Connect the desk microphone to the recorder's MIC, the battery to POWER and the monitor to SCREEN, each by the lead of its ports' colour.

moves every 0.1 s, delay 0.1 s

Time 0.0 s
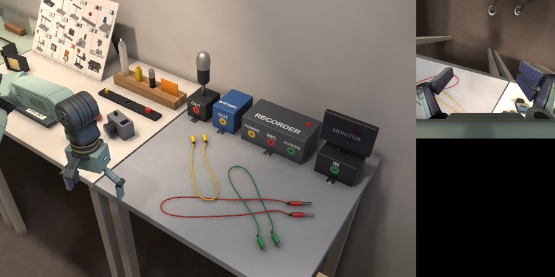C540 R430696433500600500405500531120e361658486

hold
B500499500
B502495500
B503490500
B505485500
B506480500
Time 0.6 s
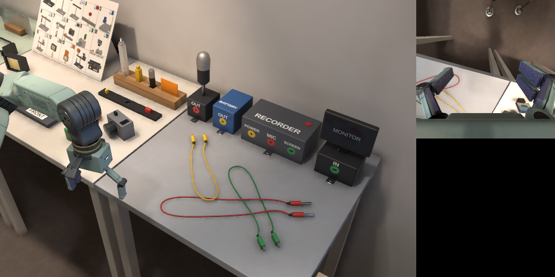C540 R432695433500600500405500531120e363658486

B508475500
B509471500
B510468500
B511465500
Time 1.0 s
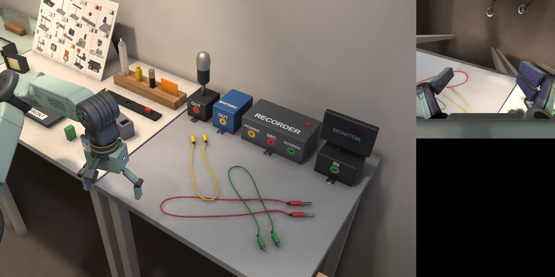C540 R443696433500600500405500532120e373658486

B512462500
B513460500
B513458500
B513457500
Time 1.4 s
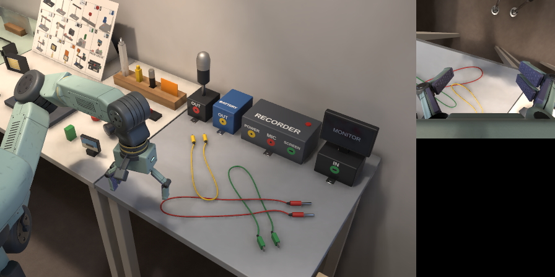C540 R460696433500600500405500531120e390658486

B514457500
B514457500
B514457500
B513459500
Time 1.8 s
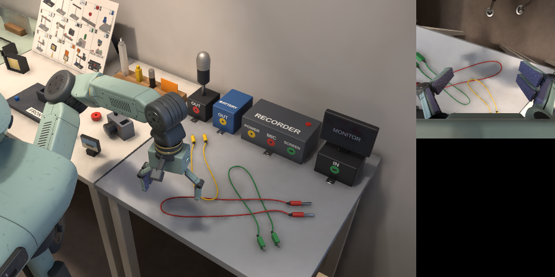C540 R480696433500600500405500532120e410658485

B512461500
B511464500
B510467500
B509470500
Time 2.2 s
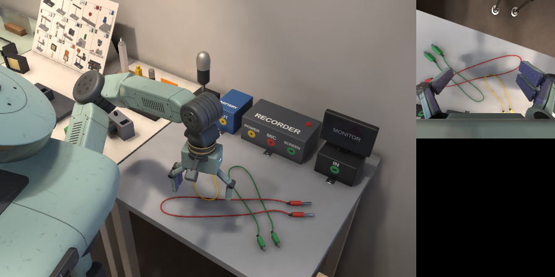C540 R498696432500600500405500531120e428658485

B508474500
B507479500
B506483500
B504487500
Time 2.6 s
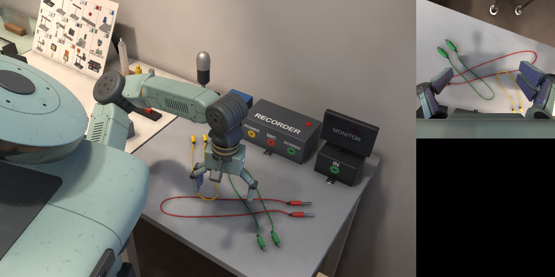C540 R510696432500600500405500532120e440658485

B503492500
hold
hold
hold
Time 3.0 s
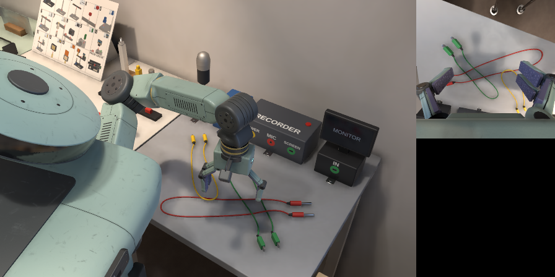C540 R514696432500600500405500532120e444658485

hold
hold
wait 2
R500500497499499500500
R500501491496498500500
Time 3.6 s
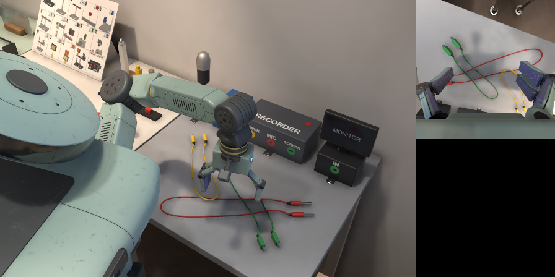C540 R514696432500600500405500531120e444658485

R500501483493496500500e500500500
R501501475489494500500e499498499
R500500466485491500500e499500500
R499498458482488502500e500500500
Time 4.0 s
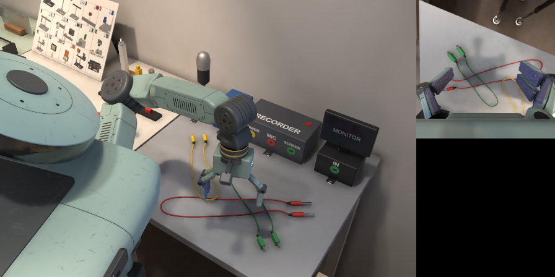C540 R514696427500600493404502527120e444658485

R499494451478485504500e500500500
R499488445474482506500e499500500
R498482441471479509500e499502501
R498475440469477513500e499501500
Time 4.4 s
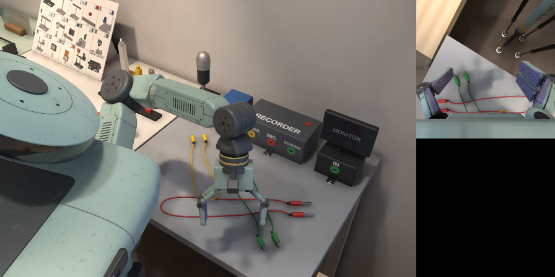C540 R513694408501594465400503507120e444657485

R500467439467474518500e500502501
R504459444466473522500e500502501
R509452449463470528500e500503501
R515450459463470532500e499503501
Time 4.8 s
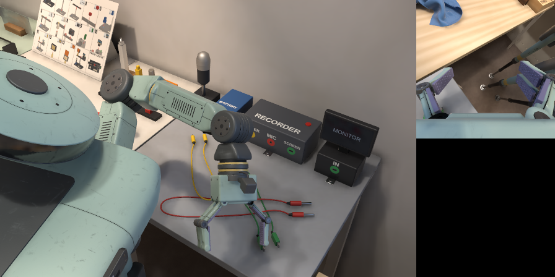C540 R513680379503565424409471471120e444656484

R522448467462469537500
R529451479462470540500
R535458491464471542500
R541466501464471545500
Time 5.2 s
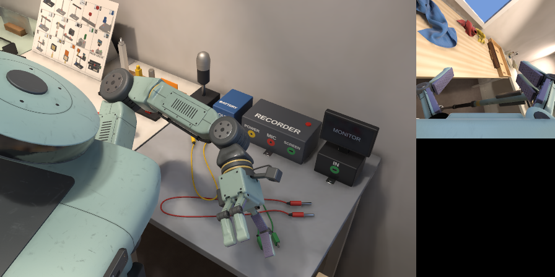C540 R522659365519524405455416470120e444656484

R544477510464472546500
R545490519465472546500
R542503525467473544500
R538514528469474543500
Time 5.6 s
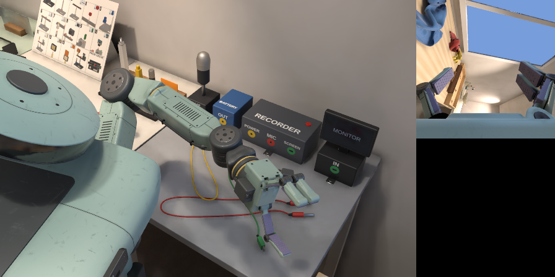C540 R540648368551500414525404515120e444656484

R532523529472476540500
R526530530474476537500
R518533528478478533500
R512535525481480530500
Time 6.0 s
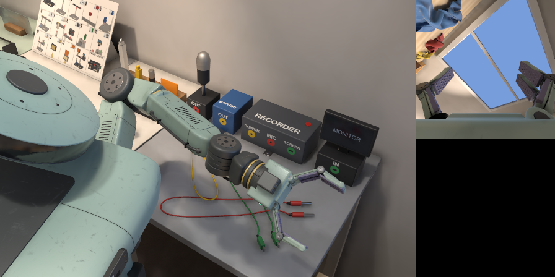C540 R553656379576506435556442560120e444656484

R507534522484481526500
R502530519487484522500
R499525515490487517500
R499519511493490513500
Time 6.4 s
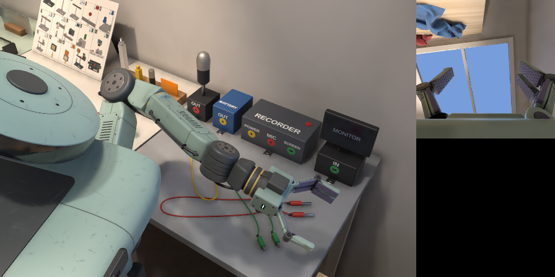C540 R558672390586527456548490587120e444656484

R499514508495493509500
R499507504498496505500
hold
hold
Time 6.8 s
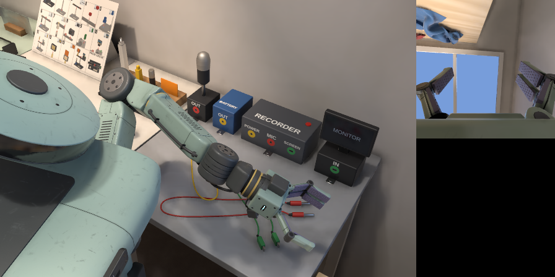C540 R557678394586535463538503592120e444655484

hold
R501505511502498506460e497497499
R502511524503496515460e497495497
R503517537505493524460e506502501
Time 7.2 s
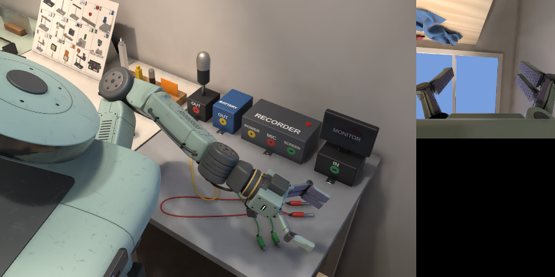C540 R557679395585540465536503593119e444654483

R502522546507491531460e522513504
R500526550508491536460e537520504
R500528553508490539460e546517499
R500529553508490539460e548510493
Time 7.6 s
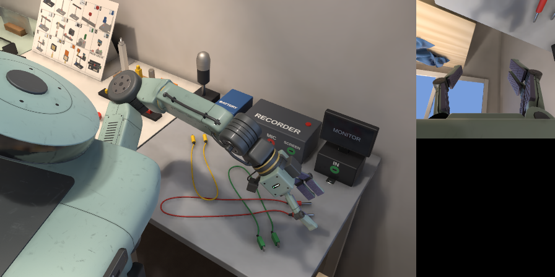C540 R558687415563575480522508597088e451659485

R500531552509490538460e546499486
R499536542509491533462e538495484
R499539530507492526500e532498486
R500535517505495516500
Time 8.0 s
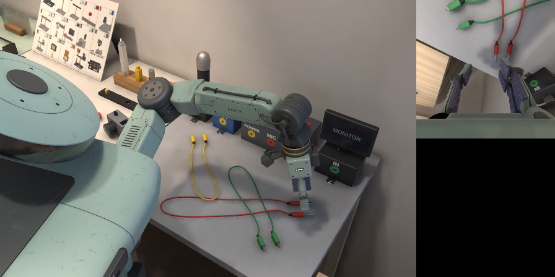C540 R558699434522597493507505600056e469661480

R500526507503498507500
R500514501
R500505500
hold
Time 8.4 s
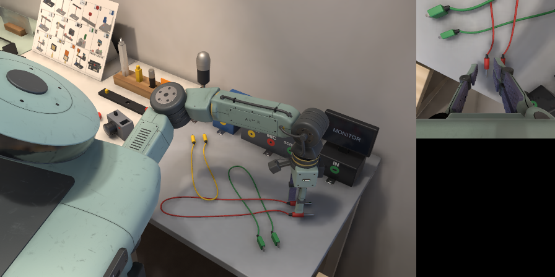C540 R557712440502600499501501600032e475664479

hold
hold
R499508501500499500491
R498516503
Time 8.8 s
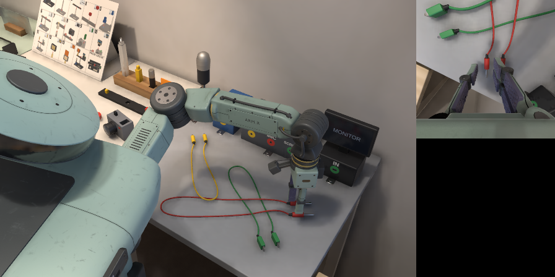C540 R557712440502600500501500600032e475664479

R498520503
R499521501e497507504
R499517500
R500511499
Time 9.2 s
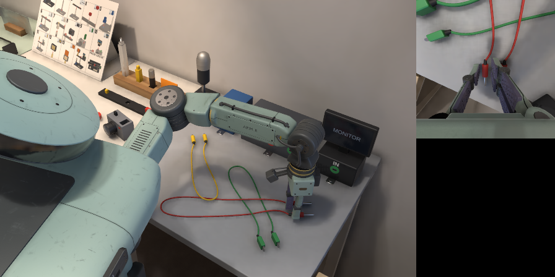C540 R557721441502600500500500600023e474667480

R500506499
hold
hold
R500500500500500499477
hold
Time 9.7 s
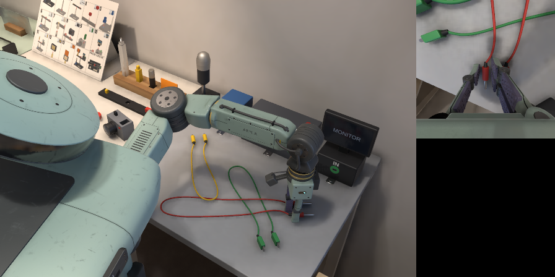C540 R557723440502600500500500600023e474668481

R500500500500500500500
hold
hold
hold
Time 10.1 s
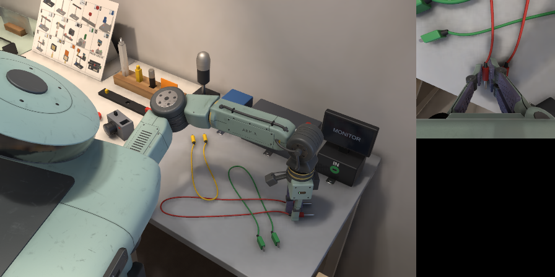C540 R557723440503600500500500600013e474668481

hold
hold
R500494500
R500482500500499500500
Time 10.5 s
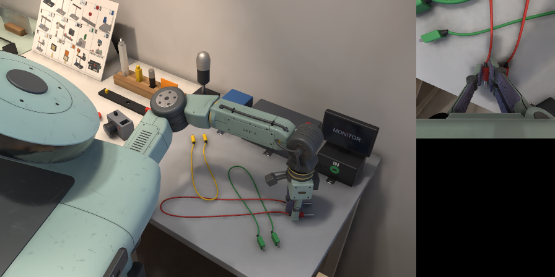C540 R557723440503600500500500600012e474668481

R498466503500497500500
R496453508500494500500e493476494
R489458522500486500500e483477498
R478476539500476501500e469485506
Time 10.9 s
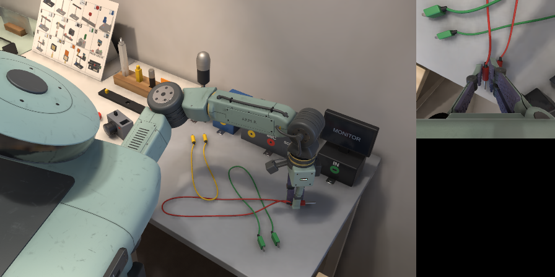C540 R556713441503600500497500600012e473662479

R471491552500470501500e459493511
R469498556500468500500e457495510
R469501557500467500500e460495507
R470502556500468501500e463497505
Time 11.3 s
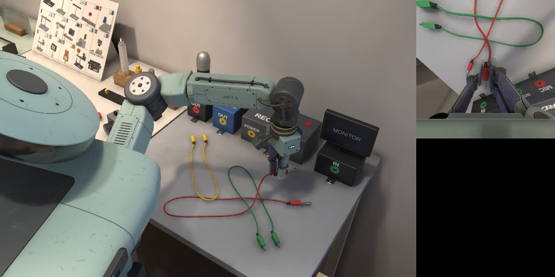C540 R545703462503600501455500589012e457658483

R476510553500470501500e472502505
R487523545500476500500e484510506
R498529533501485500500e496512505
R505524522501493500500e504511504
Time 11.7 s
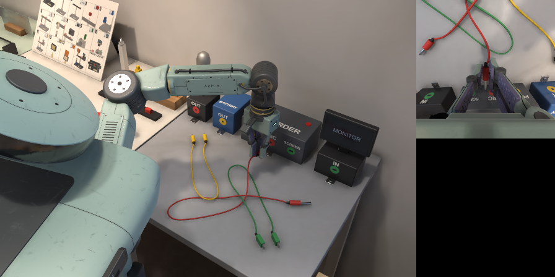C540 R535708485502600501422501562012e444659485

R507515513e507506502
R504507505e504503501
hold
hold
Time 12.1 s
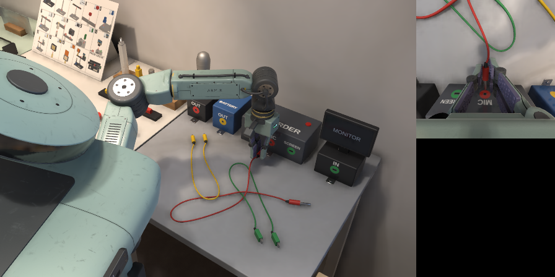C540 R537715491501600502418500557012e446662487

hold
hold
R503499504
R506499507500500501500
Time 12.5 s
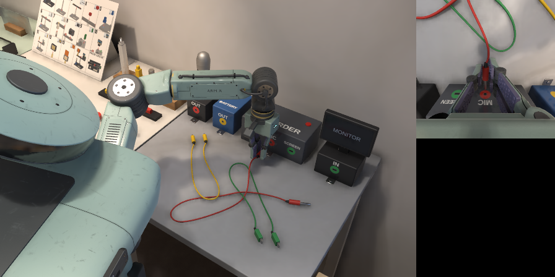C540 R537715491502600502418500557012e446662487

R506500508
R505500508500499500500
R506500508
R507500509
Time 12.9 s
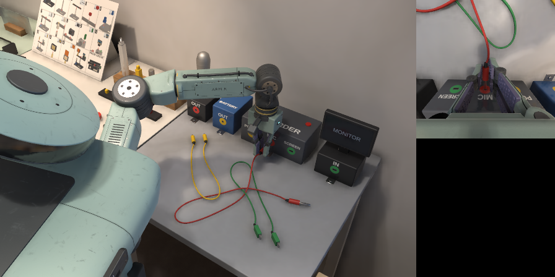C540 R540715495501600502417500556012e449663487

R507500510
R507500511
R508500511
R508501511502500499500
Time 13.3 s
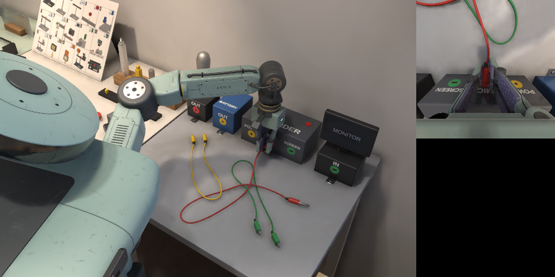C540 R542715498501600501417500556012e452664486

R508501511
R507500510502501498500e505498499
R506500509e502497499
R506500508
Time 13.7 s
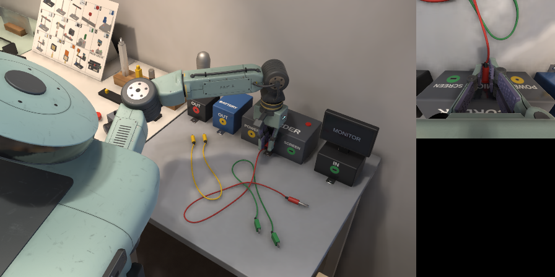C540 R543715500500600501418499557012e455665486

R503500504502500498500
R500500500501500499500
R500500499
hold
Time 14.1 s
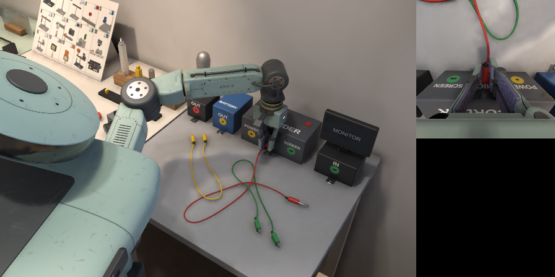C540 R543715500501600502418500557012e454664486

hold
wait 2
R500500500500500500520
hold
hold
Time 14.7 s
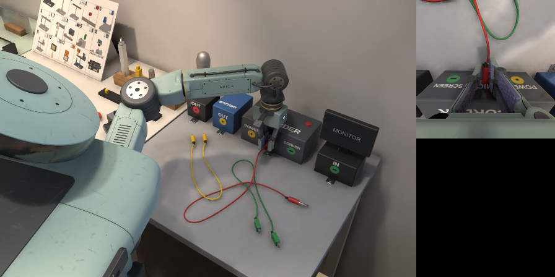C540 R543715500501600502418500557014e454664486

hold
hold
hold
R499494498500501500500
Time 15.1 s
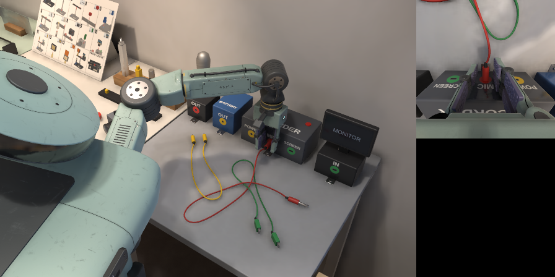C540 R543715500501600502418500557032e454664486

R499483496500503500500
R500476487500511500500
R504475474500523500500e503489495
R509481463500533499500e506491495
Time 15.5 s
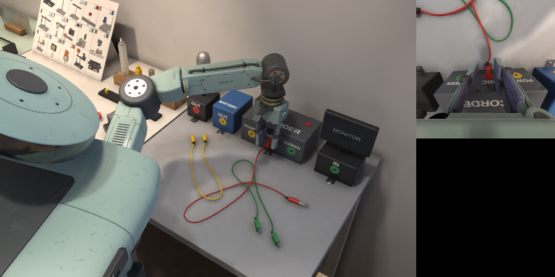C540 R543709498501600502422500562032e454662485

R513490457500538499500
R514498456500540499500
R514500456500540499500e515505499
R513499455500541499500e517504497
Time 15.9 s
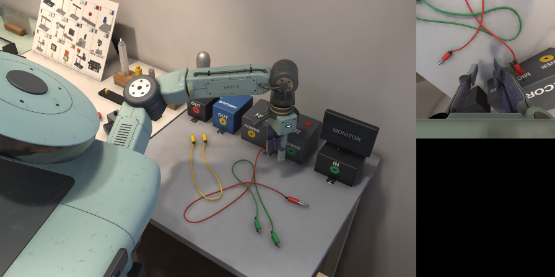C540 R549704478503600501472500596032e458661484

R514499455500541499500e519505496
R513502459500538499500e520508497
R512506462500537499500e520509497
R508512473499529499500
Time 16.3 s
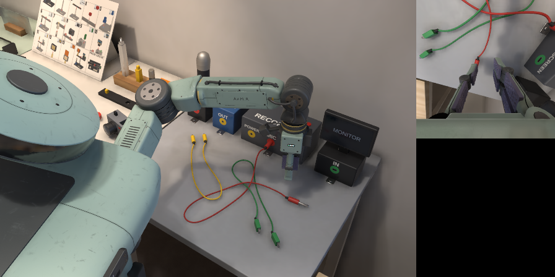C540 R554704460504600499530499595032e465663483

R504519487499516500500
R501517498
R500508500500501500500
hold
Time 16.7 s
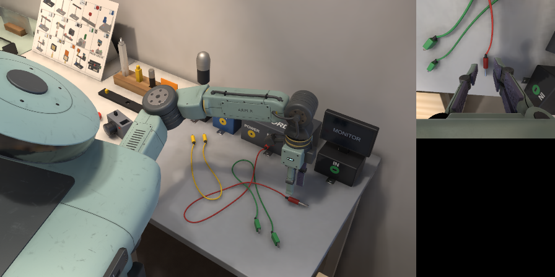C540 R556711454504600498550500587032e469668483

hold
hold
hold
R500509500500500500491
R500518501
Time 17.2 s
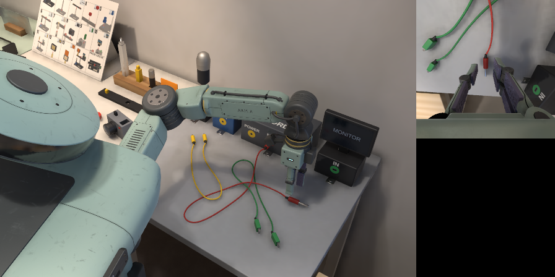C540 R556711454504600498550500587032e469669483

R500524501499499500500e497510504
R499523501
R499519500
R500514500
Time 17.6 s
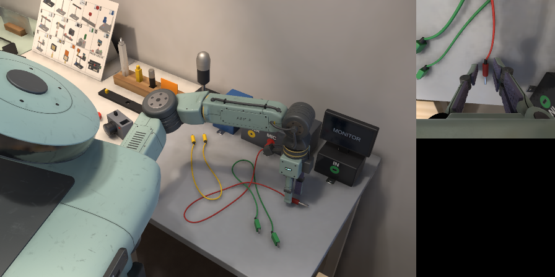C540 R556720455504600497550501587029e469673484

R500507500
R500502500
hold
hold
R500500500500500500477
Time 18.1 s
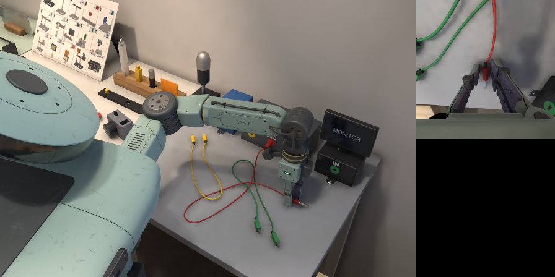C540 R556723455504600497550500587023e468675485

hold
hold
hold
hold
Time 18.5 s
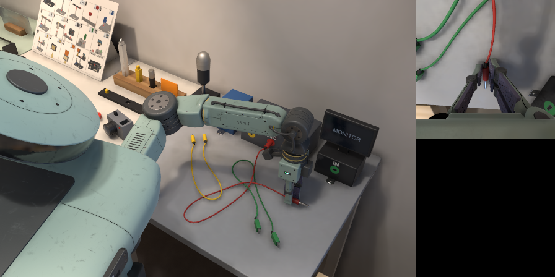C540 R556723455504600497549500587013e468675485

hold
hold
hold
R500494500
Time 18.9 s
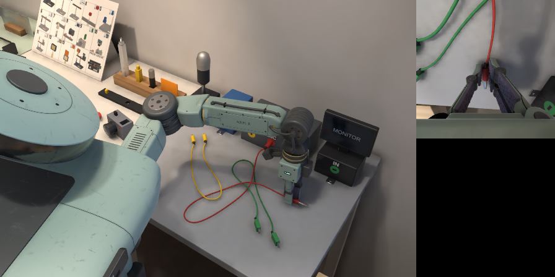C540 R556723455504600497550500587012e468675485

R500483500500499500500
R498469501500498500500e499483496
R495455502500496500500e496475494
R482457507500492500500e484477498
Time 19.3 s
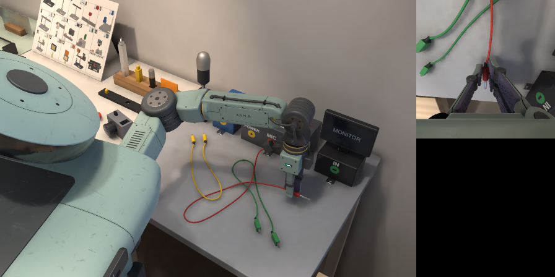C540 R556716455504600497548500588012e468671484

R463473513500488500500e464485506
R449488519500485500500e448493511
R444496521500484501500e443499510
R443500521499485501500e441503507
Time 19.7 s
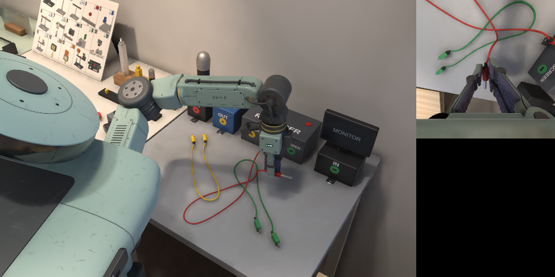C540 R538703461506600499530499595012e454664486

R443501521499485501500e441502502
R442501521500484501500e440503498
R442501521500484501500e440505494
R442501521499484501500e441507490
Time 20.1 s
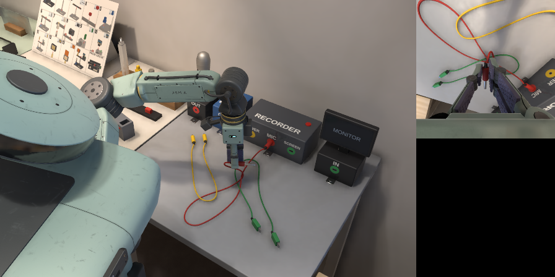C540 R514703470506600500508499600012e428665487

R441501521499484501500e441507485
R442500521500484501500e442503479
R442500522500484501500e442493470
R444500521500485501500e447494467
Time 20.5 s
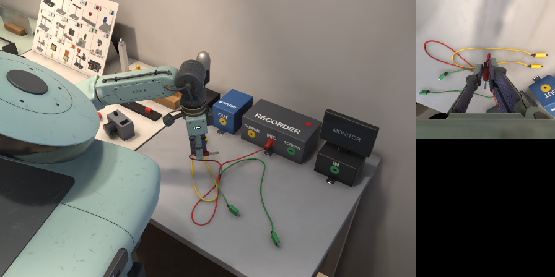C540 R489703479506600501483500599012e402668481

R444500520500485501500e452504469
R444500521500484501500e456504467
R442500522500484501500e457494458
R456500528500483501500e474490469
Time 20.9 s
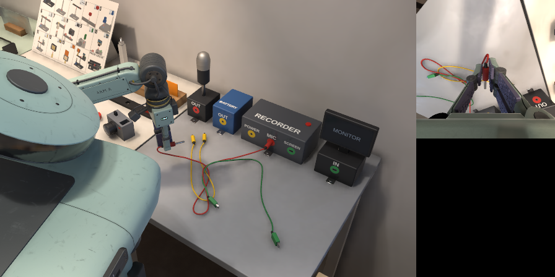C540 R468703487506600502464500593012e380668467

R481500539500482501500e498491494
R506501549500481501500e519489515
R524501551500482501500e533492529
R534501551501484501500e541498535
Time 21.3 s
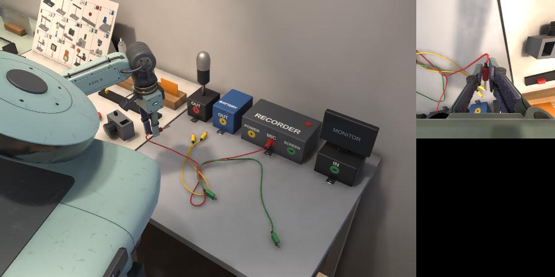C540 R457703503505600502441501581012e376664462

R538502551502484500500
R534511545502485500500
R529523538501487500500
R522529528501491500500e523511517
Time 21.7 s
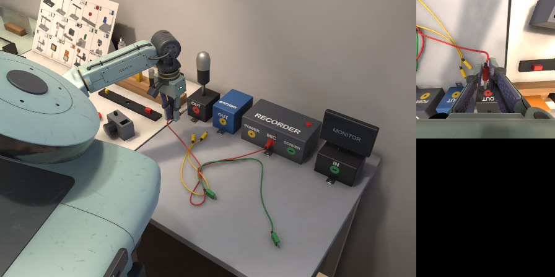C540 R472706526503600503422500562012e394664475

R516524519501495499500e515509511
R511514511
R506507505
hold
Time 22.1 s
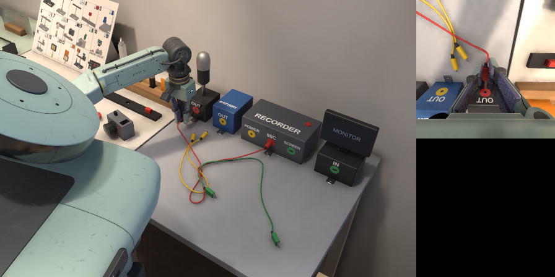C540 R478714533503600503418501557012e402668481

hold
hold
hold
R503499504
R505499507501499501500
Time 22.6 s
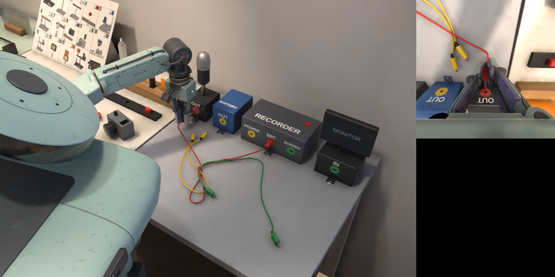C540 R478715533503600504418500557012e402668481

R507500509
R507500509
R507500510
R509500511
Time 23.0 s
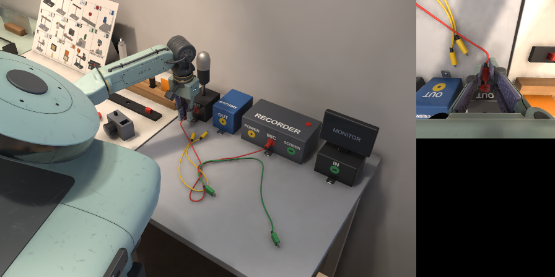C540 R480715536502600505417499556012e406668483

R509500512
R509500512501501498500
R509500513503500497500e507498502
R510500513
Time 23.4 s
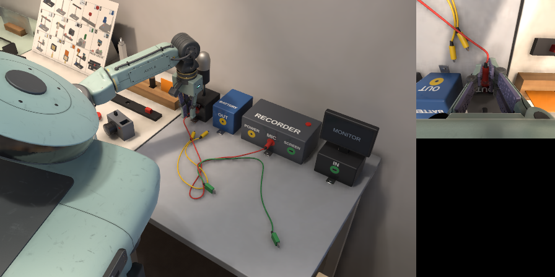C540 R483715540502600503417500556012e411669485

R507500509
R506500507
R503500503503501498500
R500500499501501499500
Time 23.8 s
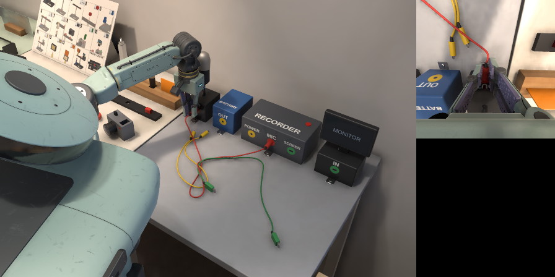C540 R484715542502600504417500556012e412668485

R499500498
hold
hold
R500499498500500500500
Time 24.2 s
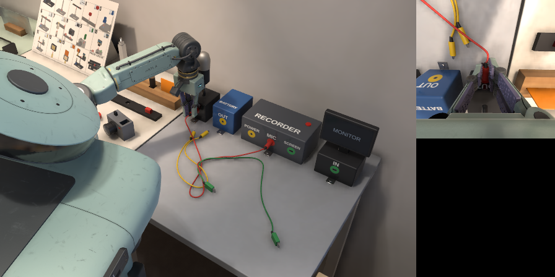C540 R484715542503600505417500556012e411668485

hold
R500499498
hold
hold
R500499498500501500520
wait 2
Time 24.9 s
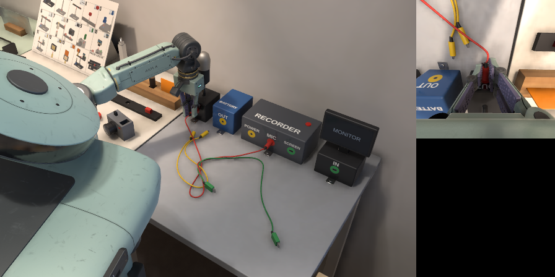C540 R484715542503600505417499556013e411668485

hold
hold
hold
R499495499
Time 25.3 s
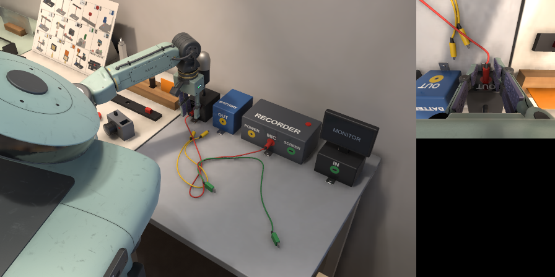C540 R484715541503600505418499557033e411668485

R499485496
R504476487499501500500
R512474473499504501500e502484495
R520483464499506501500e503486496
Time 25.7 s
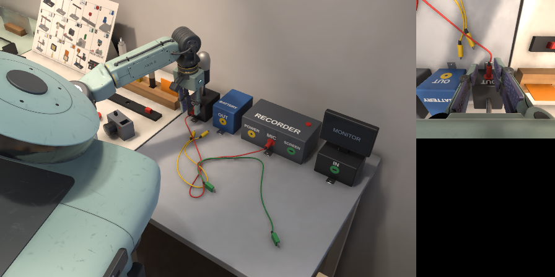C540 R485707537503600504418500558033e411666484

R524497461498507501500e504494499
R519511470498506501500
R509519485
R502516497
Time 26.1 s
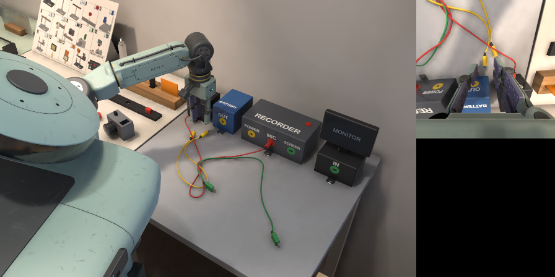C540 R494708523501600503424499565033e412663483

R500508500
hold
hold
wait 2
R504504505500500500489
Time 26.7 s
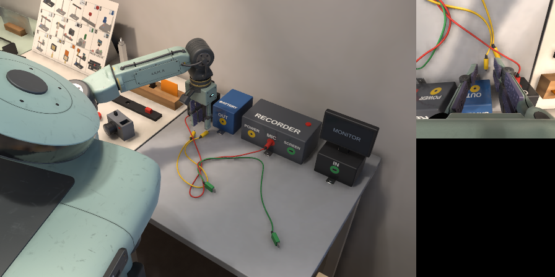C540 R494711523501600502424500565033e412665484

R507510509
R506520507
R502526502e499510503
R499524499500500499500e495508501
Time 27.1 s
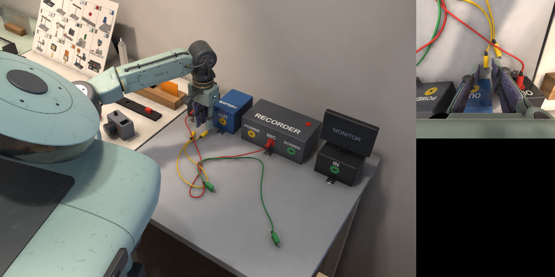C540 R495714525501600502424500565024e414668485

R497517497
R495509495
R492504493
hold
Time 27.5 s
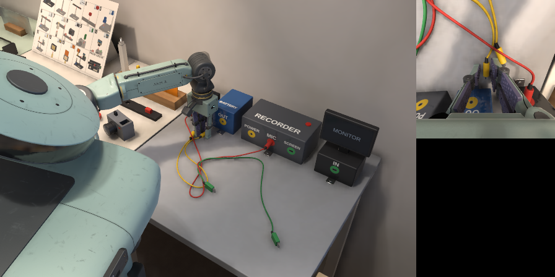C540 R495723524502600502424500565022e411671485

R498500498
hold
hold
R500500500500500500479
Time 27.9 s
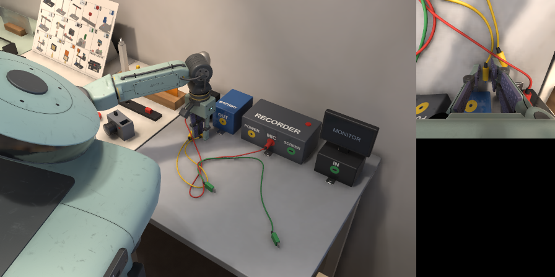C540 R493723523502600502424500565022e409671485

hold
hold
hold
hold
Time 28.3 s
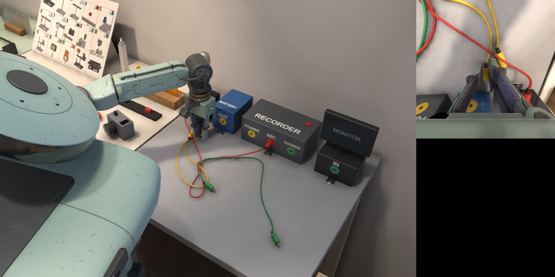C540 R493723523502600502424500565012e409671485

hold
hold
hold
R500495500
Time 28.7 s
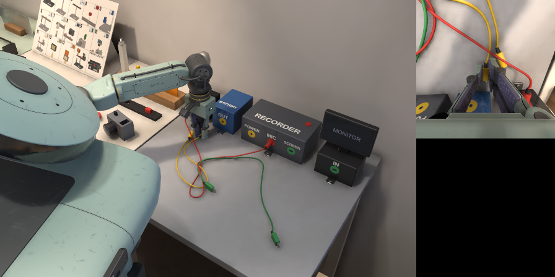C540 R493723523502600502424500565011e409671485

R500483500
R502468499
R506454495500499500500e511476496
R517455486500498501500e517474496
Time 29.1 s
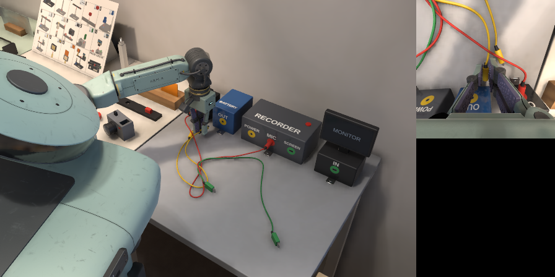C540 R493716523502600502424501565011e410668484

R534471473500497501500e526480500
R546489464500496500500e531488503
R549499461500495500500e534491503
R547508466500495500500e535497504
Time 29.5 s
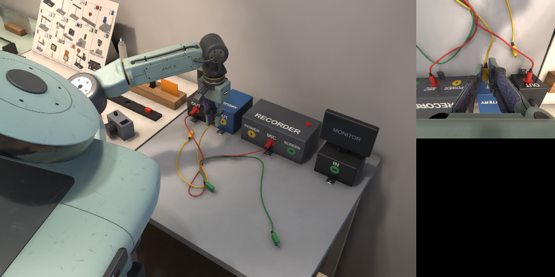C540 R506703513501600502421500561011e420659484

R541522480500496500500e532506506
R530529495e524512507
R520526506e516513506
R510516510e508508503
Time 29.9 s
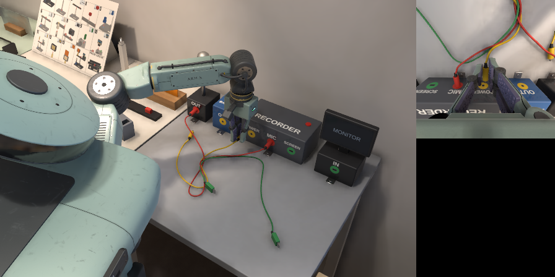C540 R522709503501600503418499557011e435660486

R503507507500500499500e501504501
Re499503501
R500500500
hold
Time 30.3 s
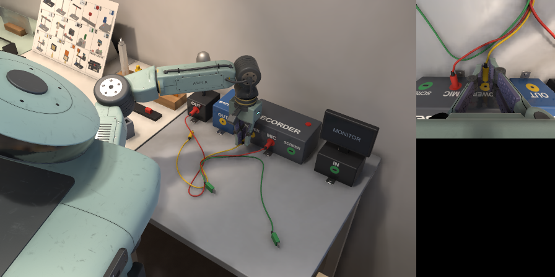C540 R526715506502600502418500557011e437663487

hold
hold
R502499504
R504499507500499500500
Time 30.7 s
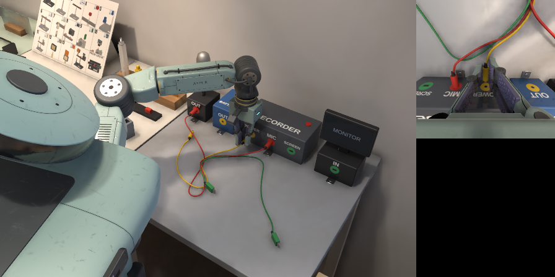C540 R526715506502600502418500557011e437663487

R505500507
R505500506
R505500507501500499500
R506500508
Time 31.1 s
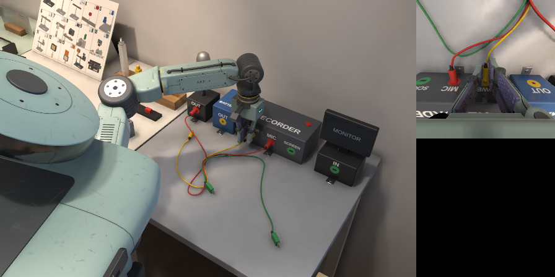C540 R528715508501600502417500556011e439664488

R506500509502500499500
R507500509503500498500
R506500508
R505500507502500498500
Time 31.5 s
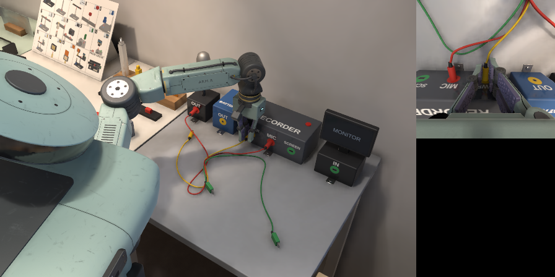C540 R529715510501600503417500556011e441665488

R502500503501500498500
R500500499500500499500e496497499
R499500498e498496499
hold
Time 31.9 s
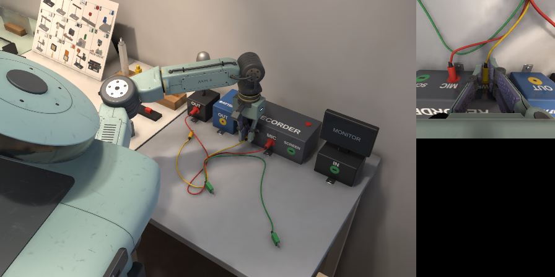C540 R529715510502600502417500556011e441664488

hold
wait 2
R500500499500500500521
hold
hold
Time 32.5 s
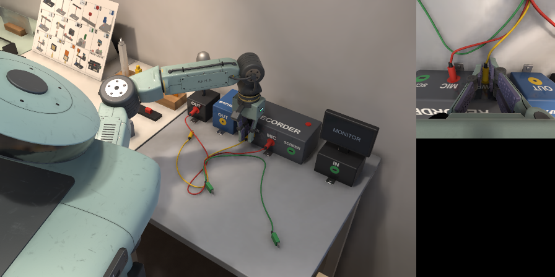C540 R529715510502600503417500556014e440664487

hold
hold
hold
R499494499
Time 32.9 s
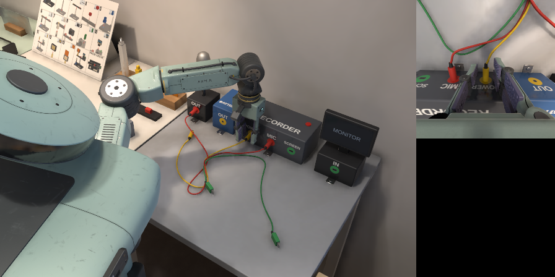C540 R529715510502600503417500556032e440664487

R497484498
R486477500500497500500
R470475504500493500500e476485494
R455480510499490500500e463487493
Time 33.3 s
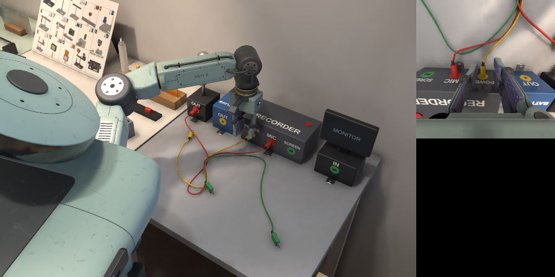C540 R525708510502600503416500554032e438661487

R449490514499489500500e456493492
R444498517500488501500e454497491
R442499517500487501500e455499489
R446501516499487500500e459501489
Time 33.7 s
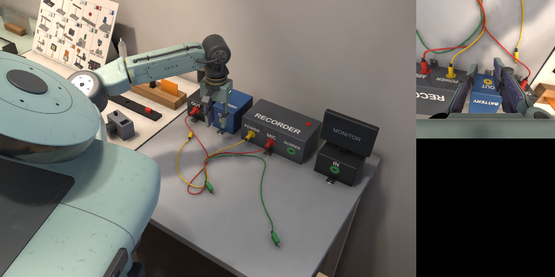C540 R502704516501600503408500538032e420657483

R451507515499489500500e464503489
R465513510500492501500
R484518505500495501500
R498516501
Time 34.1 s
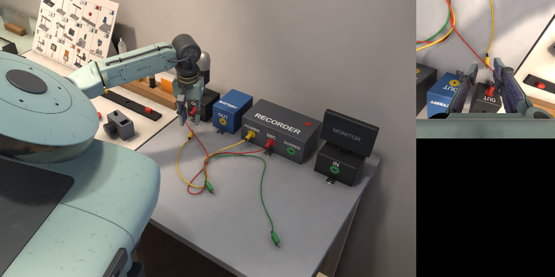C540 R484707521501600503403500524032e404659478

R501509500
hold
hold
R500500500
hold
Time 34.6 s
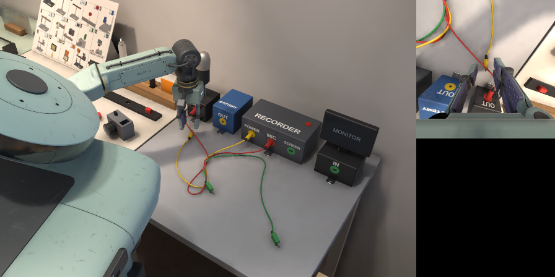C540 R484711521501600503403500523032e403661479

hold
R496500489500501500490
R493503479
R494516483e487504495
R498529494e494510501
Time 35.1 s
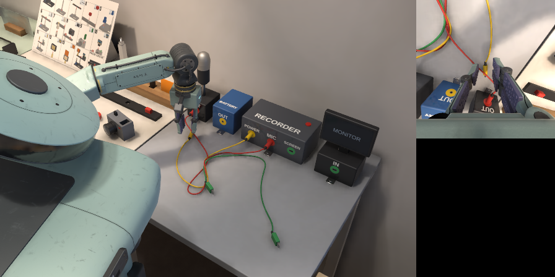C540 R482712516501600503403500524025e400661478

R501528504e501511505
R503518510
R504509514
R504506515
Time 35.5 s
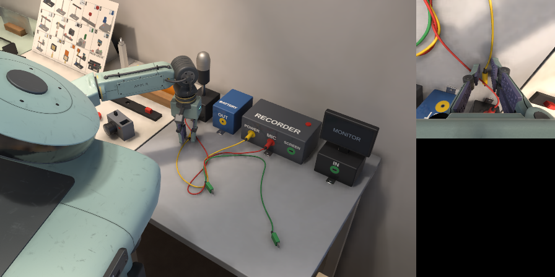C540 R482722518501600502403500524022e399665479

R502504510
R501501503
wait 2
R500500500500500500478
hold
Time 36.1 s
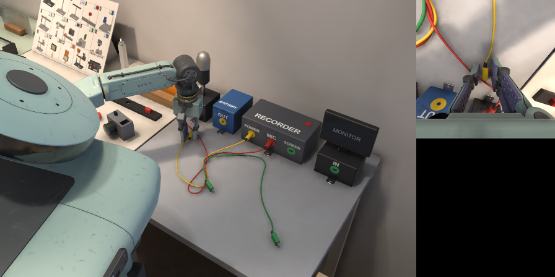C540 R483723521500600502403500524022e402666480

hold
hold
hold
hold
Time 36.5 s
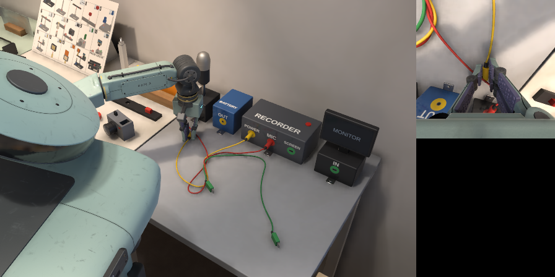C540 R483723521500600502403500524012e402667480

hold
hold
R499499495
R497498487
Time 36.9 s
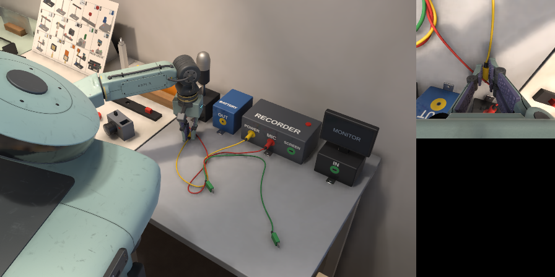C540 R483723521500600502403500524011e402667480

R496491483
R496481486e494487492
R501468491499502500500e501482493
R507455496500505500500e510481497
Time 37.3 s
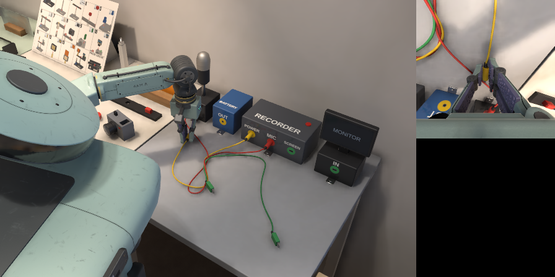C540 R482719516501600503403500524011e398664478

R521460499500512500500e522486504
R539479501500522500500e536496514
R545502505500524501500e541507519
R535523510500517500500e530514516
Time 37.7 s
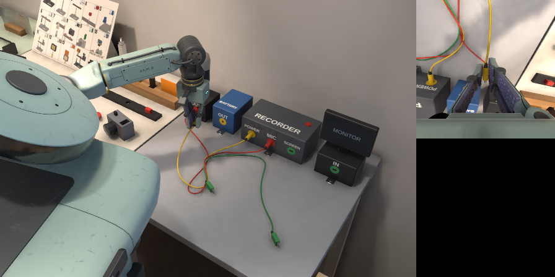C540 R491704515501600502409500542011e408658480

R523530513500509499500
R513523513
R508514510501501500500
R502505505
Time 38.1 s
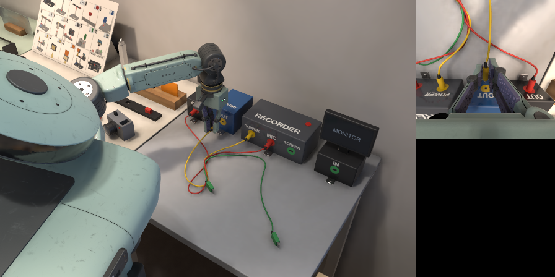C540 R502714519501600501418500557011e418664485

R500501501
hold
hold
hold
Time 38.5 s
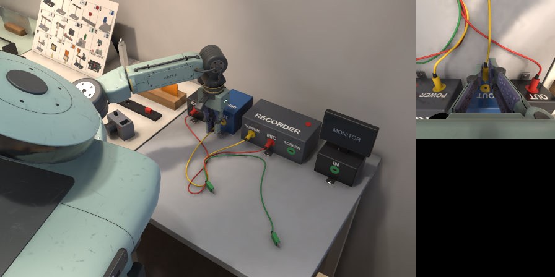C540 R503715521501600502418500557011e419665486

R502500504
R505500509
R506500510
R505500508500499500500
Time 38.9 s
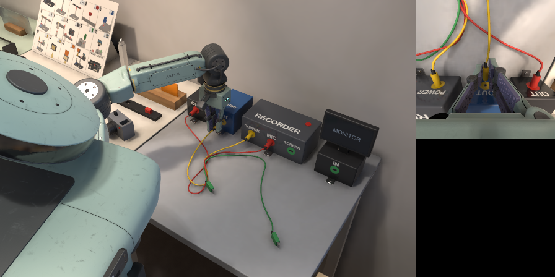C540 R504715523501600502418500557011e421665486

R505500508500499499500
R506500509501500499500
R507501510502500499500
R507501511503500498500
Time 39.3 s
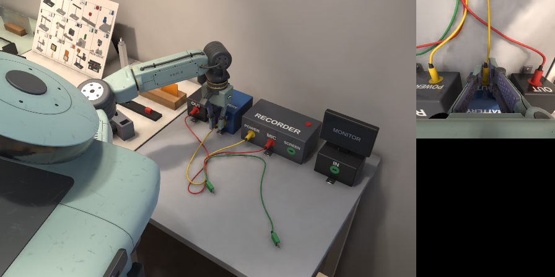C540 R506715525501600501418500557011e424666487

R506501509
R505500508
R502500504502500499500e497496498
R499500500501500499500e495496498
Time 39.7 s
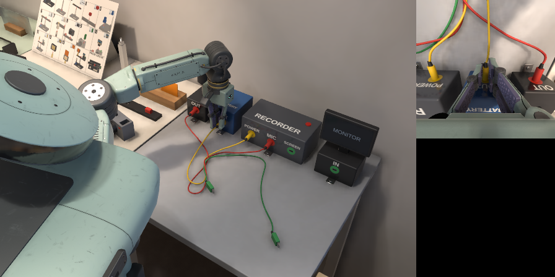C540 R507715526501600501418500557011e425667488

R499500499500500500500e497498499
R499500499500500500500
hold
hold
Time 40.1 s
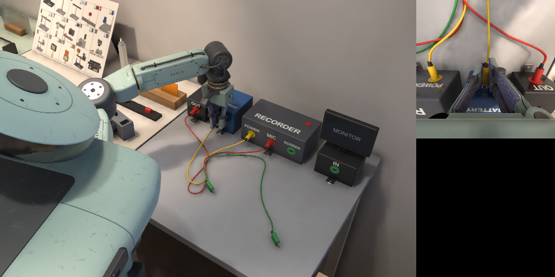C540 R507715526502600502418500557011e424666487

hold
R499500499500500500521
hold
hold
R500500500
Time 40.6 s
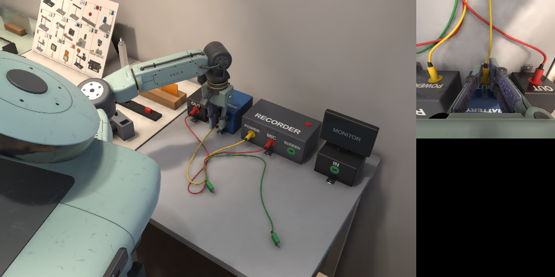C540 R506715526502600502418500557015e424666487

hold
hold
R499494499500501500500
R498484496500504500500
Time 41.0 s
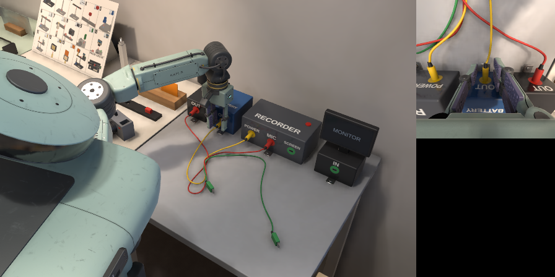C540 R506715526502600502418500557032e424666487

R497476488500512500500
R496476476500523500500e490490494
R494482467500532500500e486493494
R495491461500537500500e485500497
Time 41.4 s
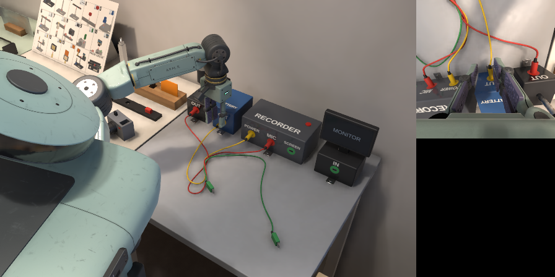C540 R505707520502600502429500571032e421663486

R495498460500539500500e486506499
R495501459500540501500e488508500
R495501459499539501500e491510501
R496500459499539500500e492510501
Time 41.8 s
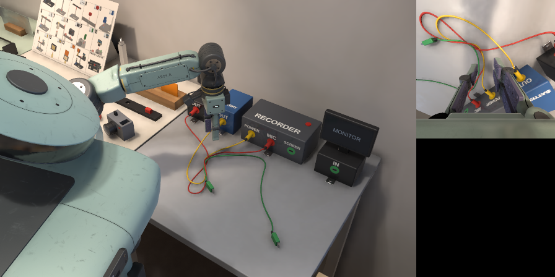C540 R503704503502600501479499598032e415664484

R496500459499539500500e494511502
R496500459499540500500e495502499
R496500459500540500500e496495497
R495500459500539500500e498499499
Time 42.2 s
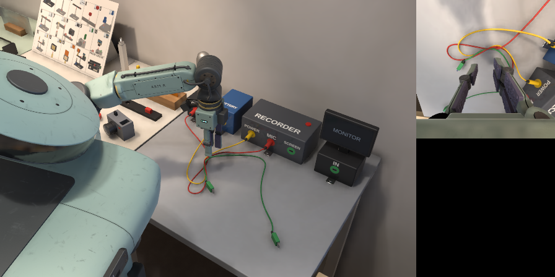C540 R501704485502600499538500593032e412667485

R496506462499538500500e501510504
R497516469499535500500e500509503
R498521480499525500500e497503500
R499522491499513500500e497504500
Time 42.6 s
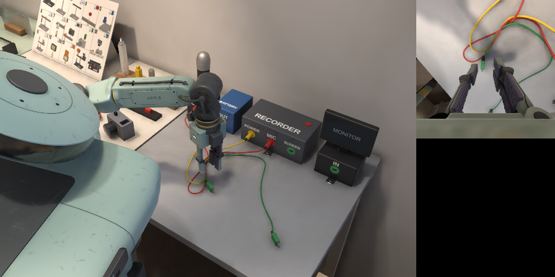C540 R499709468502600499584499554032e411668485

R500517498499505500500e498506501
R500509500
hold
hold
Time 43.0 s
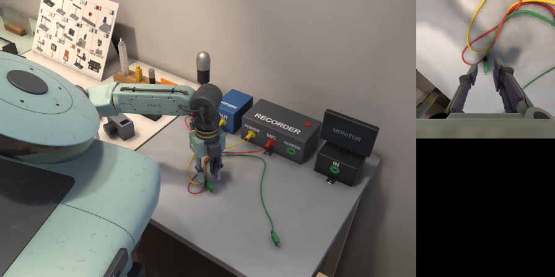C540 R499714467501600498588500547032e410670485

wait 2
R500509501500499500488
R500517501500498500500
R500518501500498500500
R500514500
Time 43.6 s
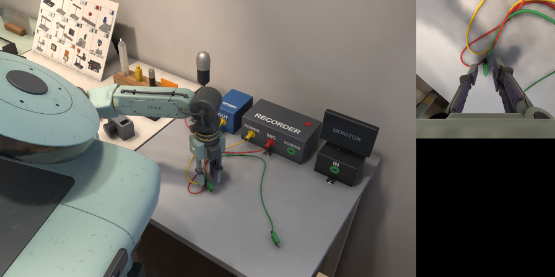C540 R499718467501600498587500549029e410672485

R500508500
hold
hold
hold
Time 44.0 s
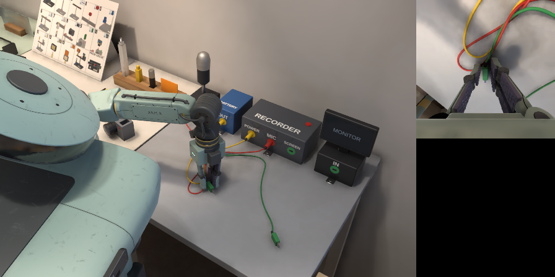C540 R499722468501600498587500549020e410674486

R500500500500500500480
hold
hold
hold
hold
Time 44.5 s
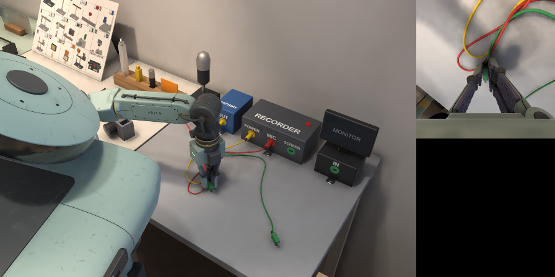C540 R499722468501600498587500549011e410674486

hold
hold
hold
R502499500500497500500
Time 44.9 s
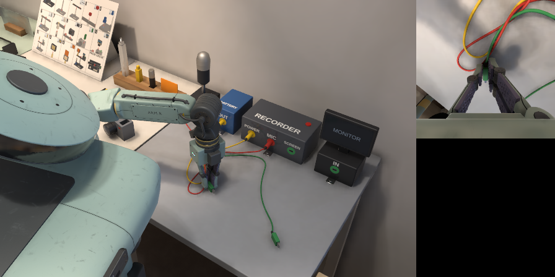C540 R499722468501600498587500549010e410674486

R505497501500491500500
R509497502500486500500e507488499
R512498502500482500500
R514499502500480500500
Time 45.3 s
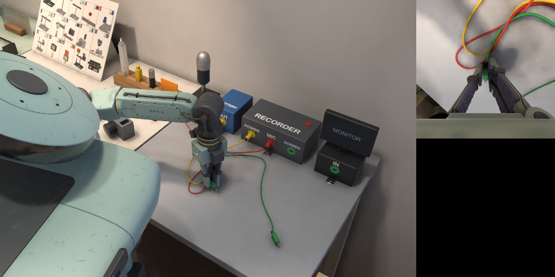C540 R501721468501600498581500559010e412671486

R514500503500480500500
R513500503500480500500
R513500503500480500500
R513500503500480500500e511489499
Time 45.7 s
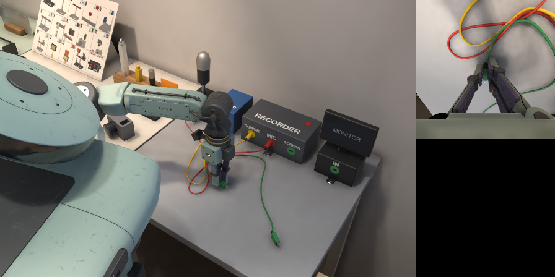C540 R507721469502600498559500581010e417668486

R513500503500480500500e511488498
R513500502500482500500e511490499
R510502502500485500500e510500502
R507502501501490499500e506506503
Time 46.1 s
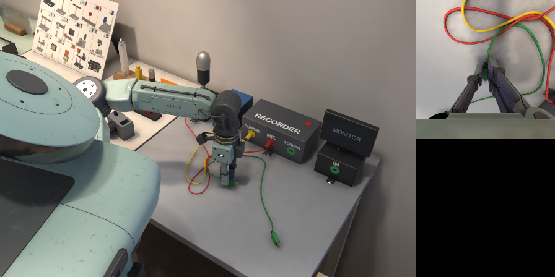C540 R512721470502600499533500594010e422663486

hold
hold
R500500500
hold
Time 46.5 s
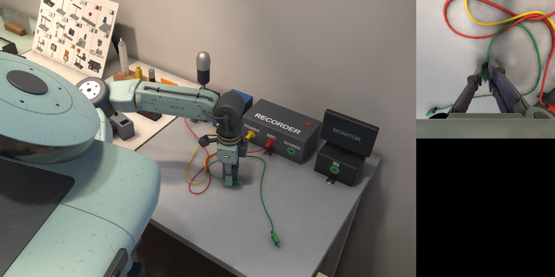C540 R514721471503600500525499597010e423665487

R500500500499500501522
hold
R500500500500500500500
hold
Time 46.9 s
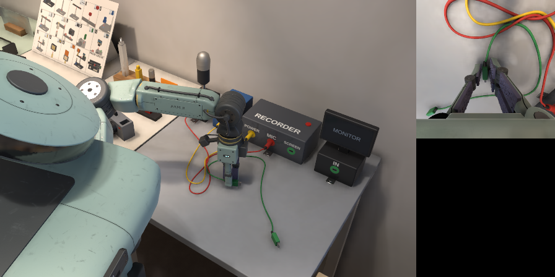C540 R514722470502600499525500597017e424665487

hold
hold
R500495500
R500486500501500500500
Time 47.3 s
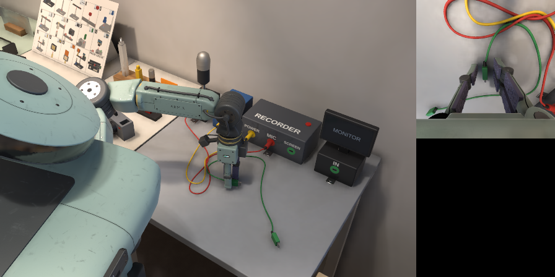C540 R514721471502600499525500597032e424665487

R499484497508500498500e500494498
R498488492519500496500e500491497
R496494488526500495500e505490497
R496497487529500494500e511488496
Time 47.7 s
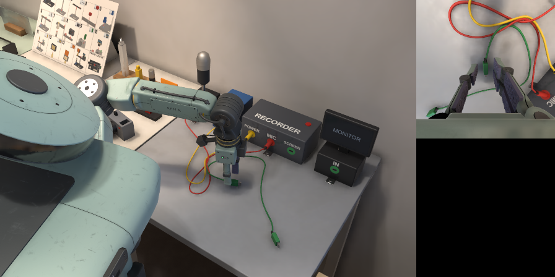C540 R514716469505599513525487596032e423662486

R498498490525499495500e514484495
R498499493518499496500e514488496
R499499496510500498500e510497500
Re505501501
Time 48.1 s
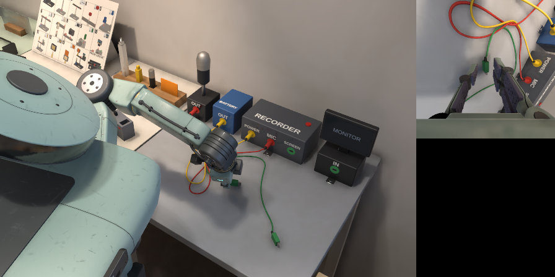C540 R512715465513587548521451584032e428657484

hold
R500500499500500500500
hold
R500500500
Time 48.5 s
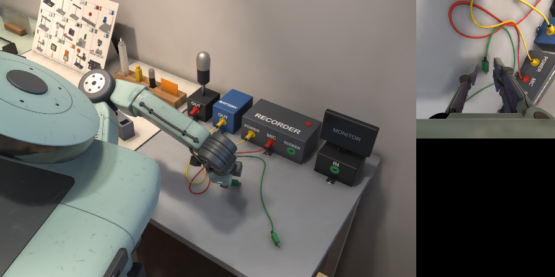C540 R512715464513585551521447582032e430657484

hold
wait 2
R501507502500498500488
R502514504500496501500
R502514503
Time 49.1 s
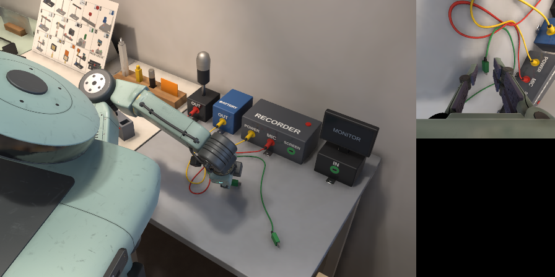C540 R512715464513585551521448583032e430657484

R501511502500499500500
R500508503
R501506504
R501505506
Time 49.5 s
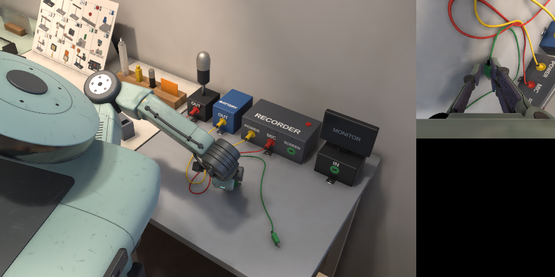C540 R513721466511585551518448583020e432659485

R502505508
R502505509
R502505508
R501504505
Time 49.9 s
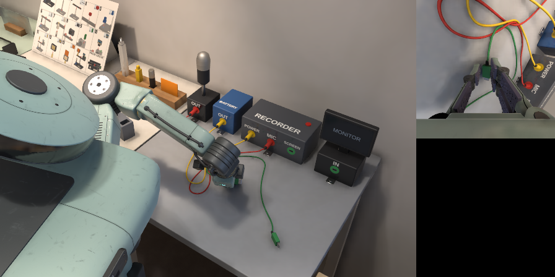C540 R514721469511585552518447583021e431659486

hold
R500502500499500500500
hold
R500502500500500500497
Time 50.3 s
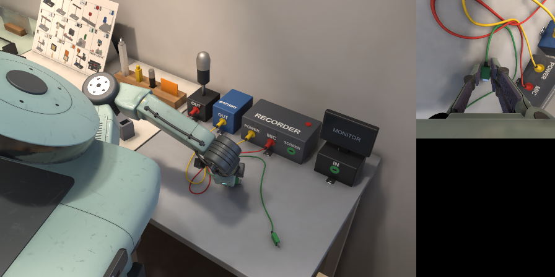C540 R514722470511585551518448583020e431660486

hold
hold
hold
R500502501499500500500
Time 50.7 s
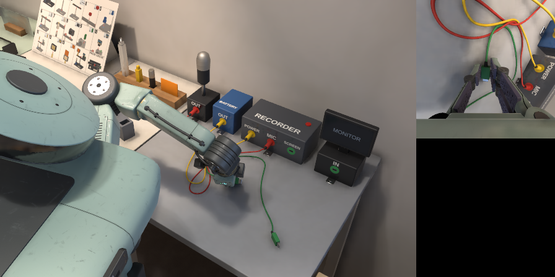C540 R514722470511585551518448583019e431660486

R500502503495500501500
R501502505491500502500
R501503506488500503500
R501503506486500503500
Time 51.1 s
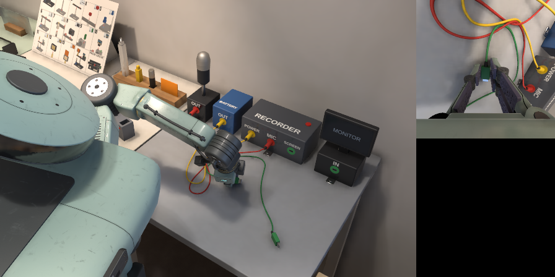C540 R514722471510589545519454587019e429662486

R501503505485500503500e493514504
R501504505484500503500e495512503
R501504504482500504500
R501504504483500504500
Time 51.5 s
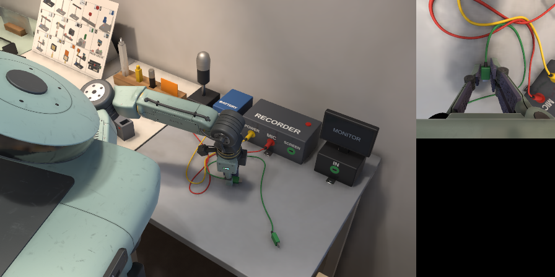C540 R515722473505597524520475595019e426668488

R501505503485500503500
R501504502488500502500
R500504501493500501500
hold
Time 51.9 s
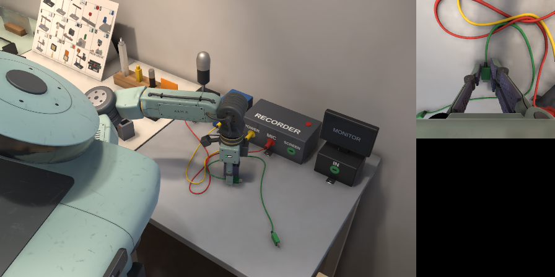C540 R515723474500600501521498598019e427675490

hold
R500491501500500501491
R501477501500499501491
R503460500501496500491e505477495
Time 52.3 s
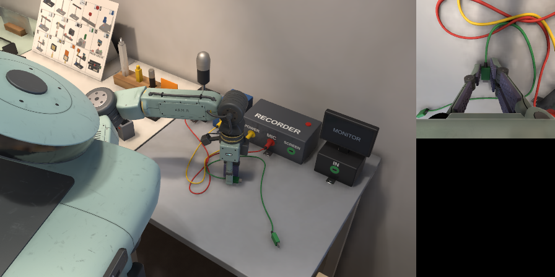C540 R515722474500600499521501598019e427675490

R508451501501490500500e509468492
R523462503500478500500e522471493
R538481506499466500500e535478494
R546493507500460500500e541481493
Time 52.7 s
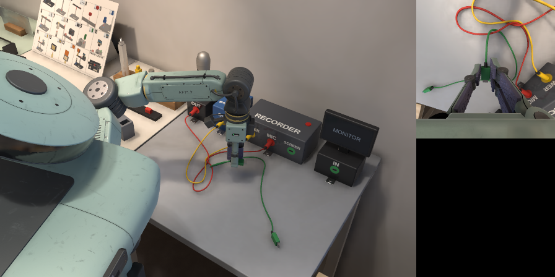C540 R519705475500600500504500600018e432664487

R546499507501459500500e540485492
R546501507501459499500e540489491
R545505509501460499500e540494491
R540517512501466499500e535503494
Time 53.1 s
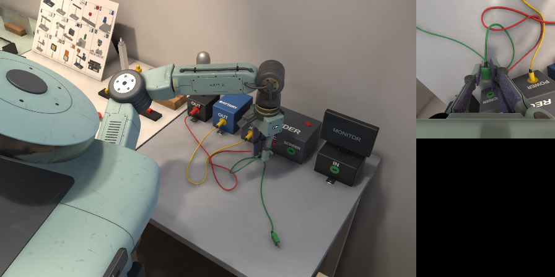C540 R539703478499600500446500584018e451657484

R533528515500474499500e528512498
R522528516500485499500e518513500
R513522515
R506512509
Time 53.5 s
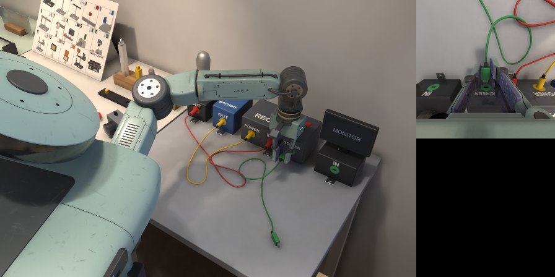C540 R553710483500600499419500558018e464660482

R502504503501500500500
hold
R499500500
hold
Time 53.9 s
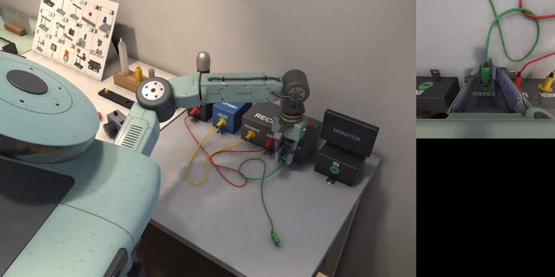C540 R555714486500600501417500556018e465662482

hold
hold
R502501504499499499500
R504501508
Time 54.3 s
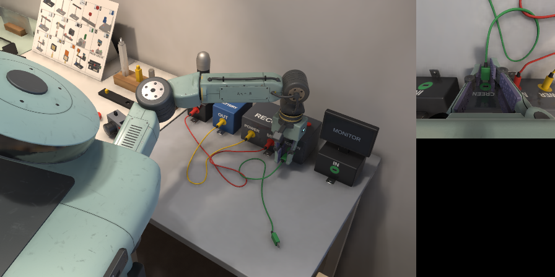C540 R555715486500600500417500556018e465662482

R504500508
R504500507
R505500507
R506500509501499499500
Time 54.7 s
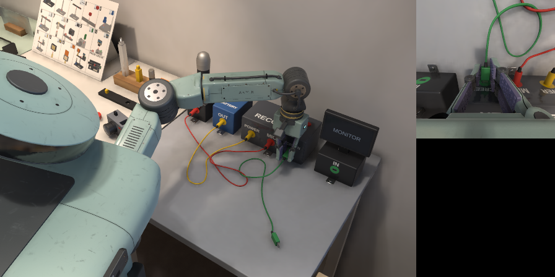C540 R556715489501600499417501556018e466663482

R507500510502499498500
R507500511503500498500
R506500509503500498500
R505500508
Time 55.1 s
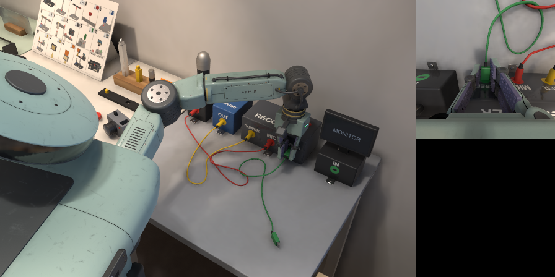C540 R558715490500600499417501556018e468664482

R502500504502499498500
R499500501501499499500
R499500500
R499500500
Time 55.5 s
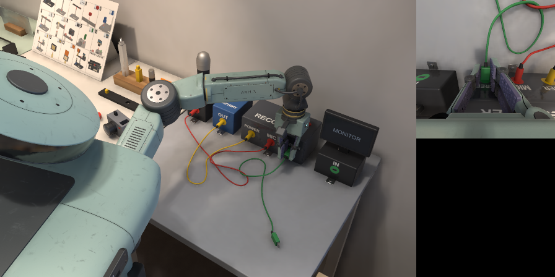C540 R558715490501600499417501556018e468664482

R499500500500500500500
hold
hold
R499500500500500500514
Re499496499
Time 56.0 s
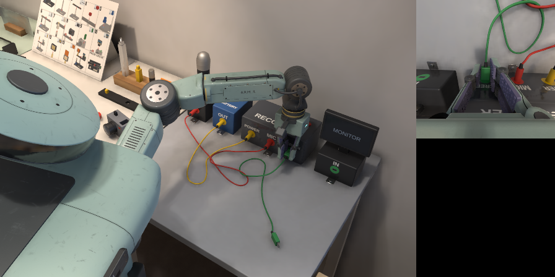C540 R558715490501600500417501556018e467664482

hold
hold
hold
hold
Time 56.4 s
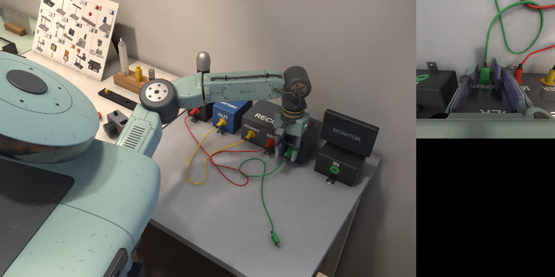C540 R557715490501600500417501556032e467663482

R500498499
R499490497500502501500
R497480493501507501500
R493476482503517503500
R488478471505527505500e497483494
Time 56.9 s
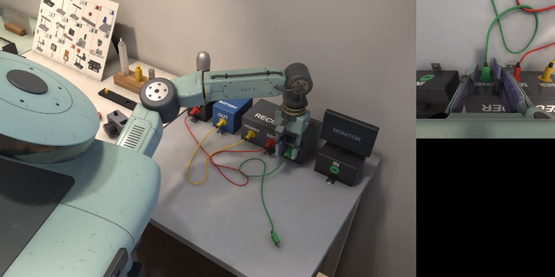C540 R557710489500600500420500559032e467661481

R486487463506533506500e495484494
R485495459507537505500e493487496
R485500458508537504500e496501502
R485501457509538503500e497507505
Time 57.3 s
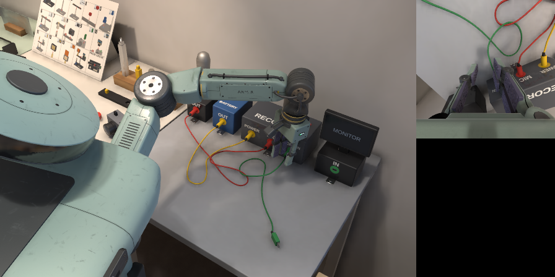C540 R551704474495599511455488589032e465655479

R486501458509537502500e496503503
R486500458509538501500e494496500
R487499458509537499500e493496500
R486499457509538498500e492498501
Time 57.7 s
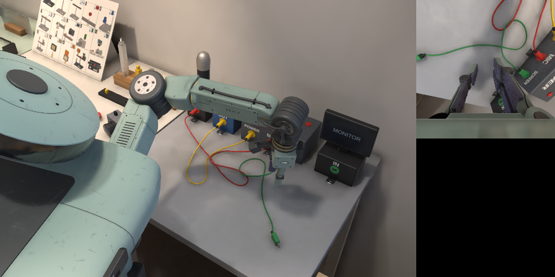C540 R545704455503597526510474596032e462655480

R487500458508537497500e492501503
R487500458507537495500e492504504
R487500457506537494500e492508506
R487502457505537494500e493513508
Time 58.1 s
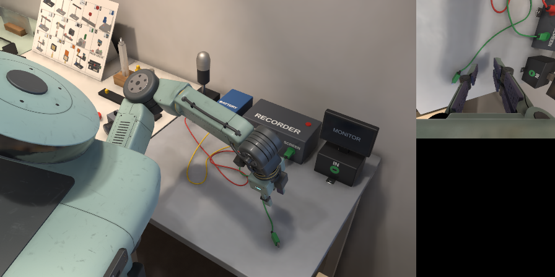C540 R539704437525592531558460571032e459655481

R490509463504535493500e492520511
R492517472503531493500
R496522484501520496500
R499521494500508499500
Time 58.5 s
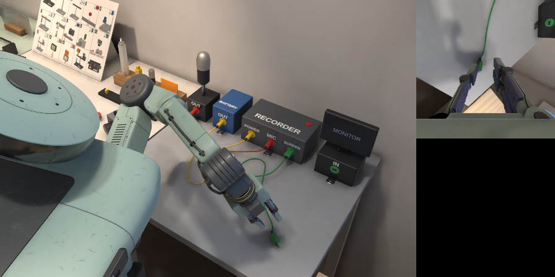C540 R534708421548586519580449531032e456662485

R500513499499502500500
hold
R500500501500500500500
hold
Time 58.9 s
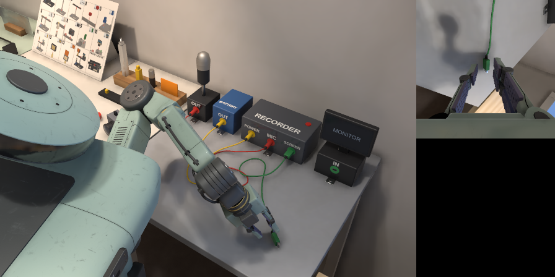C540 R534714420550585515582448525032e455667487

hold
hold
R504507502500499500488
R508514504
R507516503
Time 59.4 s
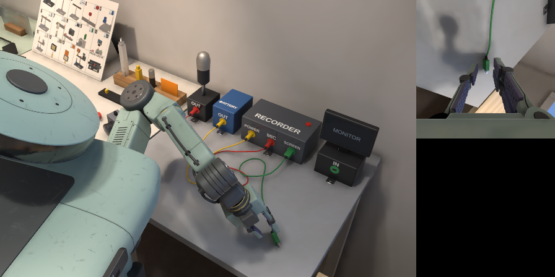C540 R534715420550585516581448525031e455667487

R504514501
R503511500
R504508501
R505504502
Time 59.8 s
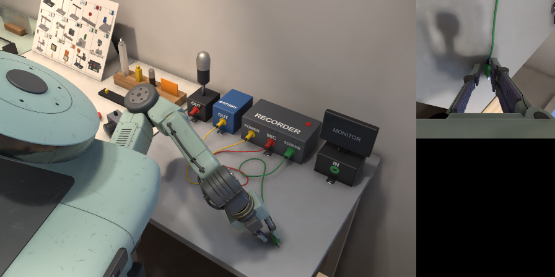C540 R537720421550585516581448525020e457670487

R507504503
R509504504
R508504503499500501500
R504503502
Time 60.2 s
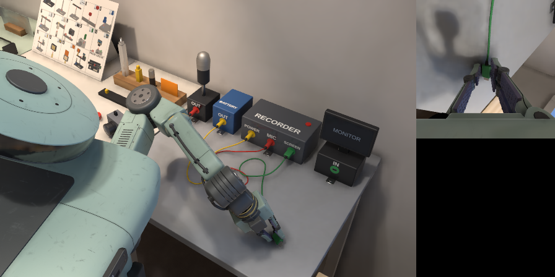C540 R539721422551585516581447525021e458671487

hold
hold
R500502501500500500497
Re498496499
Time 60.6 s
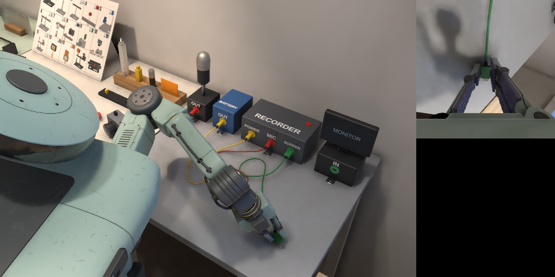C540 R541722422550585515581448526020e459672487

hold
hold
R502502501500500502500
R504502501499500506500
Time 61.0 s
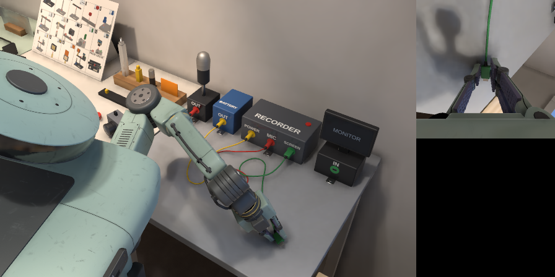C540 R541722422550585515581448526019e458671487

R506502502497500510500
R506503503496500513500
R505503502495500515500
R505504502495500516500
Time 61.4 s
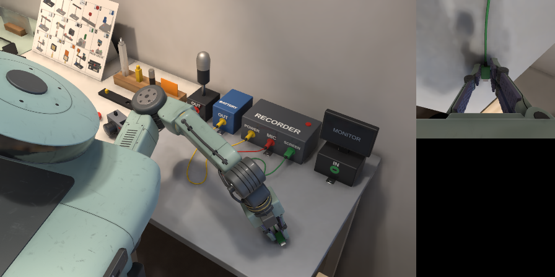C540 R543722423536593511588463528019e462671486

R504504501495500517500
R503505501495500517500
R503505501495500516500
R502505501496500513500
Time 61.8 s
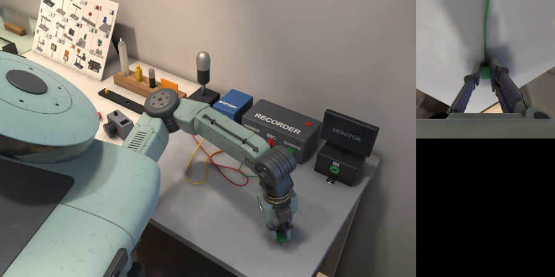C540 R544723424514599504594485530019e471671483

R502505500497500509500
hold
R500504500
hold
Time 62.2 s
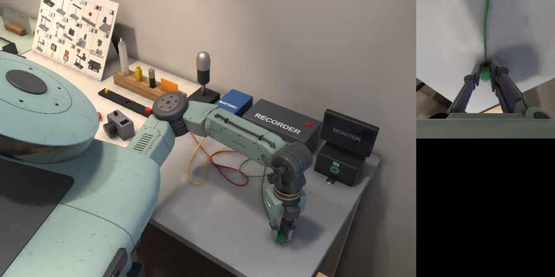C540 R545723424500600500595500530019e476673481

hold
R500492500500499500491e499492498
R500477501500497500491e499485496
R502458502500493500491e499479494
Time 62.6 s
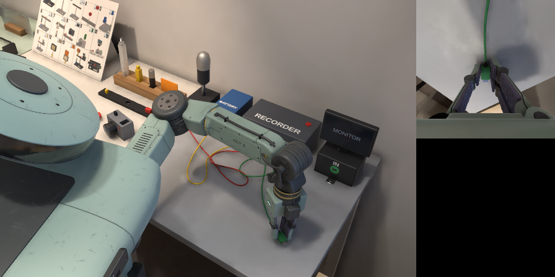C540 R545721424500600500595500531019e476671481

R505449505500487500500e499473491
R512463513500475501500e499475491
R520482521500464501500e501482492
R524495525500459500500e503488493
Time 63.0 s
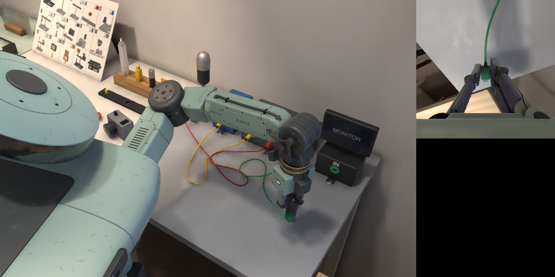C540 R547704426500600500587500550018e475661478

R524499525500458500500e503490494
R524500525501458500500e505491493
R524500525501458500500e508496493
R524501526501457499500e512506496
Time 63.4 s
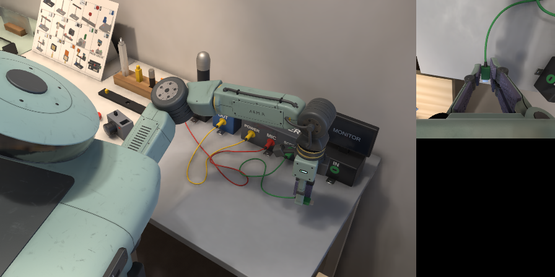C540 R559703438499600500534500594018e477657475

R524501526500458499500
R524501525500458500500
R524500525501458500500
R524501525501458500500e515497489
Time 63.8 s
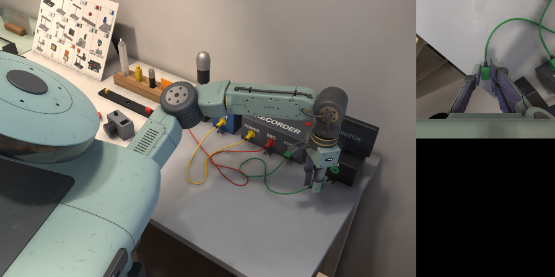C540 R570703449500600499471501596018e483659472

R523504525501460500500e515499489
R522515525501464500500e515506491
R520527524501471499500e513513496
R516527521500482499500e511514498
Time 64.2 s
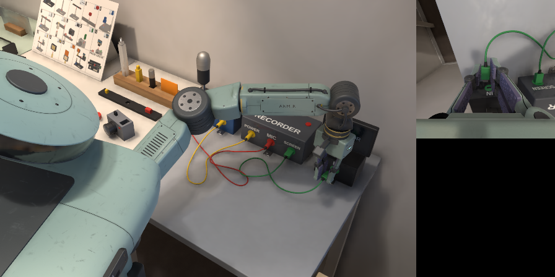C540 R579708460499600500424499565018e490660468

R511520516
R506510508501498499500
R502503502
hold
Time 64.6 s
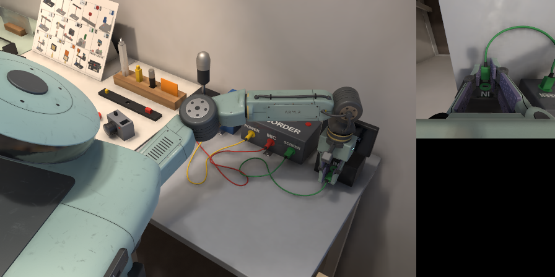C540 R584714466500600500417500556018e494664467

hold
hold
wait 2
R502500504499500501500
R505500507
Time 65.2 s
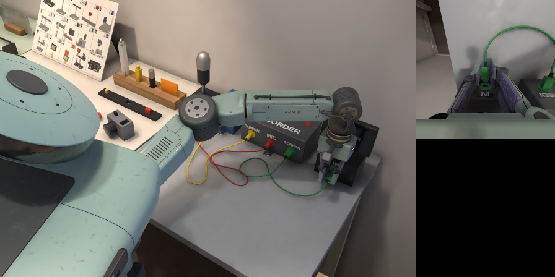C540 R584714466501600501417500556018e493664467

R506500508
R505500507
R505500507501500500500
R506500509502500499500
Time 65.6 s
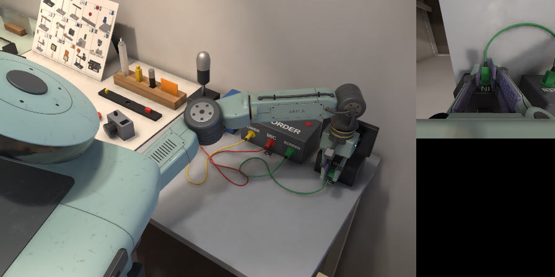C540 R586714469499600499417500556018e496666465

R507500510
R508500512503500498500
hold
hold
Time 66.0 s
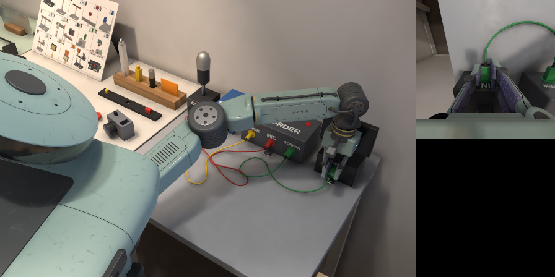C540 R587714470498600500418498557018e499667463

R503501505502499497500
R500500501501499498500
R500500500
R500500500
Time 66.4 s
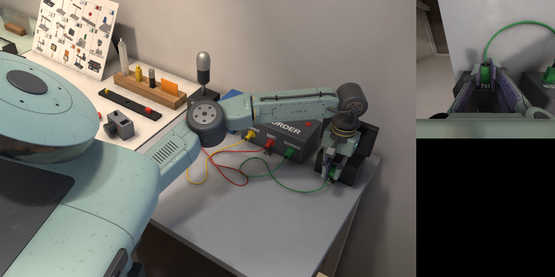C540 R587714470499600500418499557018e498667464

hold
hold
hold
R502500504
R505500507501499499500
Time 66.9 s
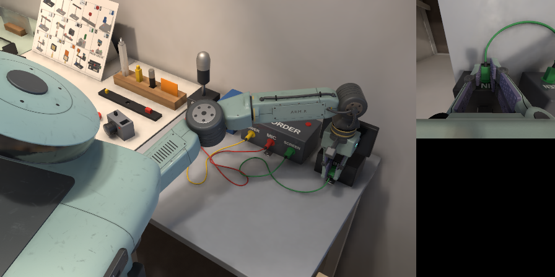C540 R587714470499600500418499557018e498667464

R507500510503500498500
R509500513504500497500
hold
hold
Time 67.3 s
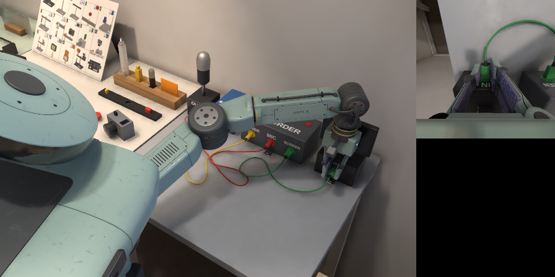C540 R587714471498600501418498557019e499668462

R504501507502499497500
R502501503501499498500
R500501500e495496504
R498501497500499499500e495496504
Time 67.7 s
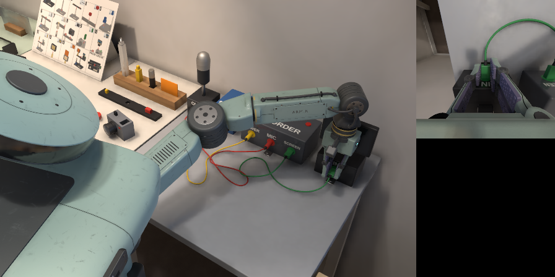C540 R587714471499600501418499557018e499667463

R498501497e497497502
R498501497499500501500
hold
hold
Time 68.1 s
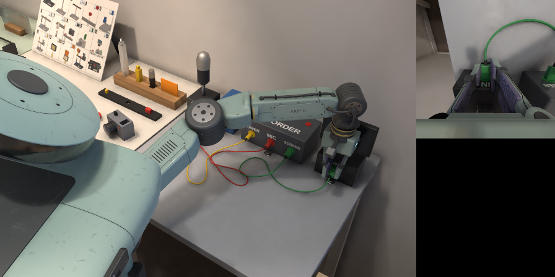C540 R587714471500600501417500556018e497666464

hold
R498501497499500501522
hold
hold
hold
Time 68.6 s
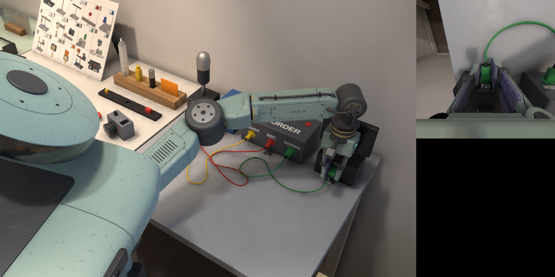C540 R587714470500600501417500556022e497666464

hold
hold
R499494499
R497484497
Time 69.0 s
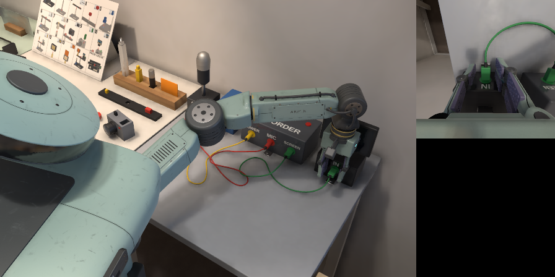C540 R586714470500600500417500556040e497666464

R491473492
R483465485
R473462479e476474507
R466463475e469472509
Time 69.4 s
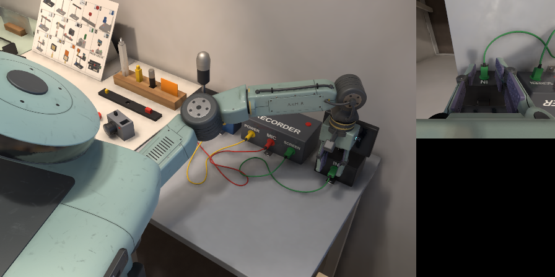C540 R584706467500600500417500556040e494661465

R462467473e469480512
R464470474e474489512
R469475479
R478482485
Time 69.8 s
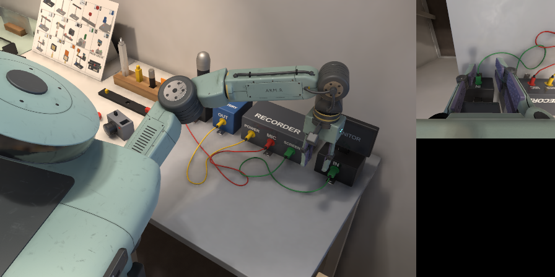C540 R567690455500600501417500556040e481652469

R487490491
R495496496
hold
hold
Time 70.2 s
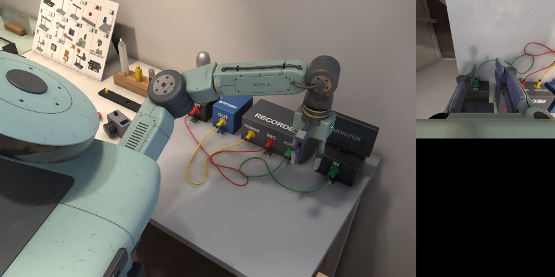C540 R561684451500600501417500556040e477649471

hold
hold
hold
hold
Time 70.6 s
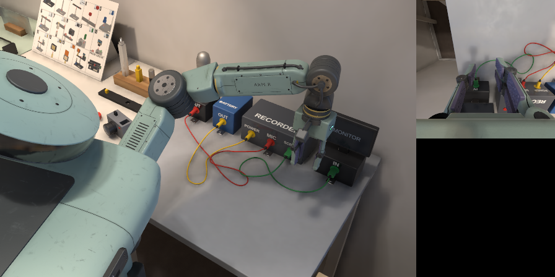C540 R561684451500600500417499556040e477649470

hold
hold
hold
hold
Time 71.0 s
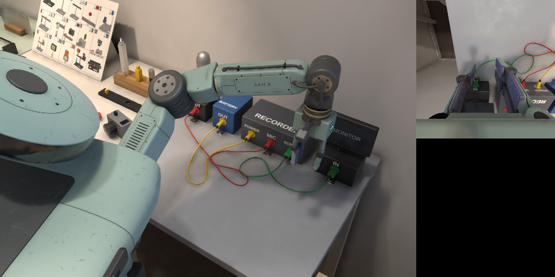C540 R561684451500600500417499556040e477649470

done
